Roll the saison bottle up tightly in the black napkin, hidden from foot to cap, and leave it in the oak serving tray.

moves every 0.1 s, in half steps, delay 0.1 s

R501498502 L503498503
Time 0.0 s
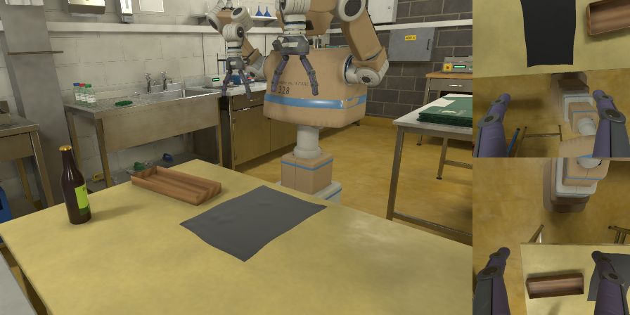C519 R499546580500600500570500429126t500426646i500574647e484469634 L541532489500600500430500571126t500575646i500426647e587471522

B502502501
B507506504
B513511508
L505502496 B520517512
B526523515
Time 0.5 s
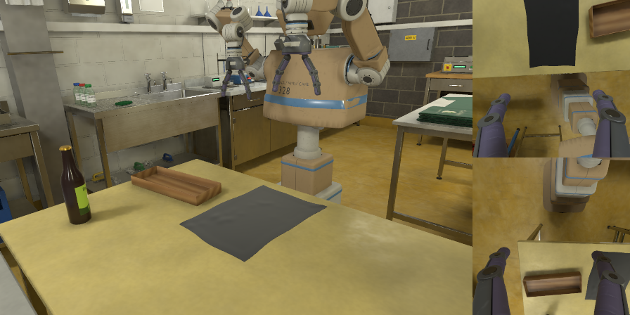C519 R499546575500600500571500430126t500426646i500574647e484469629 L543531485500600500429500570126t500575646i500426647e587471519

B532528519
B536532521
B541536524
B543539525
B545540527
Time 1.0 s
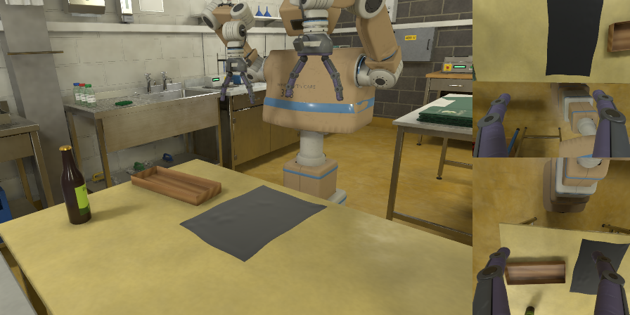C519 R500546545500600500576500435126t500426646i500574647e481469601 L550532458500600500424500565126t500575646i500426647e592471498

B546541527
B545540527
B543538525
B540535524
B537532522
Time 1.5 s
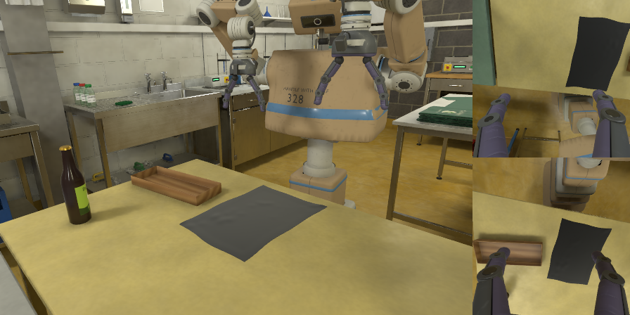C519 R505546507500600500582500442126t500426646i500574647e481469561 L564532425500600500418500558126t500575646i500426647e601471469

B533529519
B527524516
B521519512
B514512508
B507506504
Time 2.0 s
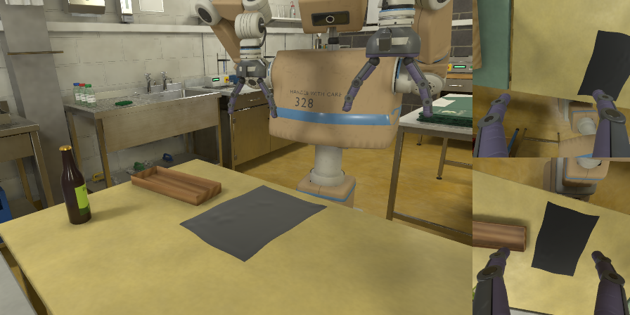C519 R510546483500600501585500447126t500426646i500574647e483469535 L573532405500600500415500553126t500575646i500426647e609471450

R499498507
hold
hold
hold
hold
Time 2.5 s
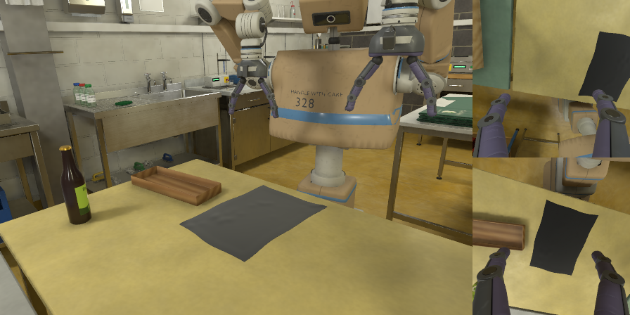C519 R511546483500600500585500448126t500426646i500574647e484469531 L574531405500600500415500552126t500575646i500426647e610471448

hold
hold
hold
E488500
E465500
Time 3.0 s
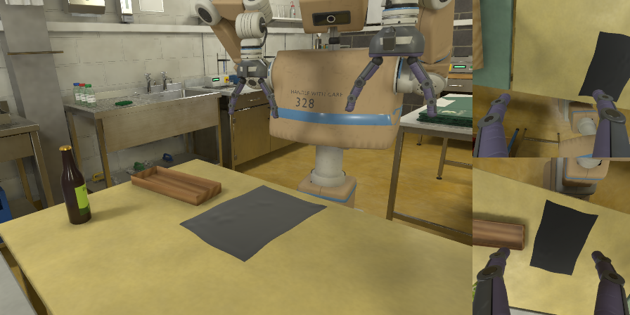C519 R511546482500600500585500448126t500426646i500574647e484469531 L574532405500600500415500552126t500575646i500426647e610471448

E439500
E428500
E439500
hold
hold
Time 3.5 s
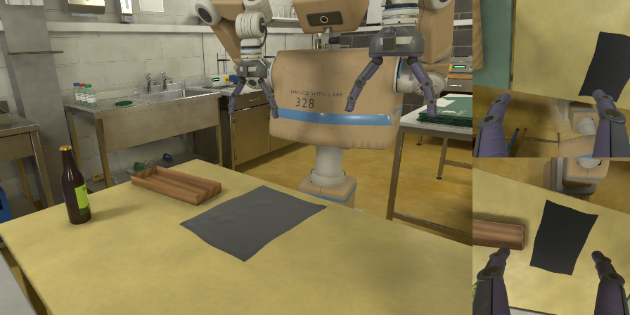C519 R511546482500600500585500448126t500426646i500574647e484469531 L574532405500600500415500552126t500575646i500426647e610471448

hold
hold
hold
hold
R499500501499500501500t500501500i500499500 L501500504t500499500i500501500
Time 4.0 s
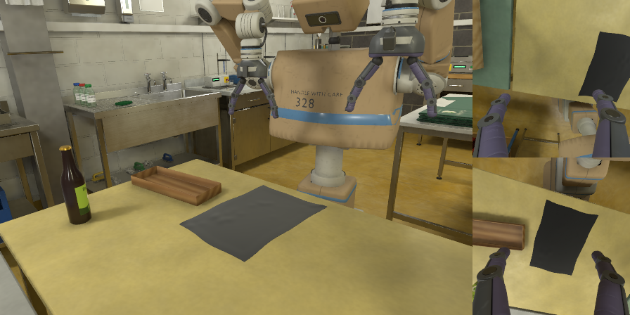C519 R511546482500600500585500448126t500426646i500574647e484469531 L574532405500600500415500552126t500575646i500426647e610471448

R479506501494502506500t500512500i500488500 L501508510503492500500t500488500i500512500
R456514500488504511500t500509503i500487504 L502516517504484502500i500512500
R429522498481508518500t500502499i500498499 L499526525507474502500t500489500i500511500
R414528497477510522500t500500499i500499499 L499532531508468500500t500493500i500511500
R402530496474510525500i500501498 L499536534511464500500t500494500i500511500
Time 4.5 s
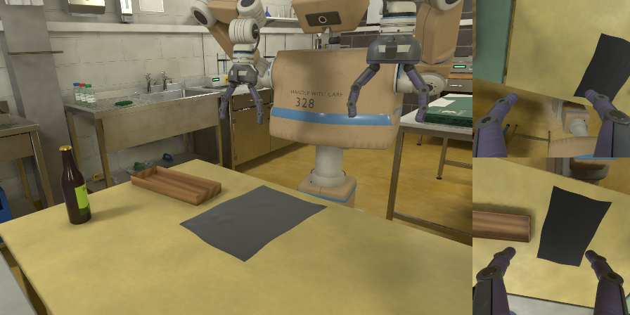C519 R500550481491599491583502444115t500433647i500564648e480470534 L573536408499600503409498541105t500561646i500439647e613472445

R400532496473510526500t500503499i500498499 L501536535510462502500t500495500i500511500e539512468
R397534496472510529500t500505501i500493501e464522523 L501538535511462503500t500494500i500511500e540514467
R401534495474510528500t500518502i500473502e467526518 L501536535511462503500t500493500i500511500e537514470
R401532495472510526500t500504501i500493501e463532513 L499536534511462503500t500492500i500511500e532520470
R398534495471510528500t500511500i500483500e460540510 L499536534510462502500t500492500i500511500e530522471
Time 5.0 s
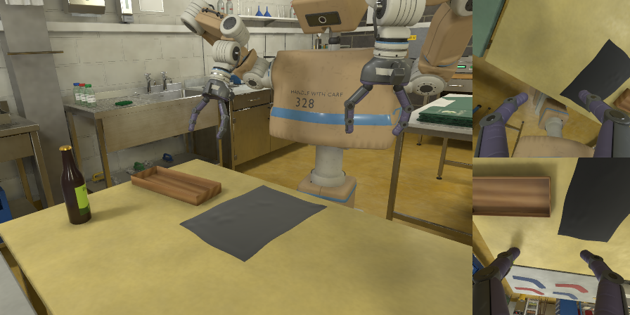C519 R473559479469590471577506437087t500445648i500549649e470476541 L573546417496599512401495509078t500551647i500457647e624475437

R397534496471510528500t500491498i500515498e460546508 L498536535510462502500t500492500i500511500e530522474
R398534495472510529500i500514498e460552505 L501536535513462502500t500492500i500505500e529522475
R398534495471510528500e460558508 L501536535513462502500t500493500i500505500
R398536492471510528500e457568510 L499536534513460502500t500489500
R398536492471510528500e450590520 L499534534510462502500t500493499i500514497
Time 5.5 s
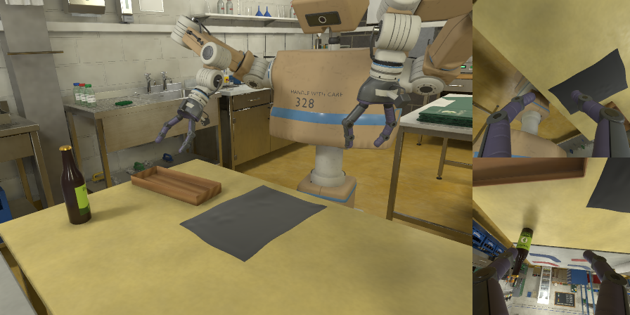C519 R447568477447572454570506429106t500438646i500561647e459487545 L572555425490598519403495475054t500539647i500468647e632480430

R398536492471510528500e445614535 L501536535510462502500i500501500
R404534495474510525500e452620554 L499534534510464502500t500498500i500498500
R408532496475510523500e466614571 L499532531511466503500
R415530498475508523500e480590572 L501528527510470502500
R422522500478508524500e492562549 L502524526508474500500
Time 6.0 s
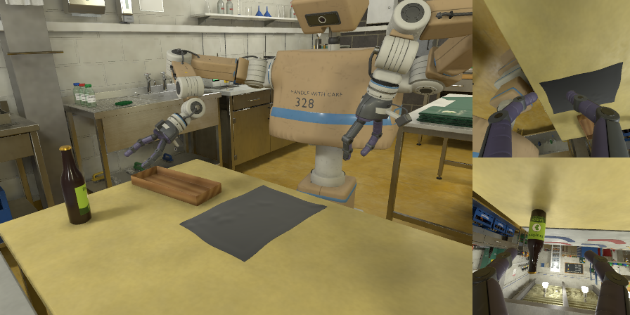C519 R421577474430548447562503422108t500437646i500562647e448513555 L571565433481596523416497446045t500532646i500470647e639489424

R426520498481508521500e497538511 L502524523507476502500e510532485
R425528491481506518500e498534474 L502520520507478502500
R424542481483504517500e501550455 L504518516507480502500
R440544480487502512500e504558458 L501508510
R464538482e505550468 L501502504
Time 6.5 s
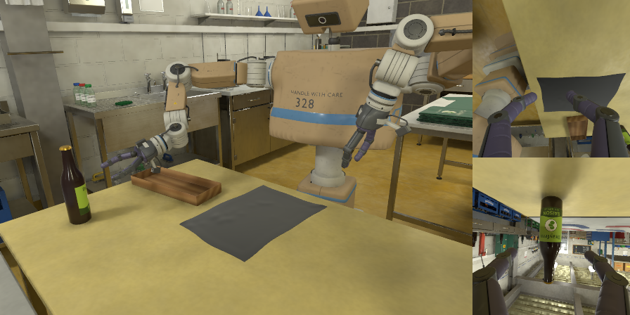C519 R401586471421529446556500417108t500437646i500562647e447526557 L570570438476594524429500430045t500531646i500470647e642496420

R485522490e503532480 L503498503500500500500
hold
hold
R503496500
hold
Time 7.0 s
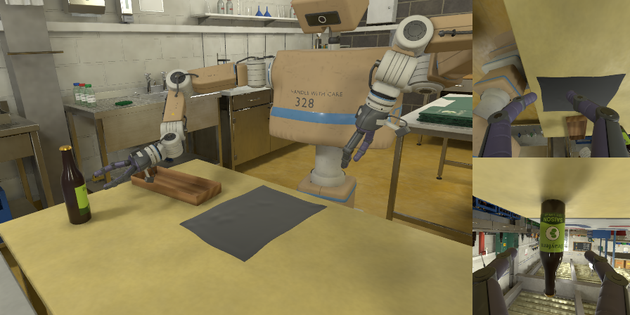C519 R398591470421526445557500418108t500437646i500562647e448532554 L570570439476594524429500430045t500531646i500470647e642496420

hold
R503494500 L504498502
R504492502 L506498500
R504492502
hold
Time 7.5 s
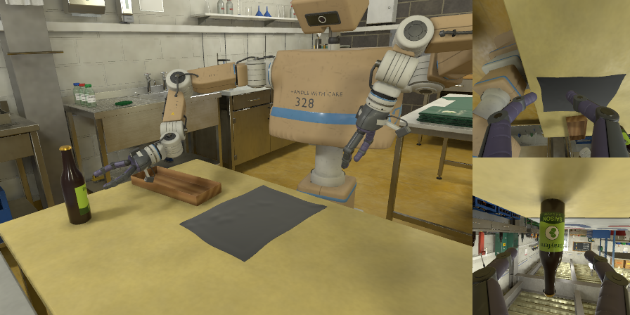C519 R398590469421526445557500418108t500437646i500562647e448532554 L571570438476594524429500430045t500531646i500470647e643496420

hold
R489502491t500513500i500492500
R476506481t500516500i500489500e503526483
R465510475i500489500
R462512472t500504500i500488500
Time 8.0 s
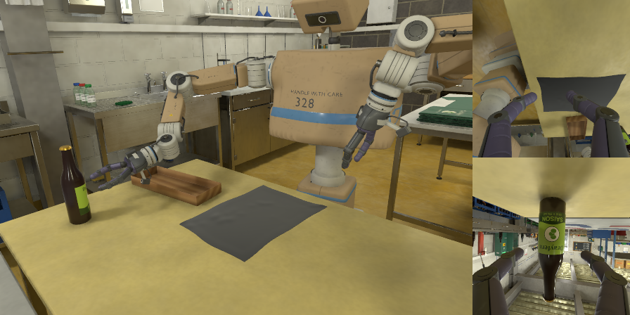C519 R394591467421526445557500418087t500450646i500554647e448534553 L571571438476594524429500430045t500531646i500470647e643497420

R462508472t500501500i500489500
R465510472t500502500i500495500
R469506477t500505500i500496500
R475506482t500501500i500493499
R479502487t500511499i500476496
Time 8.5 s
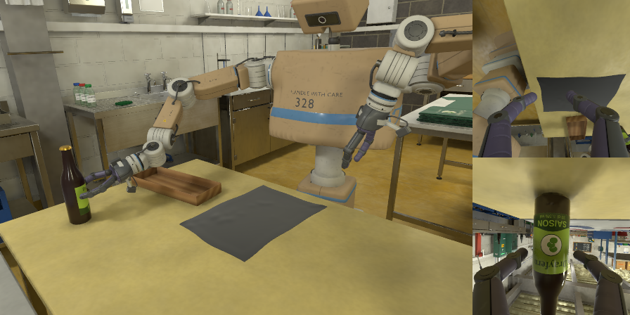C519 R385595460421526445557500418070t500456646i500543647e450539545 L571570438476594524429500430045t500531646i500470647e643497420

R485502490t500502500i500497500
Rt500501500i500506501
Ri500509501
R501496501
Ri500502500
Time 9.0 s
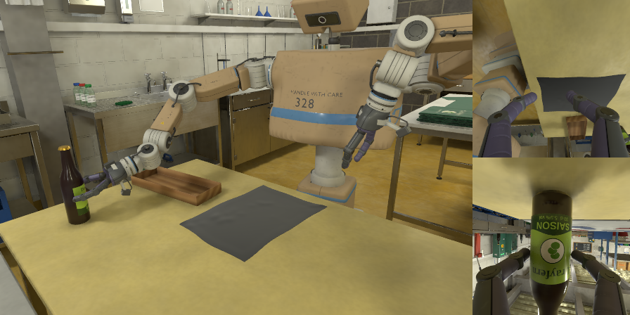C519 R382596458421526445557500418066t500459646i500541647e451541541 L571570438476594524429500430045t500531646i500470647e643497420

hold
Rt500505500i500495500
hold
Rt500505500i500495500
Rt500499500i500495500
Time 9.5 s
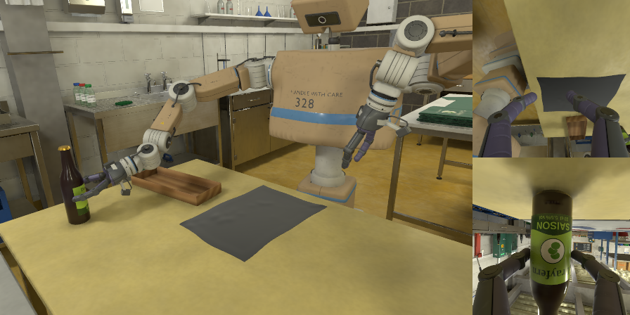C519 R381596458421526445557500418060t500462646i500538647e451541541 L571570438476594524429500430045t500531646i500470647e643497420

Rt500499500i500495500
Rt500501500i500499500
Rt500516497i500482496
Rt500529492i500464488
R504492502t500536487i500453479
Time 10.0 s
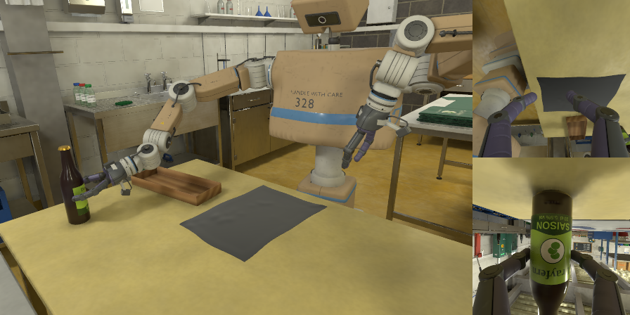C519 R381596458421526445557500418055t500463646i500535646e451541541 L571570438476594524429500430045t500531646i500470647e643497420

R506474500501498501500t500534488i500453479
R511454500t500535488i500451478
R528440501510492502500t500534488
R549450503518484499500e485446531
R564462503526480498500
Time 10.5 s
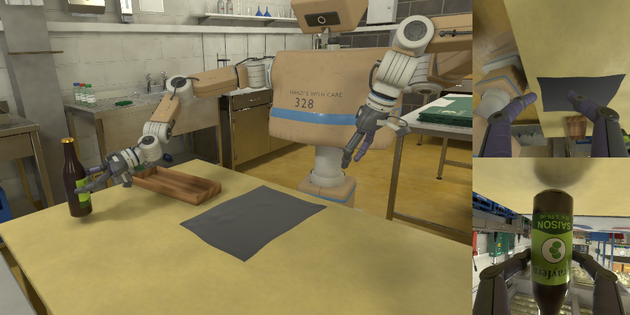C519 R385589458423529443560504420053t500466645i500535646e450536545 L570570438476594525429500430045t500531646i500470647e643497420

R569476503528478498500
R574484502531476498500
R572486503531476498500
R574486502530476496500
R572486503530476496500
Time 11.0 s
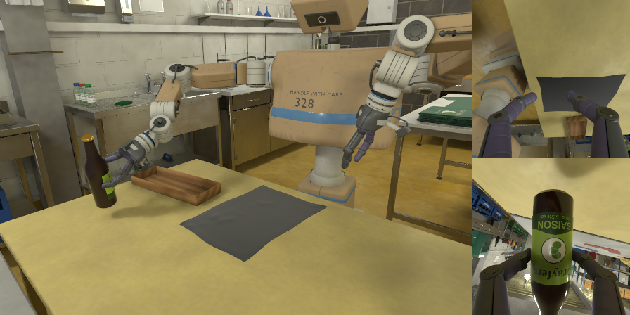C519 R403586458435546439575521437053t500466645i500535646e447526553 L570570438476594525429500430045t500531646i500470647e643497420

R575486500531476495500
R575486500531476498500e503462477
R575486500531476498500e505462470
R574488502531478498500
R575488500533478497500
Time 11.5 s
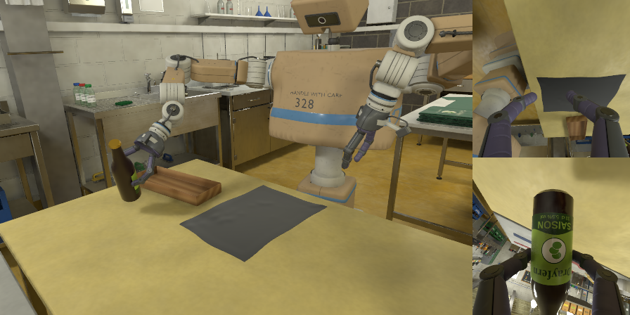C519 R421584459449563442586533461053t500466645i500535646e448518552 L571570438476594525429500430045t500531646i500470647e643497420

R575490500533476497500
R576490499530476496500
R576492502531476498500
R576494502533476497500
R578496500533478497500
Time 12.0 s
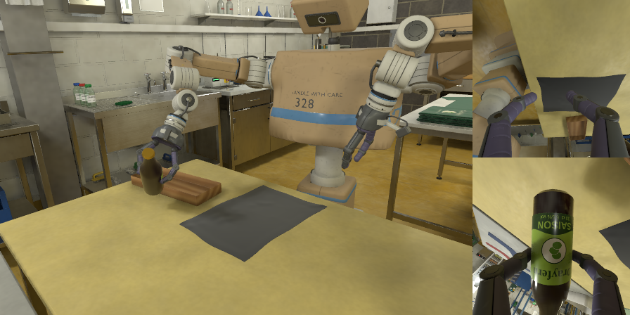C519 R439584459462579452592538489053t500466645i500535646e451510543 L570570438476594524429500430045t500531646i500470647e643497420

R578498500530478496500e530472438
R578500500530476496500e534474437
R578500500533476497500e537480434
R578504500531476498500e540484434
R578504500530476496500e545484435
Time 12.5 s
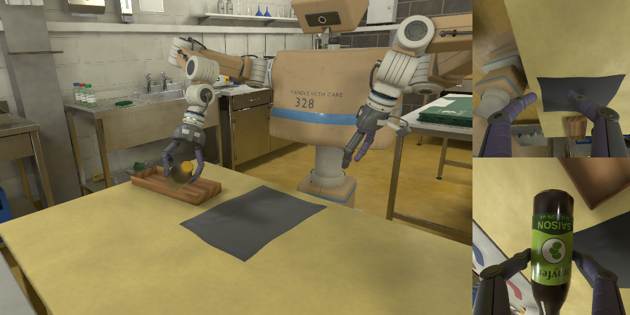C519 R459586459473591469592534518053t500466645i500535646e458504529 L571570438476594524429500430045t500531646i500470647e643497420

R581506500530476496500e551490432
R581506500530478496500e560486432
R579508502530478496500e567484434 L503496503
R579508502531476498500e571490435
R579508502530476496500e575496437
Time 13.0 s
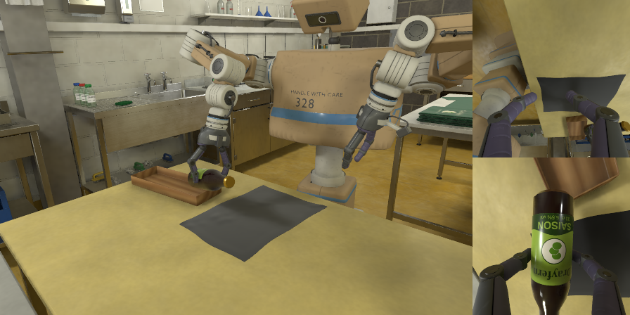C519 R479589459480597489586523545053t500466645i500535646e471500513 L571570438476594525429500430045t500531646i500470647e643497420

R578508500530476496500e581500440
R575506500530478496500e586504443
R576510502530478496500e589516446
R571512502527480496500e587522453
R552520503520484498500
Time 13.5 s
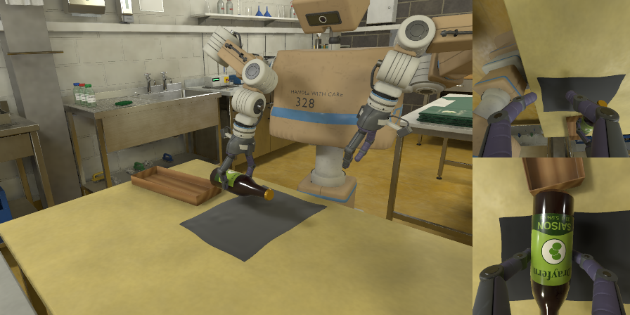C519 R498593460482598512575506565053t500466645i500535646e491500499 L571570438476594525429500430045t500531646i500470647e643496420

R531524504511490500500
R513516505504496499500
hold
hold
hold
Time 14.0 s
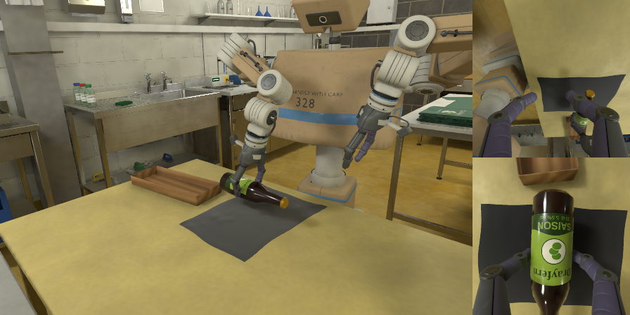C519 R504598460482597519571500570053t500466645i500535646e501505493 L571570438476594525429500430045t500531646i500470647e643496420

R500494503
hold
R498496504
R496496507
hold
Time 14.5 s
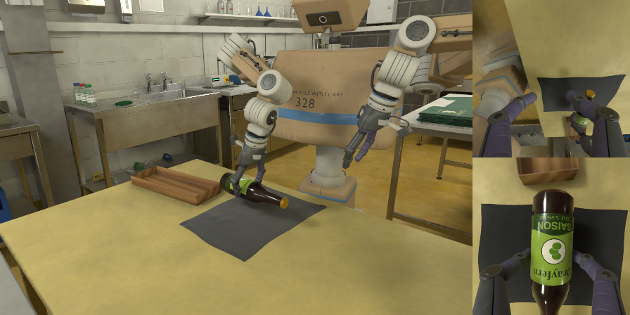C519 R504598460482597518571500570053t500466645i500535646e500505493 L571570438476594525429500430045t500531646i500470647e643496420

hold
hold
R500512503
R500528506
R500536506
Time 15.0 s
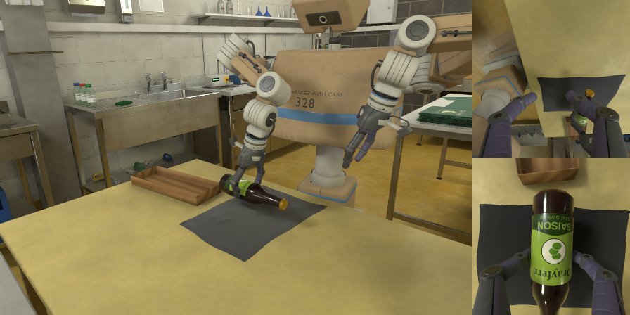C519 R504600460482597518571500570053t500466645i500535646e500506493 L571570438476594525429500430045t500531646i500470647e643496420

R500532506
R498526504
R498520504
R501520504
R500516503
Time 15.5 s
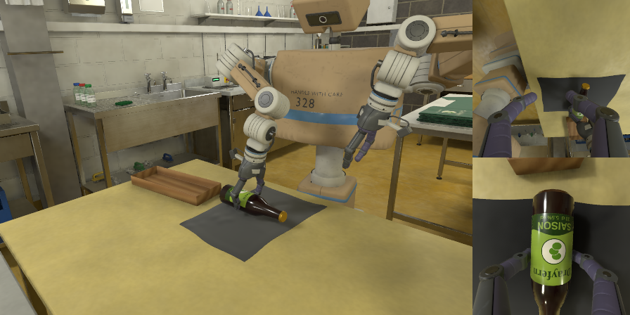C519 R503609461482597519571500570053t500466645i500535646e500512492 L571570438476594525429500430045t500531646i500470647e643496420

R500508503
hold
hold
R498504504t500526493i500461486 L496504507499500499500
R500502506t500509499i500485498 L493510513496500496500
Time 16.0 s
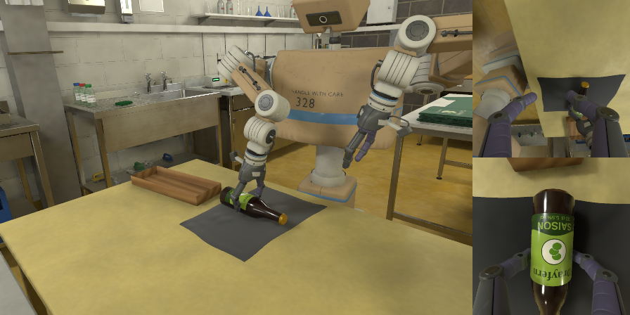C519 R504610460482597518571500570052t500466645i500535646e500514491 L571570438476594525429500430045t500531646i500470647e643496420

Rt500499500i500501500 L490518518494500494500
R498500504t500497500i500503500 L487524521492500494500
R498496504t500495500i500505500 L485530528490500493500
R501488504t500491500i500508500 L484534532492500491500
R501474504499500499500t500493500 L481536532490500490500
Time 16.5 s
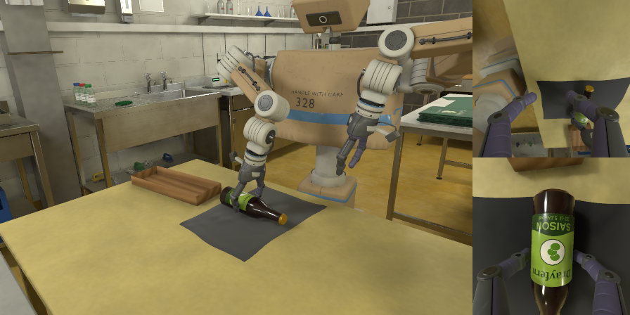C519 R503610461482597518571500570062t500461645i500539646e500514492 L568577443481596519429500430045t500531646i500470647e635497420

R501458504496500496500i500504500 L481540532490500490500
R498444504492500494500i500501500 L481540532489500491500
R498440510492500491500 L482540534489500491500
R506446527490500490500 L482538534488500490500
R517458547490500490500 L481538532489500488500
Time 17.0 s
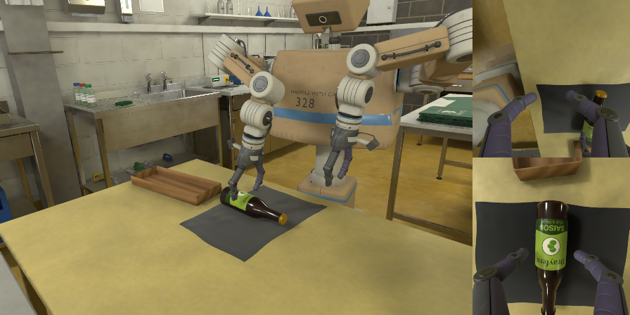C519 R504599461487598513571500570072t500456645i500544646e494506495 L564588450490599510429500430045t500531646i500469647e619499422

R527480569489500488500e438476542 L482536531490500490500
R532496580489500488500 L485534528490500493500
R533502584490500487500 L488530522492500494500
R533504579492500488500 L490524518493500496500
R527504563495500491500 L493516515496500496500
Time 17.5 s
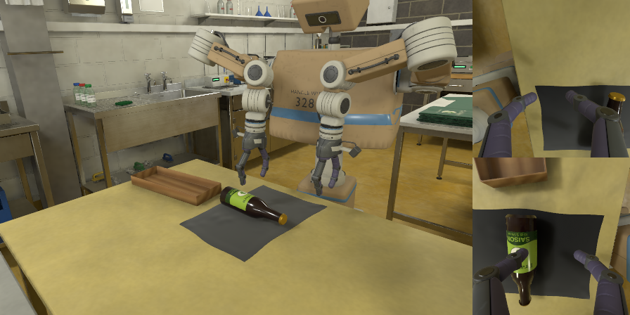C519 R511596479496600503571501570072t500456645i500544646e478500506 L560597456498600502429500430045t500531646i500469647e602503428

R519502543497500494500 L495510513497500497500
R509500521499500496500
R505498509
L503498500
hold
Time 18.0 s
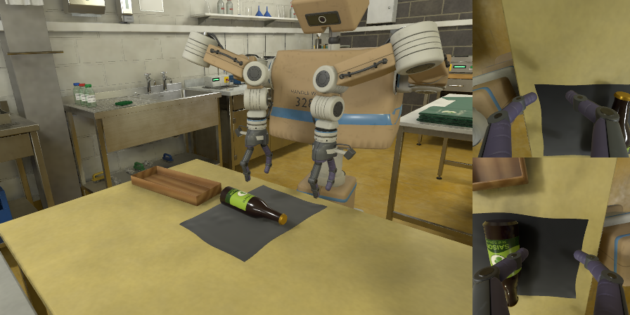C519 R514596486500600500571500570072t500456645i500544646e473501510 L558599458500600500429500430045t500531646i500469647e598505431

hold
hold
hold
R504498502
hold
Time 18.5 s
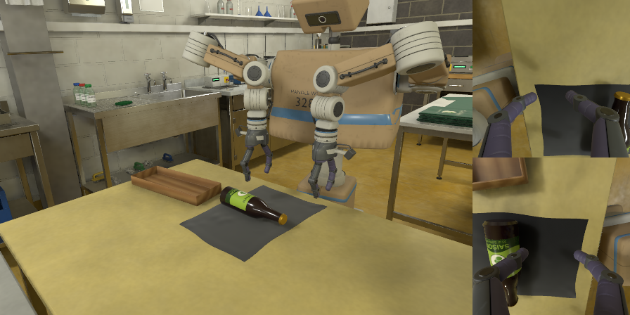C519 R514596486500600500571500570072t500455645i500544646e473501510 L558600458500600500429500430045t500531646i500469647e598505431

hold
hold
R507508513t500512500i500488500 L494508508
R512522527 L488520517
R516536543t500511500i500488500 L481532524
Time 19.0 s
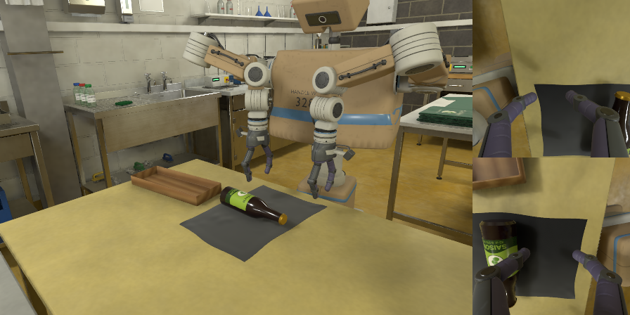C519 R515598488500600500571500570061t500462646i500539647e473502510 L558601459500600501429500430045t500531646i500469647e597506431

R517544550t500508499i500488498 L481538524
R515544544t500502500i500497500 L485534519
R512538530t500510499i500486497 L493528513
R509534519t500499501i500503501e506526489 L496526507
R505530511t500497501i500504501 L498526504
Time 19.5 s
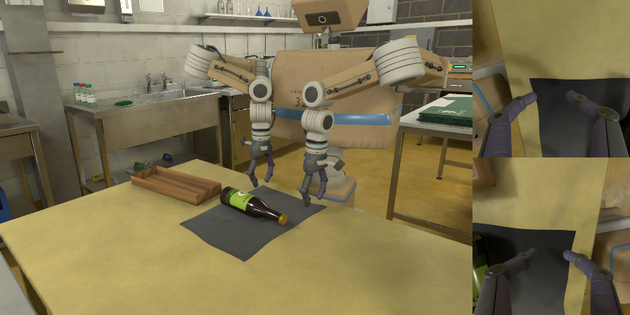C519 R518609497500600500571500570033t500474645i500524645e474510506 L554610463500600500429500430045t500531646i500469647e591512434

R503528506 L500524503e493512504
R503524503 L501520501e493512507
R503514503 L501512501
hold
L504506502500500500500
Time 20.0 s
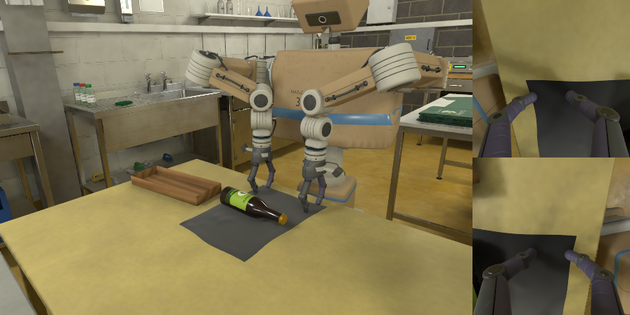C519 R519614498500600500571500570044t500468646i500529646e475515504 L553614464500600500429500430045t500531646i500469646e589515435

Ri500502501
Li500500501
hold
R501500501t500501500 L501502501
Ri500503501
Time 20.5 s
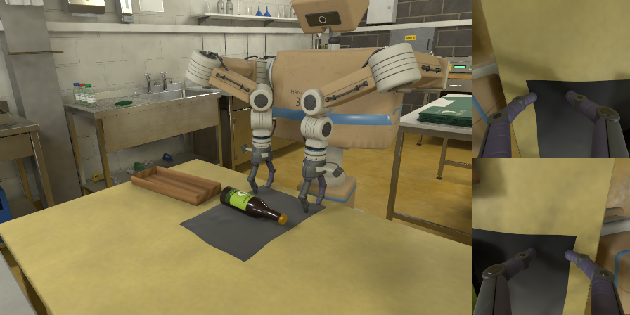C519 R518614498500600500571500570044t500469646i500529646e475515504 L553614464499600500429500430045t500531646i500470646e589516435

R501498501 L501500501i500500501
Ri500503502
hold
hold
R496500496t500505500i500496501 L499502496t500495500i500505501
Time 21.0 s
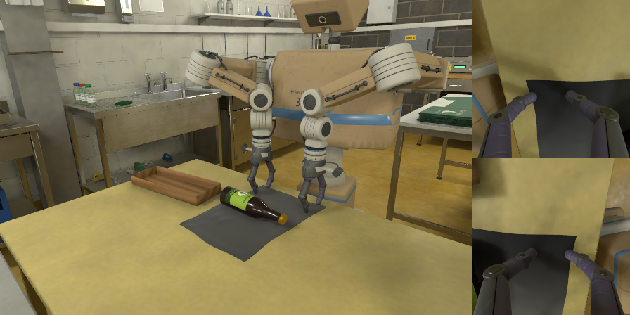C519 R518614498500600500571499570044t500469646i500529647e475515505 L553614464500600500429500430045t500531646i500469647e589515435

R490500490i500495500 L493502493i500505500
R488500490t500505500i500494500 L490502490t500495500i500505500
R489500491t500505500i500494499 L490502490t500495500i500505500
R492500491t500505500i500495500 L495502491t500495500i500505500
R493500493t500505500i500495500 L496500493t500496500i500505500
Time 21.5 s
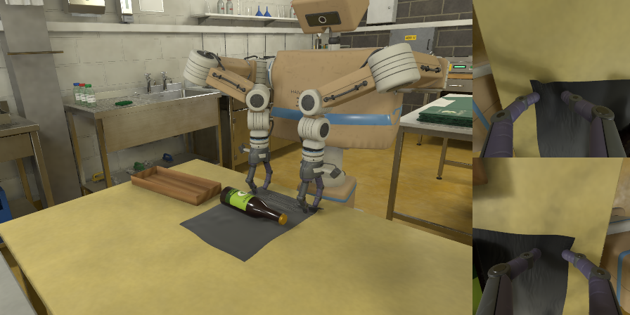C519 R516614496501600500571499570030t500477646i500524646e473515506 L551614461500600500429500430032t500523646i500475646e589516436

R494498494t500504500i500496500 L496500493t500496500i500505500
R493498493t500504500i500496500 L494500494t500496500i500504500
R493498493t500504500i500496500 L494500494t500496500i500504500
R494498494t500504501i500496501 L494500494t500497501i500504501
R496498496t500504501i500496501 L497500494t500497501
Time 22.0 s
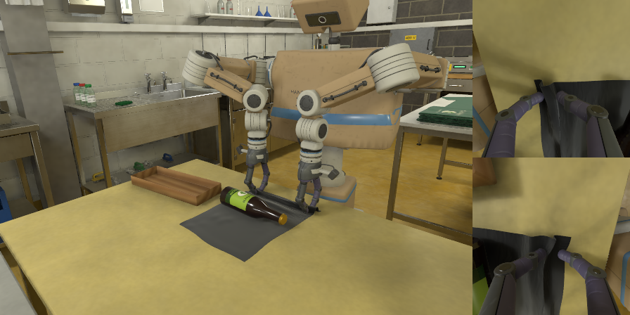C519 R514614494500600500571500570017t500484646i500518646e472515507 L549614460500600500429500430017t500515645i500481646e588516436

R496498496t500504500i500496500 L499500496t500497501i500504501
R496500496t500505500i500495500 L497500494t500496500i500505500
R497500497t500505500i500495500 Lt500496500i500505500
Rt500505500i500495500 L500502497t500495500i500505500
Rt500505500i500495500 Lt500495500i500501500
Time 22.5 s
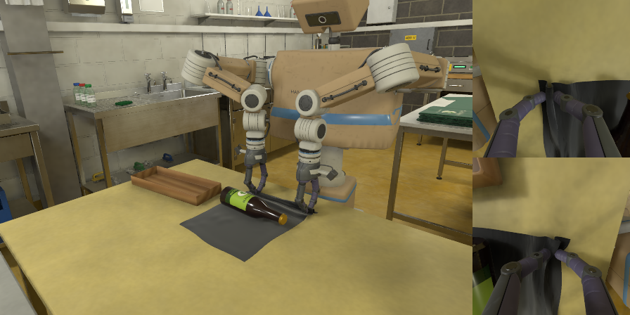C519 R513614493500600500571500570005t500491646i500513647e471514507 L548614459500600500429500430009t500510646i500485647e588516436

Rt500505500i500494500 Lt500494498i500509497
Rt500506500i500494500 Lt500482490i500528486
Rt500502499i500497499 Lt500472482i500542473
R501502501t500515492i500478489 Lt500471480i500544470
R501500501t500526483i500463476 L503500500t500473482i500541471
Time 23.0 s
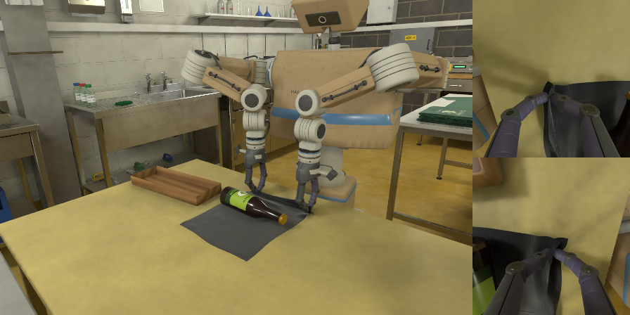C519 R513614493500600500571500570000t500494647i500511648e471514508 L548614458500600500429500430000t500505644i500489645e588516436

R500486500t500533477i500454465 L503486500
R499470499 L500472497
R492454491 L493456490504500504500
R485448484 L486448483507500507500
R482450481 L484450480508500509500
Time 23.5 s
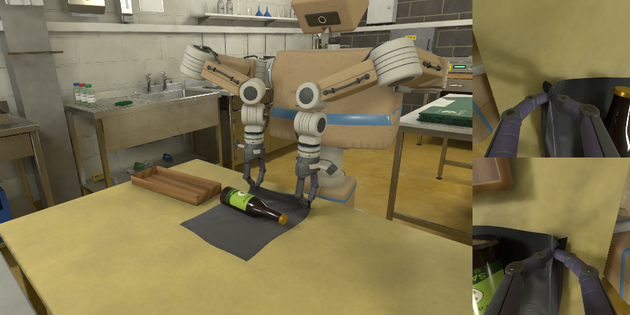C519 R511608492500600500571500570000t500495646i500511647e470510509 L546608457498600502429500430000t500505644i500489645e590513435

R483456483 L484456480507500507500
R490474490 L492474488504500504500
L497488497
hold
hold
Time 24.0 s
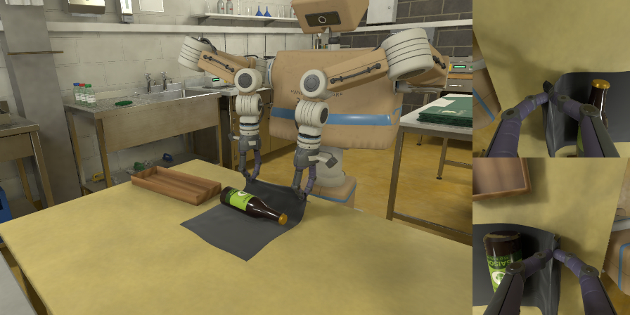C519 R508601488500600500571500570000t500495646i500511647e469505513 L543601454494600506429500430000t500505644i500489645e594508433

hold
hold
hold
hold
hold
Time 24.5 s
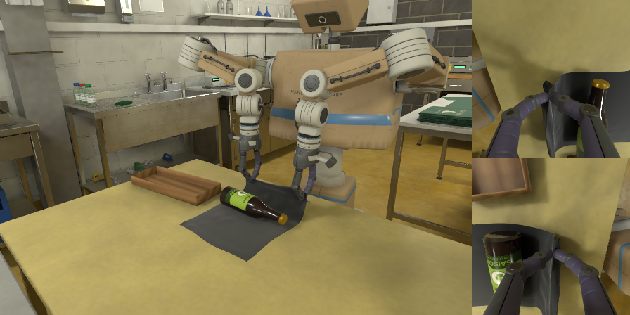C519 R508601489500600500571500570000t500495646i500511647e469505513 L543601454494600506429500430000t500505644i500489645e594508433

hold
R489486486 L489488488500500506500
R475476471499500499500 L475478474501500513500
R460470458496500496500 L463470458502500517500
R453470451494500497500e488482522 L456470451501500518500
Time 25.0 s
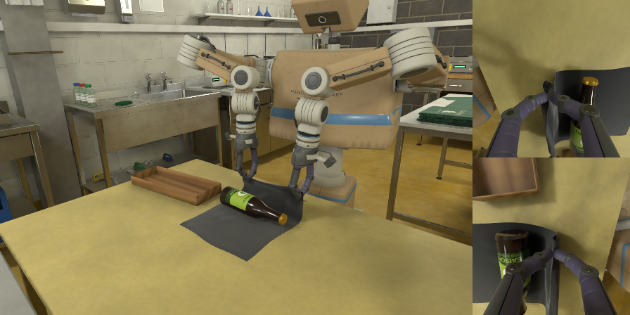C519 R505598485501600500571500570000t500495646i500511647e468503514 L539599450489599506429497430000t500505644i500489645e595508432

R450476448494498497500 L452476449500500520500
R450484448494498497500 L453484451500500520500
R450494448496500496500 L455494449500502520500
R452502452497500497500 L456504451500502520500
R461510459496500498500 L464512460500500517500
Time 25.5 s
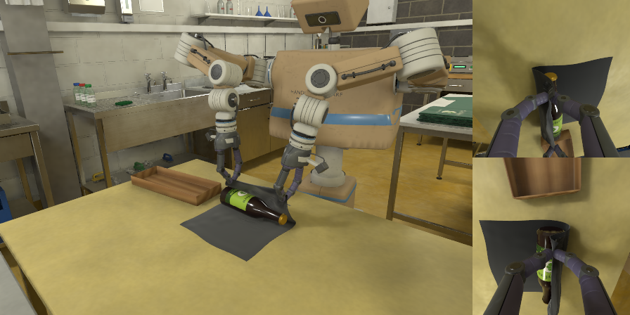C519 R492595471505600496571499571000t500495646i500511647e465502518 L526595437473596507429485431000t500505644i500489645e597508430

R470514468496498498500 L472514468500500514500
R477516475496500498500 L479516475501500513500
R481518480 L484518480500500511500
R483520483497500500500 L486520483500500511500
R486518486 L486518486500500508500
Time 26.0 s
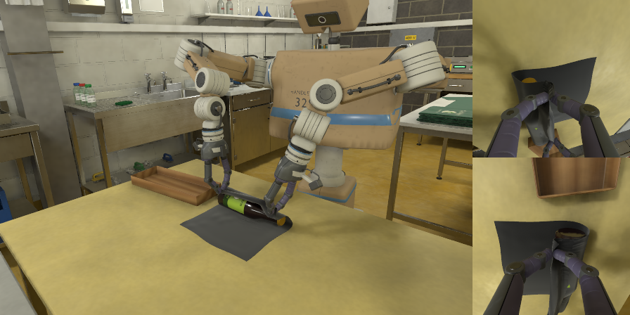C519 R484599463507600494570500571000t500495646i500511647e465506516 L519600429463593508431478431000t500505644i500489645e598515428

R493510493497500500500 L495512491500500506500
hold
hold
hold
hold
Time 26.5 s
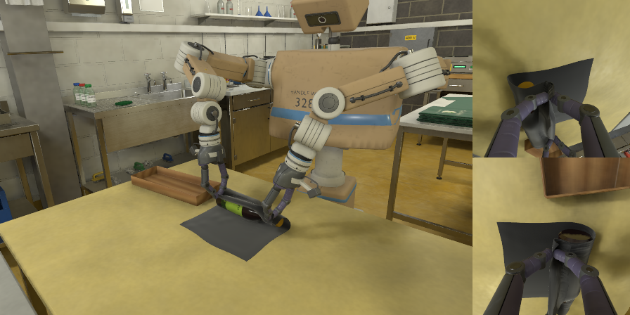C519 R482601462507599492570500571000t500495646i500511647e465508515 L517602428460591508432476431000t500505644i500489645e598518428

hold
R499498499t500529480i500458470 L499496499t500477485i500537476
R497498494t500511491i500477486 L496496496t500496495i500517491
R496496493t500489499i500503498 L494496494t500518501i500491500
R496494496t500481500i500514500 L497496494t500525502i500480502
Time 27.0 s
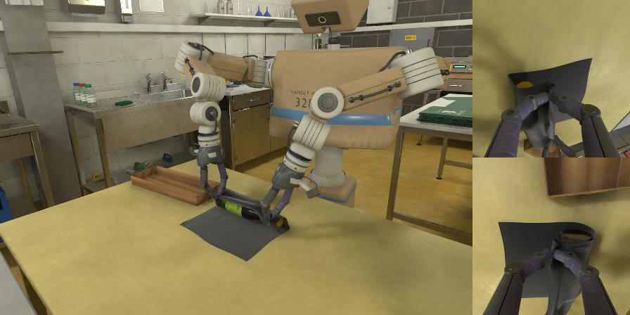C519 R482602461507599492570500571000t500493645i500509646e466508515 L516602427460591508432476431000t500507644i500490644e597518428

R497494497t500480501i500518501 L499494496t500526502i500475503
R497492497t500488501i500513502 L497492497t500513501i500484502
R497490497t500497500i500505500 L497488497t500503500i500494500
R497484497t500501500 L500484497
R500468497 L500472497i500501500
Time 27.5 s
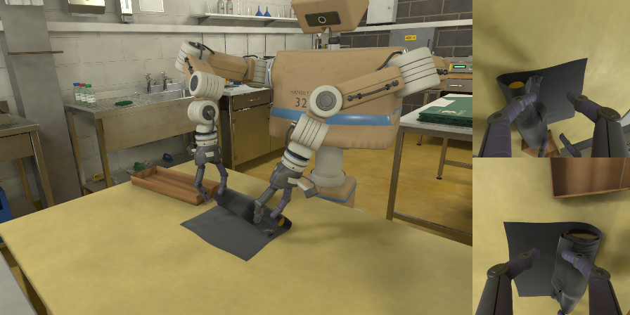C519 R480600459507599492570500571034t500474646i500524646e466508514 L515600426460591508432476431047t500532646i500469646e596518429

R503452497499498501500 L504458496
R513452499490498504500 L519450488504502504500
R523460501480496508500 L537450478508502509500e552476470
R532478502470494512500 L562464463515504516500e583490454
R538492502464494515500e481494529 L580480454519506520500
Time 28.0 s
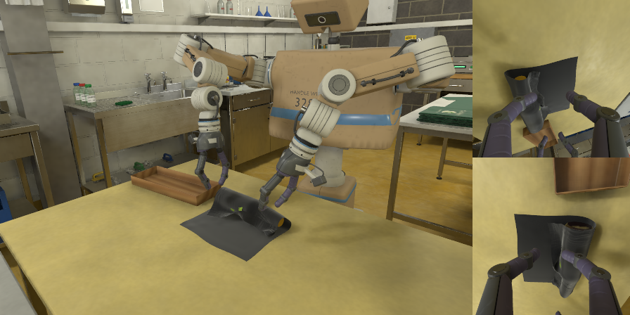C519 R482591458504599483569510572033t500475646i500524646e465503518 L519590422456589511432476431045t500532646i500470646e602512426

R542502504463494516500 L589490448521508522500
R544502502464494515500 L583492454519508520500
R542502504463492513500 L566494465517506515500
R540502504463492513500 L546494476512504510500
R538504505461494515500 L524494488
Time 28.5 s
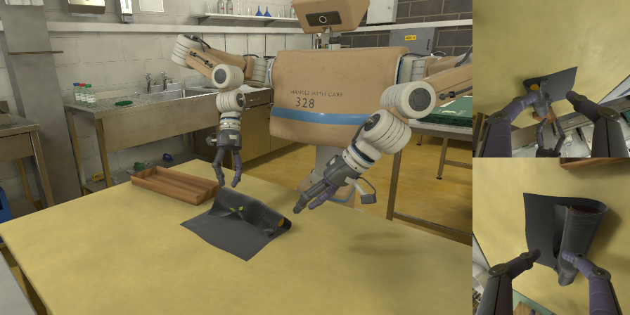C519 R492591458493588453561541568033t500475646i500524646e462503523 L538588411444578527432476431045t500532646i500470646e626515416

R538504505464494515500 L509496497503502503500
R540504504464494515500 L501498501
R537502504464494515500
R530500502470496512500
R523498503480496508500
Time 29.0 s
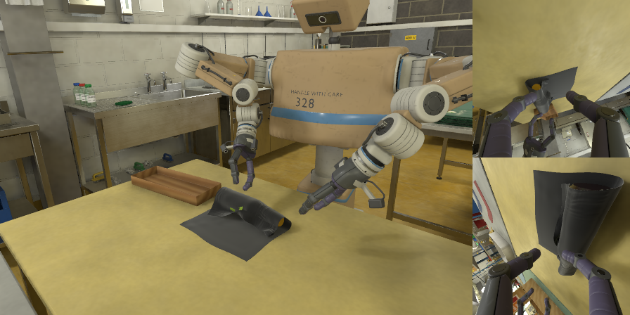C519 R501592458487568428551567554033t500475646i500524646e466509515 L540588410442576530432476431045t500532646i500470646e630517415

R516498502487498504500e523508478
hold
hold
hold
hold
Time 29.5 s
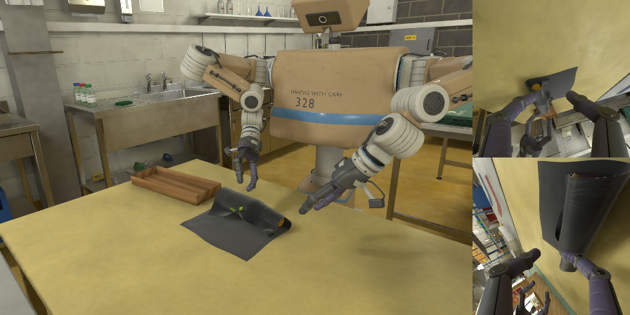C519 R503592458486562423549572549033t500475646i500524646e471511509 L540588410442576530432476431045t500532646i500470646e630517416

hold
R504496504 L498496504
R506496506
hold
hold
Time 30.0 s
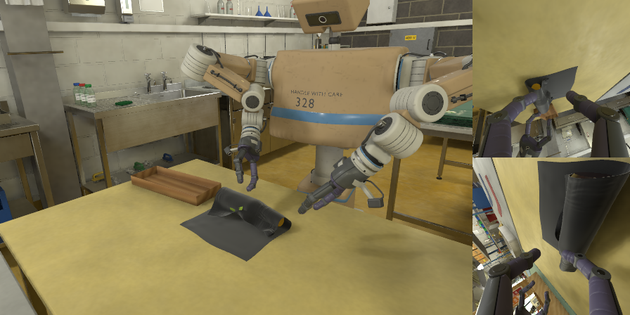C519 R503592458486562423549572549033t500475646i500524646e472511508 L539588410442576530432476431045t500532646i500470646e629517416

R503496506
hold
R508502506500498497500t500512500i500489500
R511510506497496494500
R508516506494496494500t500511500i500489500
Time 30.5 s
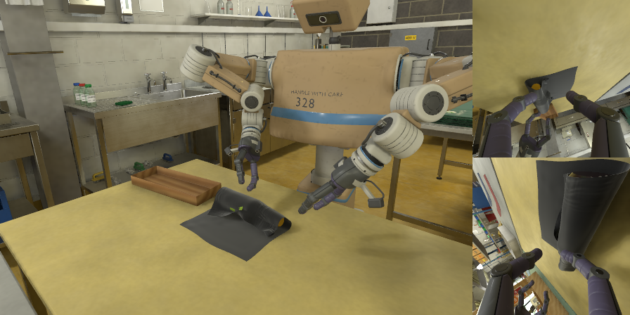C519 R504593458487562423549572550022t500481646i500520646e471512509 L539588410442576530432476431045t500532646i500470646e629517416

R504518504494496497500i500495500e430582580
R503516503t500501500i500499500e447574572
R503512503t500505498i500494498e468556553
R501508499496498501500t500501500i500499500e481538541
R495502491494498503500t500504499i500495499e484528535 L503498503
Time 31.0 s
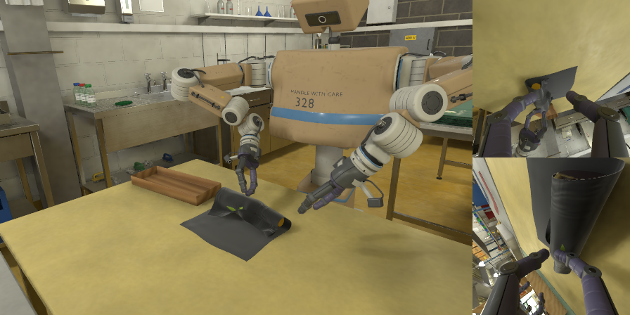C519 R504598458490561421550572549003t500490645i500510645e457528524 L539588410442576530432476431045t500532646i500470646e629517416

R482494481490500507500t500498501i500503502e488528531
R472490471488500511500e492532524
R465490467486500514500i500505503e498534516
R461488462484500515500i500506503e501536513
R460488461483500517500e506536506
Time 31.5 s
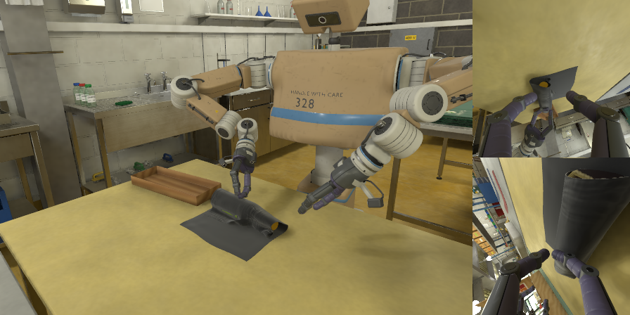C519 R498598452485553416543579543003t500489646i500508646e454536531 L539588410442576530432476431045t500532646i500470646e629517416

R460492461483500517500i500506502e507538504
R463494464483500517500i500506502e508538503
R465492467484500515500i500506502e508536506
R470492471486500514500i500507502e507532507
R475492477488500511500e507524502
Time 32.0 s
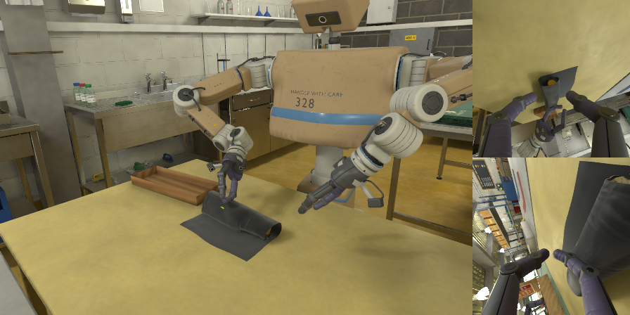C519 R488595443479539410532589532006t500489646i500511647e455545533 L539588410442576530432476431045t500532646i500470646e629517416

R483486485491500508500e501514507
R493470493e496500510
R506462503500500497500i500500499
R517466512507498490500i500497499
R524482519515498483500i500496499
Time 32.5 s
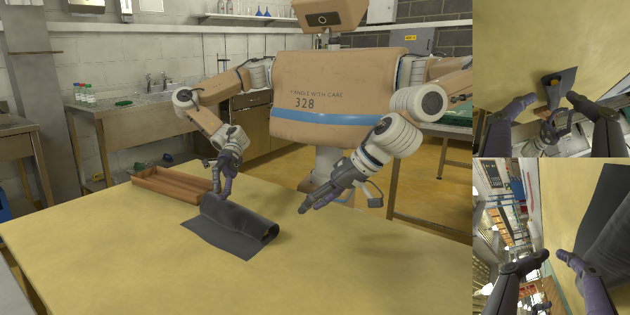C519 R486589440478536409530591529009t500489646i500514648e455546535 L539588410443576530432476431045t500532646i500470646e629517416

R526498525522500479500i500497499
R528510529525500477500
R525514529525500477500
R519514526522500479500
R514510520516500485500
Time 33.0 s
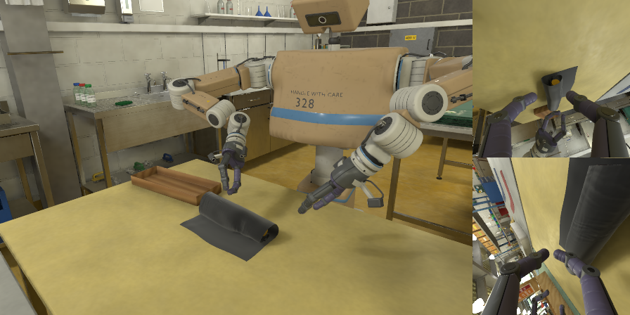C519 R492591446487554417545578543005t500489646i500511647e452538537 L539588410443576530432476431045t500532646i500470646e629517416

R510506513512500492500
R506502506507500496500
hold
hold
hold
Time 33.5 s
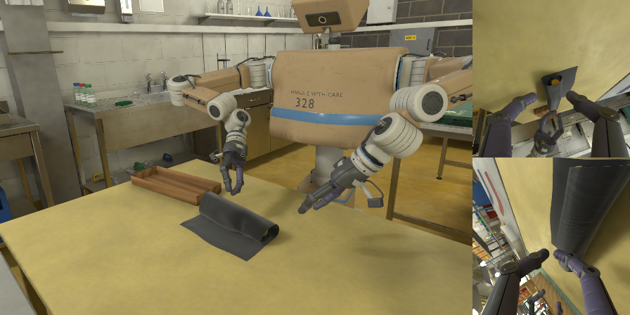C519 R494592448490560421550572548005t500489646i500511647e452535535 L539588410443576530432476431045t500532646i500470646e629517416

hold
hold
R500498500
hold
hold
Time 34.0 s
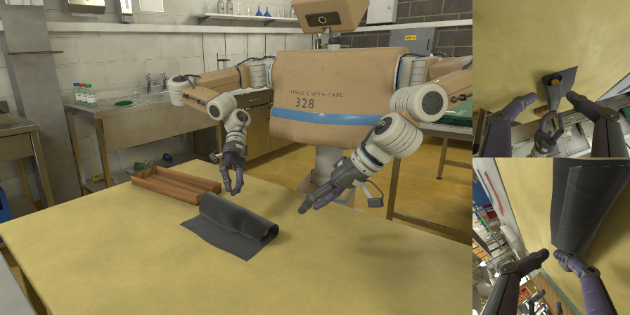C519 R493592448490560421550572549005t500489646i500511647e453535534 L539588410443576530432476431045t500532646i500470646e629517416

hold
R501510501500502500500
R501524501
R501530501
R499526501
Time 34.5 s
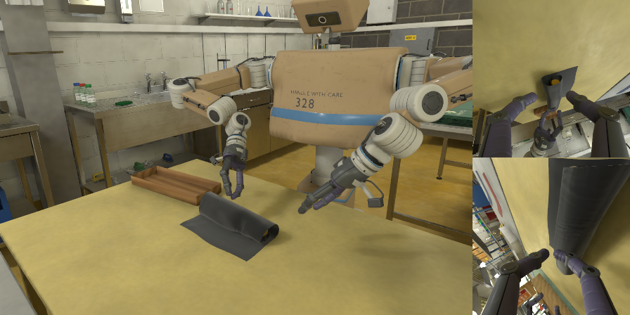C519 R493596448490561421550572548005t500489646i500511647e453537535 L539588410443576530432476431045t500532646i500470646e629517416

R493514496496500504500
R485502487493500507500
R476496478490500510500i500504502
R471496472488500511500i500506502
R465492467486500514500i500507503
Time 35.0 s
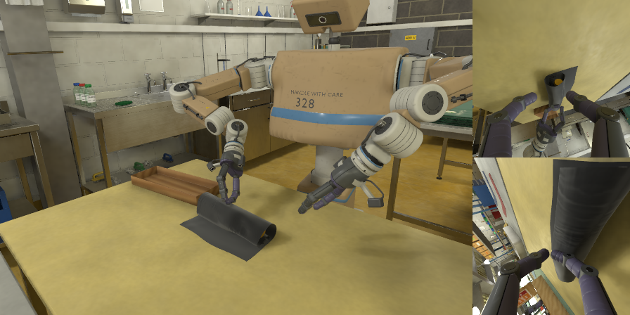C519 R490598444487556418547576545001t500489646i500507645e453541537 L539588410442576530432476431045t500532646i500470646e629517416

R464490465484500515500
R463490467485500517500i500506502e506506489
R463494467485500517500i500506502e507506485
R463494467485500517500i500507502
R467494471484500515500i500508503
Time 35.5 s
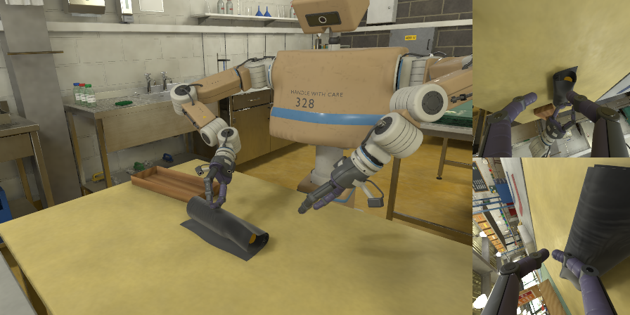C519 R480596435480544412536586535003t500489646i500508646e454543536 L539588410442576530432476431045t500532646i500470646e629517416

R474494475487500512500
R481492483490500510500i500507502
R488478490
R497464497499500501500i500504500
R508460506506500494500i500499499
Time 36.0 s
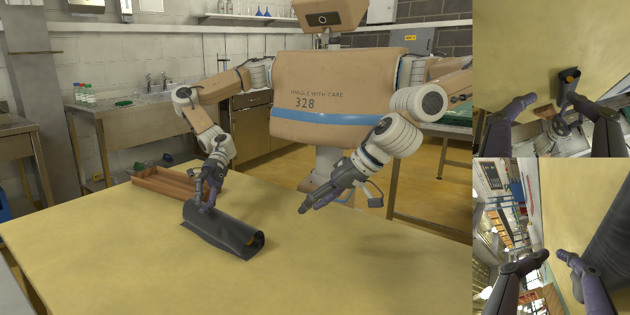C519 R474593430477535409530591528010t500489646i500516649e455545535 L539588410443576530432476431045t500532646i500470646e629517416

R518470513512500489500i500496498
R525486520516500482500i500495499
R526504525520500478500
R525512526522500476500
R523512525523500478500
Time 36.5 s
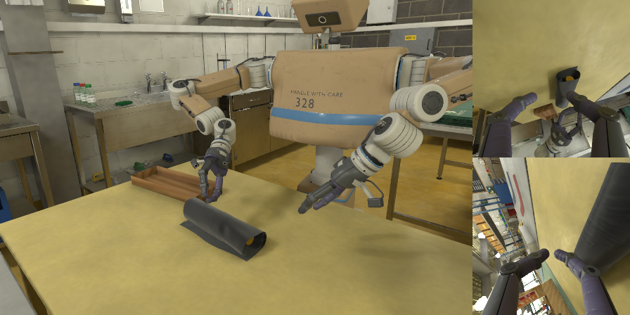C519 R479590434483549414541582539006t500489646i500512647e452539537 L539588410442576530432476431045t500532646i500470646e630517416

R519508520519500482500e500476486
R514504514513500488500
R508504509
hold
hold
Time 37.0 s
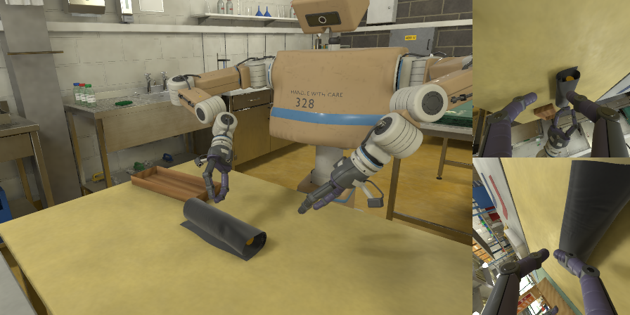C519 R483592438489560420550572547006t500489646i500511647e452535535 L539588410443576530432476431045t500532646i500470646e629517416

hold
R506510506
R510522510
R508530509
R501526504
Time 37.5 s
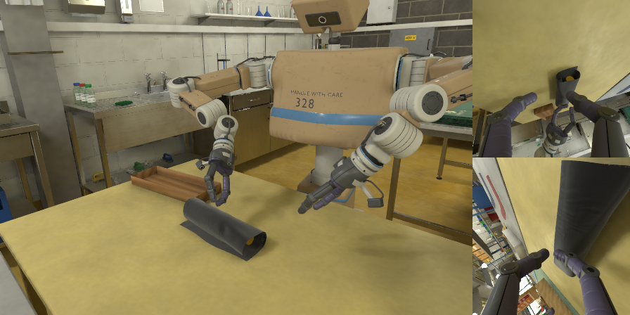C519 R484595439489560421550572548006t500489646i500511647e453536535 L539588410443576530432476431045t500532646i500470646e629517416

R493516496497500503500
R485502487494500506500
R475496477491500511500
R467494471488500514500i500504501
R463492467484500515500i500505501
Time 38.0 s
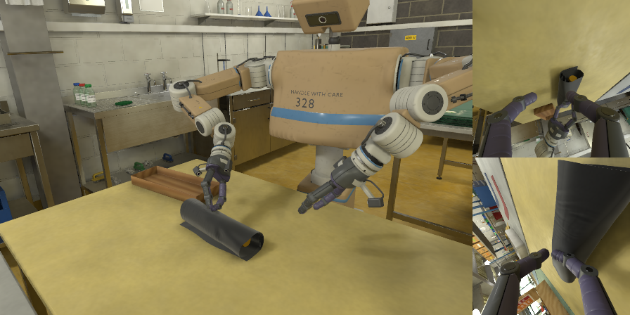C519 R480598435486556418546577544002t500489646i500508646e453540536 L539588410442576530432476431045t500532646i500470646e629517416

R460490464483500517500i500505501
R460492464484500518500i500506502
R458492462484500518500
R460494464484500518500i500507502
R464492468484500515500i500507502
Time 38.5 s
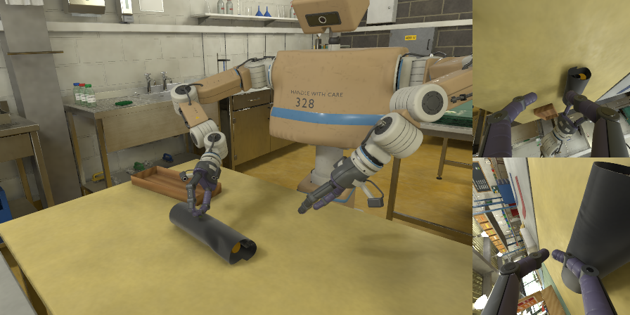C519 R470596425479542412535587533003t500489646i500509646e454543534 L539588410442576530432476431045t500532646i500470646e629517416

R472494474487500512500i500507502
R479492481490500510500
R490484490
R497476497i500505501
R501478501e499486496
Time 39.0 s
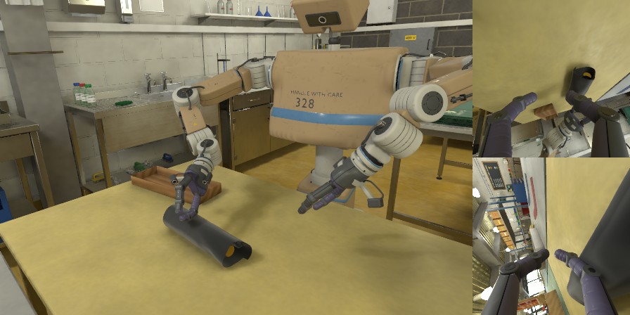C519 R464593420476533409528592527008t500489646i500514648e456545531 L539588410443576530432476431045t500532646i500470646e629517416

R503486503499500501500i500498499
Ri500496499
Ri500496499
hold
hold
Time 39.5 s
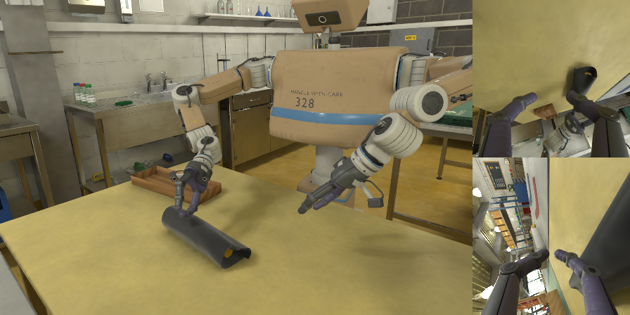C519 R464591420476533409527593526007t500489646i500512647e456543531 L539588410443576530432476431045t500532646i500470646e629517416

hold
R501498501
hold
hold
hold
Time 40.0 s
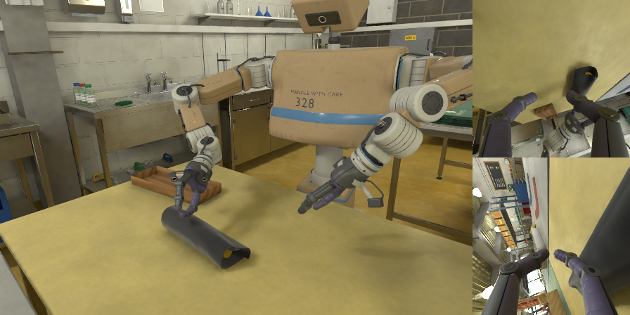C519 R464591420476533409527593526006t500489646i500512647e456543531 L539588410443576530432476431045t500532646i500470646e629517416

hold
hold
R501476504501500499500t500494500i500505500
R503460506504500496500t500482500i500517500
R503462509514502489500t500471500i500528500
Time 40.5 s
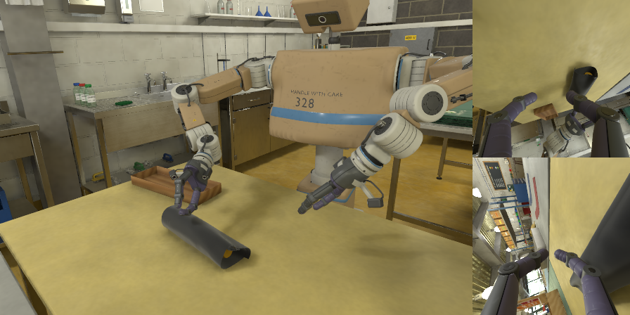C519 R464589420476533409528592526012t500485646i500514647e455542532 L539588410443576530432476431045t500532646i500470646e629517416

R504478513522502482500t500465500i500536500
R504486516527502479500
R504490518530504477500
R502492520532504475500
R504494518532504475500
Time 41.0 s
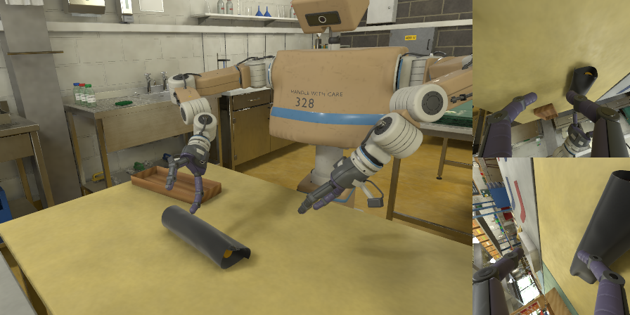C519 R465585423482554418543579543087t500448646i500551647e453533532 L539588410443576530432476431045t500532646i500470646e629517416

R504494518532504475500
R504496518532504478500
R504502518532504478500
R504506518530504477500
R502510517530504477500
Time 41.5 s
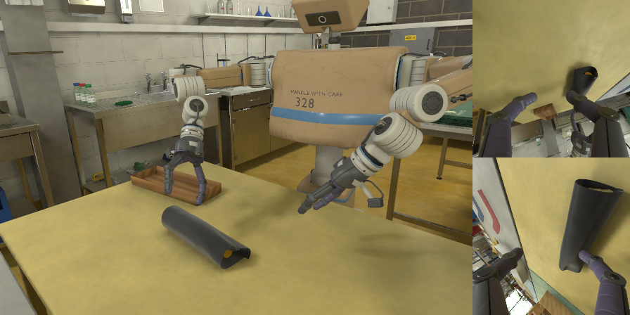C519 R466586428493577436559555559089t500447646i500552647e455526527 L539588410443576530432476431045t500532646i500470646e629517416

R502512517530504477500
R504512518530502477500
R504512518530502477500
R502514517529504478500
R504514516527504479500
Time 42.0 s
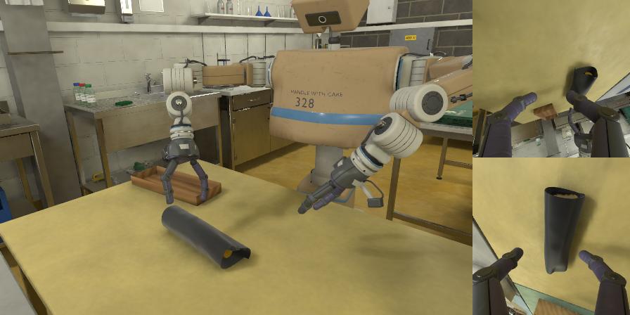C519 R466590433509590458569524568089t500447646i500552647e461522517 L539588410443576530432476431045t500532646i500470646e630517416

R504508513520502484500
R504502510514502489500
R503500509
hold
hold
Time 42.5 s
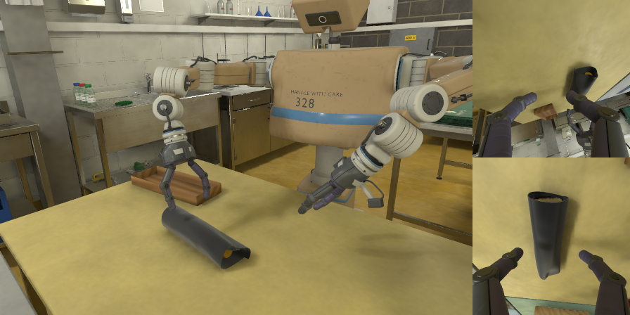C519 R467592434519594471572507569089t500447646i500552647e472520506 L539588410442576530432476431045t500532646i500470646e630516416

hold
hold
hold
R504498507
R504498510
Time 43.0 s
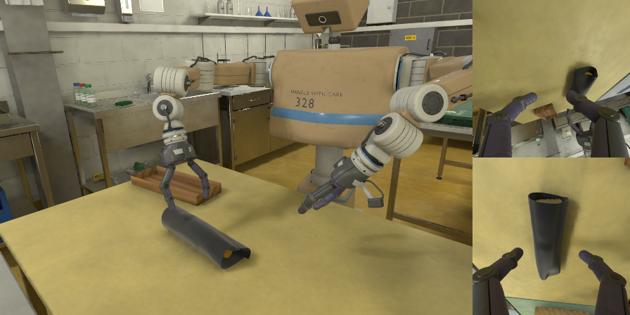C519 R467592435519594471572507569089t500447646i500552647e472520506 L539588410442576530432476431045t500532646i500470646e630516416

hold
hold
hold
R502514496
R500528486
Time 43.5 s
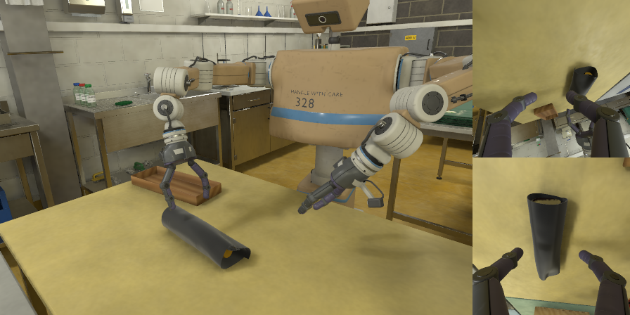C519 R467592435519594471572507569089t500447646i500552647e471520507 L539588410442576530432476431045t500532646i500470646e630517416

R503538483
R507544485
R512548489
R513548490
R513542493
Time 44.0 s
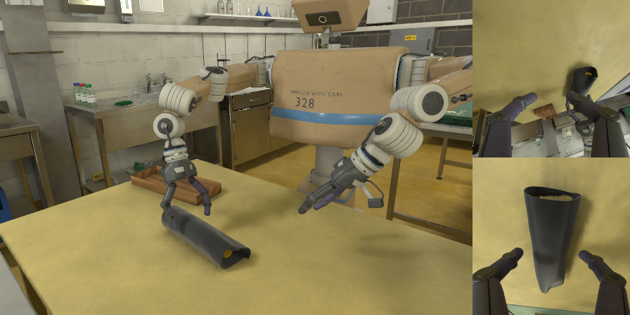C519 R467604430519594471572507569089t500447646i500552647e481526499 L539588410442576530432476431045t500532646i500470646e630516415

R511534495
R510528496
R507522499
R506512503
hold
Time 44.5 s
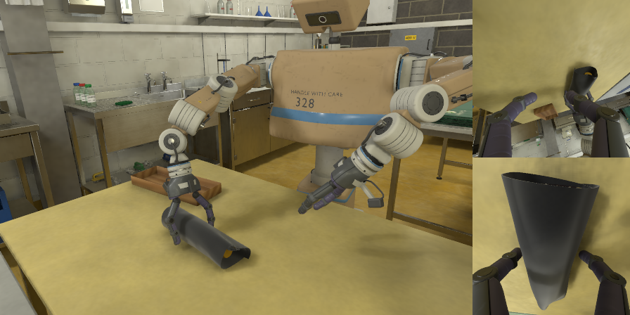C519 R469612427519594471572507569089t500447646i500552647e487533496 L539588410442576530432476431045t500532646i500470646e630516416

hold
hold
hold
hold
R503494509
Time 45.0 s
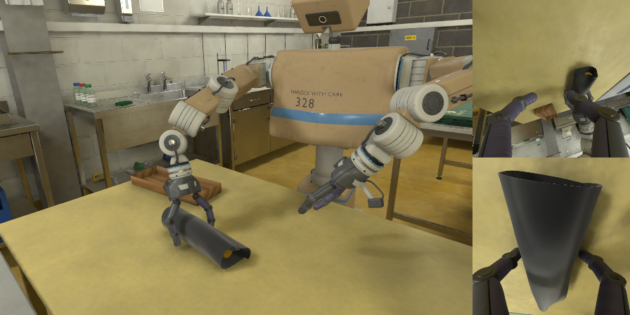C519 R469613427519594471572507569089t500447646i500552647e487534496 L539588410442576530432476431045t500532646i500470646e630516415

hold
hold
hold
R503496509t500506500i500496500
hold
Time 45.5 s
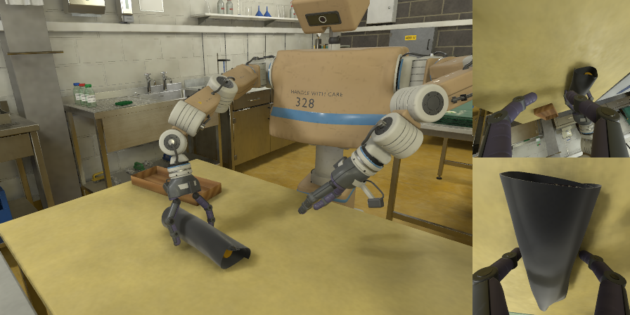C519 R469612427519594471572507569089t500447646i500552647e487533496 L539588410442576530432476431045t500532646i500470646e630516416

Ri500496500
Ri500496500
Ri500495500
Rt500496500
Ri500495500
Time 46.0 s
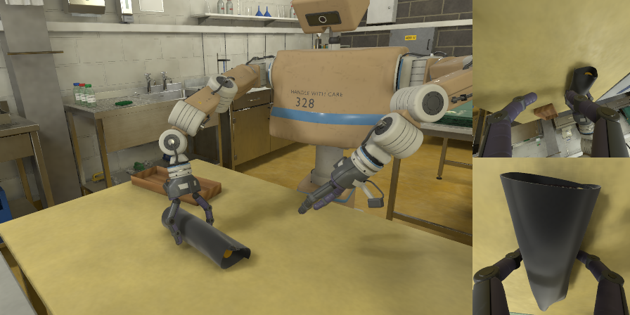C519 R469612427519594471572507569077t500453646i500546647e487533496 L539588410442576530432476431045t500532646i500470646e630516416

Ri500495500
Ri500495500
Ri500495500
Ri500495500
Ri500495500
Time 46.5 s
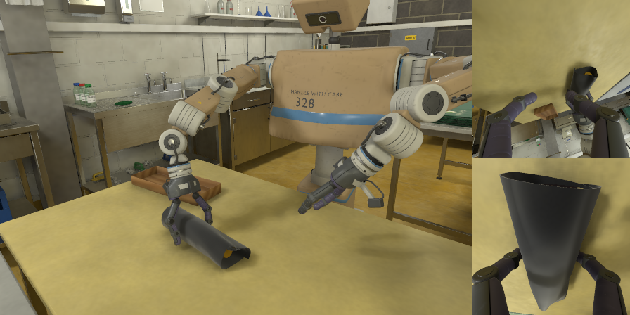C519 R469612427519594471572507569074t500449646i500539647e487533496 L539588410442576530432476431045t500532646i500470646e630516416

Ri500495500
Ri500495500
Ri500495500
Ri500495500
Ri500495500
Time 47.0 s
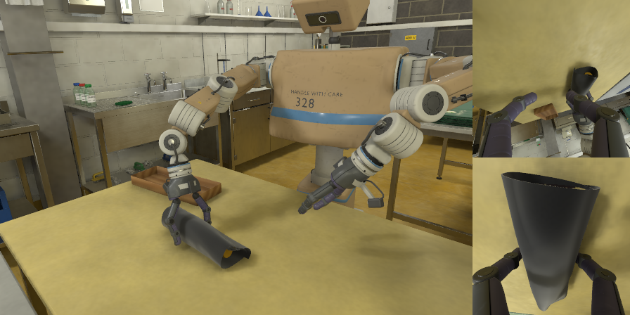C519 R469612427519594471572507569067t500449646i500533647e487533496 L539588410442576530432476431045t500532646i500470646e630516416

Ri500494500
hold
Ri500494500
Ri500494500
Ri500493500
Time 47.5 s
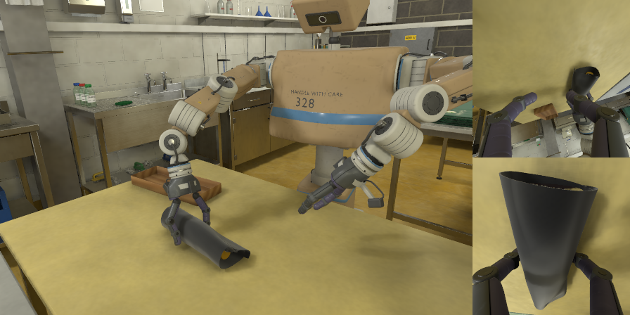C519 R469612427519594471572507569063t500449646i500528647e487533496 L539588410442576530432476431045t500532646i500470646e630517416

Ri500493499
Ri500492499
Ri500492499
hold
Ri500493499
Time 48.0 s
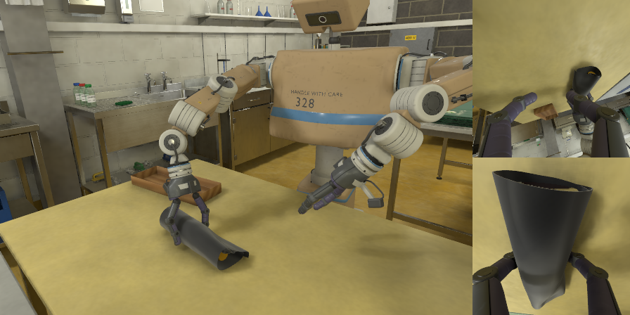C519 R469612427519594471572507569058t500448646i500523648e487533496 L539588410442576530432476431045t500532646i500470646e630517416

Rt500509500i500490497
Rt500524498i500472488
Rt500537494i500457475
R504486510t500540491i500452469
R504468510t500539491i500451469
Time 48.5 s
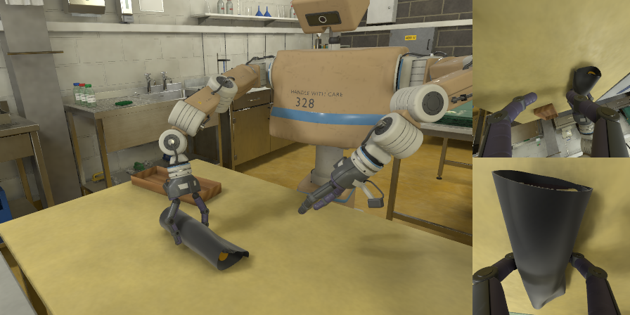C519 R469612427519594471572507569053t500452646i500522647e487533496 L539588410442576530432476431045t500532646i500470646e630517416

R501450510
R498440518t500537492i500450469e487468504
R493440539500498500500t500537492e454464524
R487448562501496499500i500450468e412466559
R476450579500494500500i500449468e392472587
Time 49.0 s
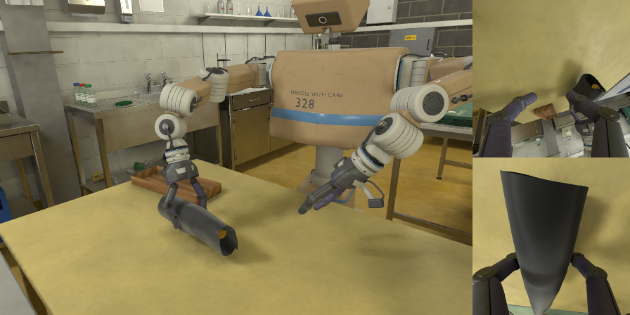C519 R468602431519594471572507569052t500455645i500523648e482527499 L539588410442576530432476431045t500532646i500470646e630517415

R468458597500494500500e400484598
R465462602499494499500e418482600
R464464604499494499500e435472597
R466468604501494499500e453474589
R466472601501494499500e465480583
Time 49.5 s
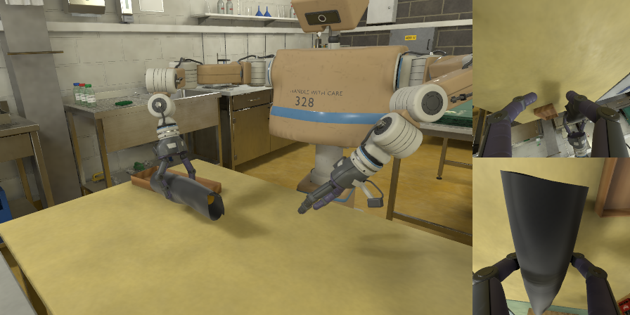C519 R458592454520594471569508572052t500455645i500523648e456521525 L539587410443576530432476431045t500532646i500470646e630516415

R465482605501494499500e471486586
R464476601500492500500e478482582
R465486602501492499500e484490576
R464492604501494499500e490492576
R464494601500494500500e495488573
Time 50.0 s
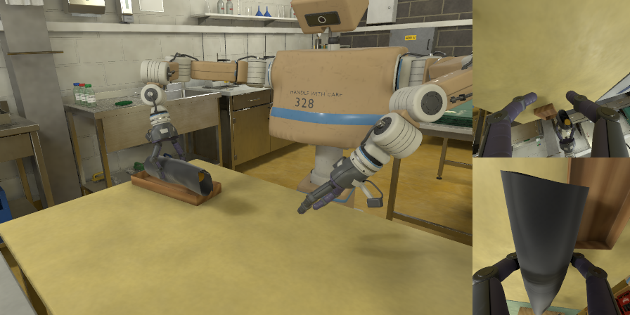C519 R448589480522594473564507576052t500455645i500523648e448517549 L539588410443576530432476431045t500532646i500470646e630517416

R462500605501494501500
R462500600500494500500
R464504598500494500500e504504560
R470504587501494501500e506500547
R479502567501496501500e505504531
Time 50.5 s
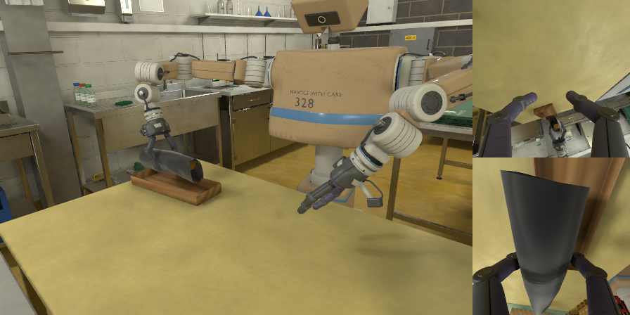C519 R438591506524593473561507579052t500455645i500523648e448517570 L539588410443576530432476431045t500532646i500470646e630517415

R486498544e502502520
R494496522
hold
hold
hold
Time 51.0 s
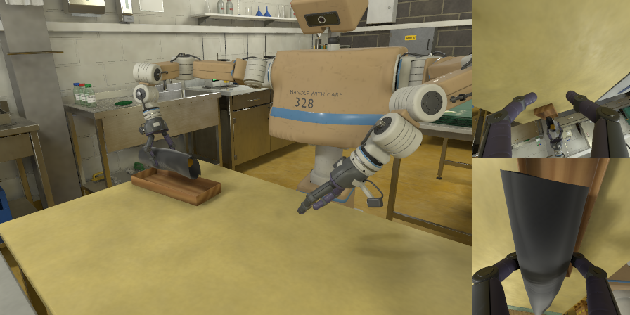C519 R435592513524594474560507580052t500455645i500523648e449517576 L539588410443576530432476431045t500532646i500470646e630517415

R503492503
R503500503
R503518506
R501536510
R501546513
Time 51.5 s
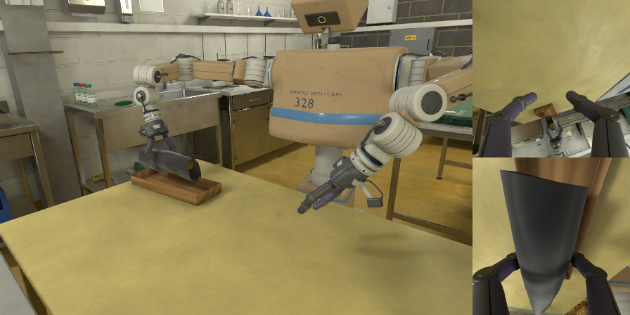C519 R435595514524594474560507580052t500455645i500523648e449518576 L539588410443576530432476431045t500532646i500470646e630517416

R504546513499498501500
R507540513
R510532513
R508526509
R508522509
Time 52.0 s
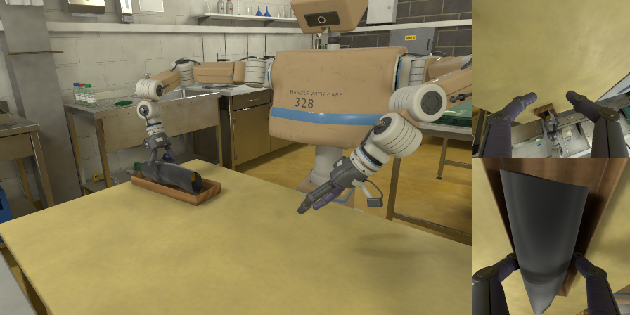C519 R436607517524594474559507581052t500455645i500523648e449522577 L539588410443576530432476431045t500532646i500470646e630517415

R506518506
R504514504
hold
hold
hold
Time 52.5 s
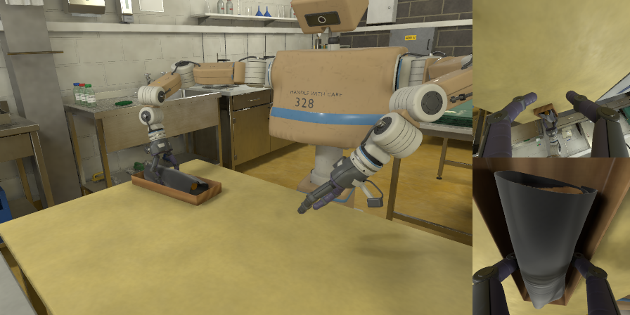C519 R436612518524594474559507580051t500455645i500523648e449524578 L539588410443576530432476431045t500532646i500470646e630517416

hold
R503498500500500500500i500450469
R501496499t500529495i500463481
R497494497t500512500i500495496
R496490496t500501501i500519499
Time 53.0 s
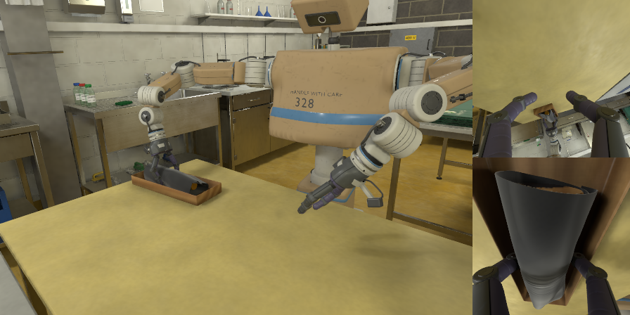C519 R436612518524594475559507580051t500456645i500524648e449524577 L539588410443576530432476431045t500532646i500470646e629517416

R494486494t500498501i500522499
R494482494t500495500i500521498
R497482500t500497500i500518498
R497480506i500514498
R497476508i500507499
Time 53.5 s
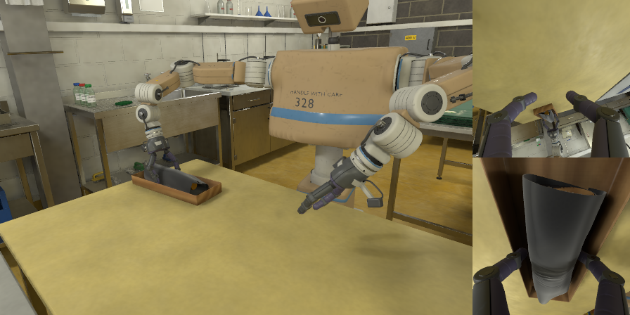C519 R434609516524594474559507580077t500454646i500547646e448523576 L539588410443576530432476431045t500532646i500470646e629517416

R497472508
R500464506i500500501
R500454503i500495501
R500444500i500493501
R500438497
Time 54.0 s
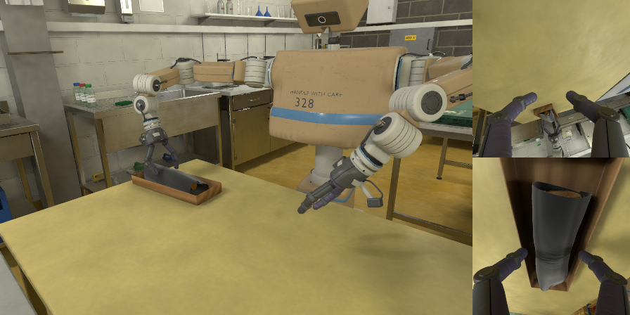C519 R433600518523594474559507580079t500454646i500550646e449521577 L539588410443576530432476431045t500532646i500470646e629517416

R497436491
R493436484e498464472
R489442480i500499500e498458463
R488444478e500458459
R491458481e499470462
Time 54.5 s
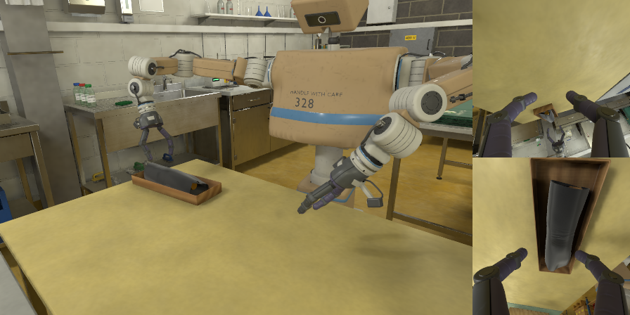C519 R431586514524594474559507580075t500454646i500546646e449514574 L539588410443576530432476431045t500532646i500470646e629517416

R492468486e501474466
R496482493
hold
hold
hold
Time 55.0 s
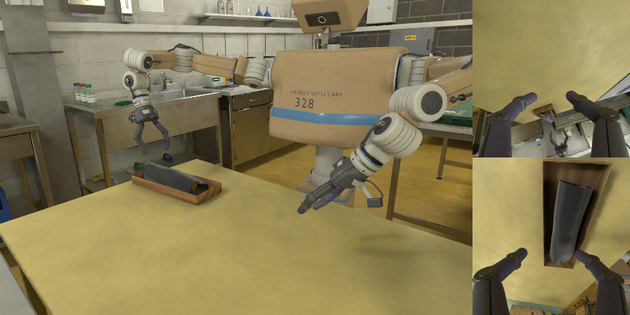C519 R428580512524594474559507580075t500454646i500546646e449509569 L539588410443576530432476431045t500532646i500470646e629517416

hold
hold
R504498496
hold
hold
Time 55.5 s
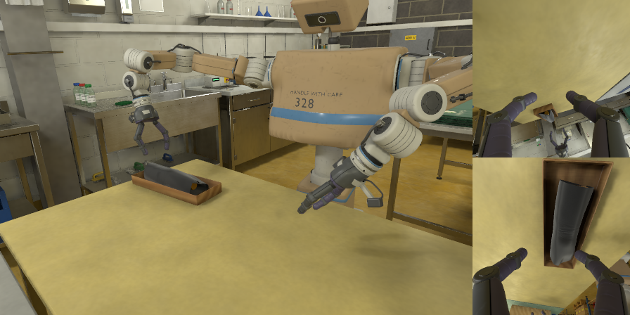C519 R429581511524594475559507581075t500454646i500546646e449509569 L539588410443576530432476431045t500532646i500470646e629517416

R503496500
hold
hold
hold
hold
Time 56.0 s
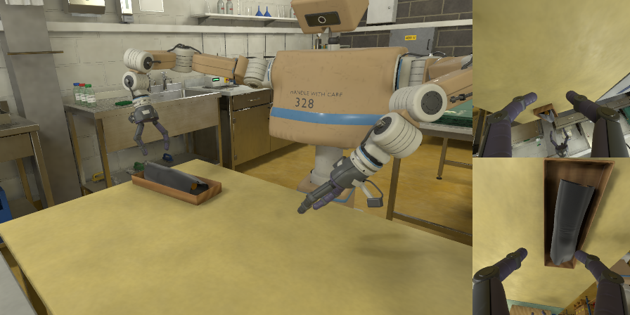C519 R428581511524594474559507580075t500454646i500546646e449509568 L539588410443576530432476431045t500532646i500470646e629517416

hold
hold
hold
hold
hold
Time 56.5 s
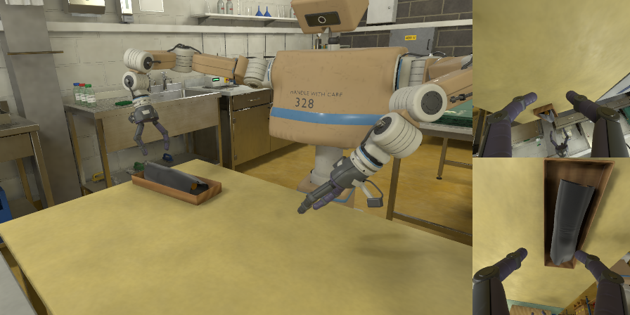C519 R428581511524594474559507581075t500454646i500546646e449509568 L539588410443576530432476431045t500532646i500470646e629517416

hold
hold
hold
hold
hold
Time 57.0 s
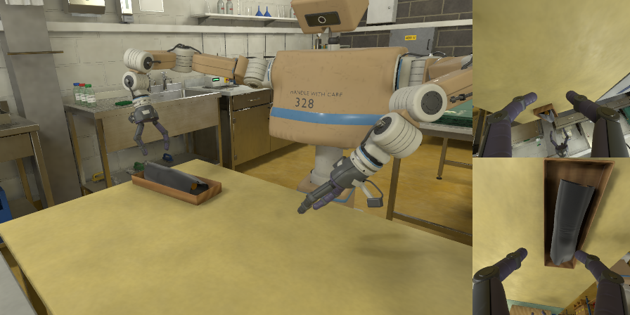C519 R428581511524594474559507580075t500454646i500546646e449509568 L539588410443576530432476431045t500532646i500470646e629517416

done
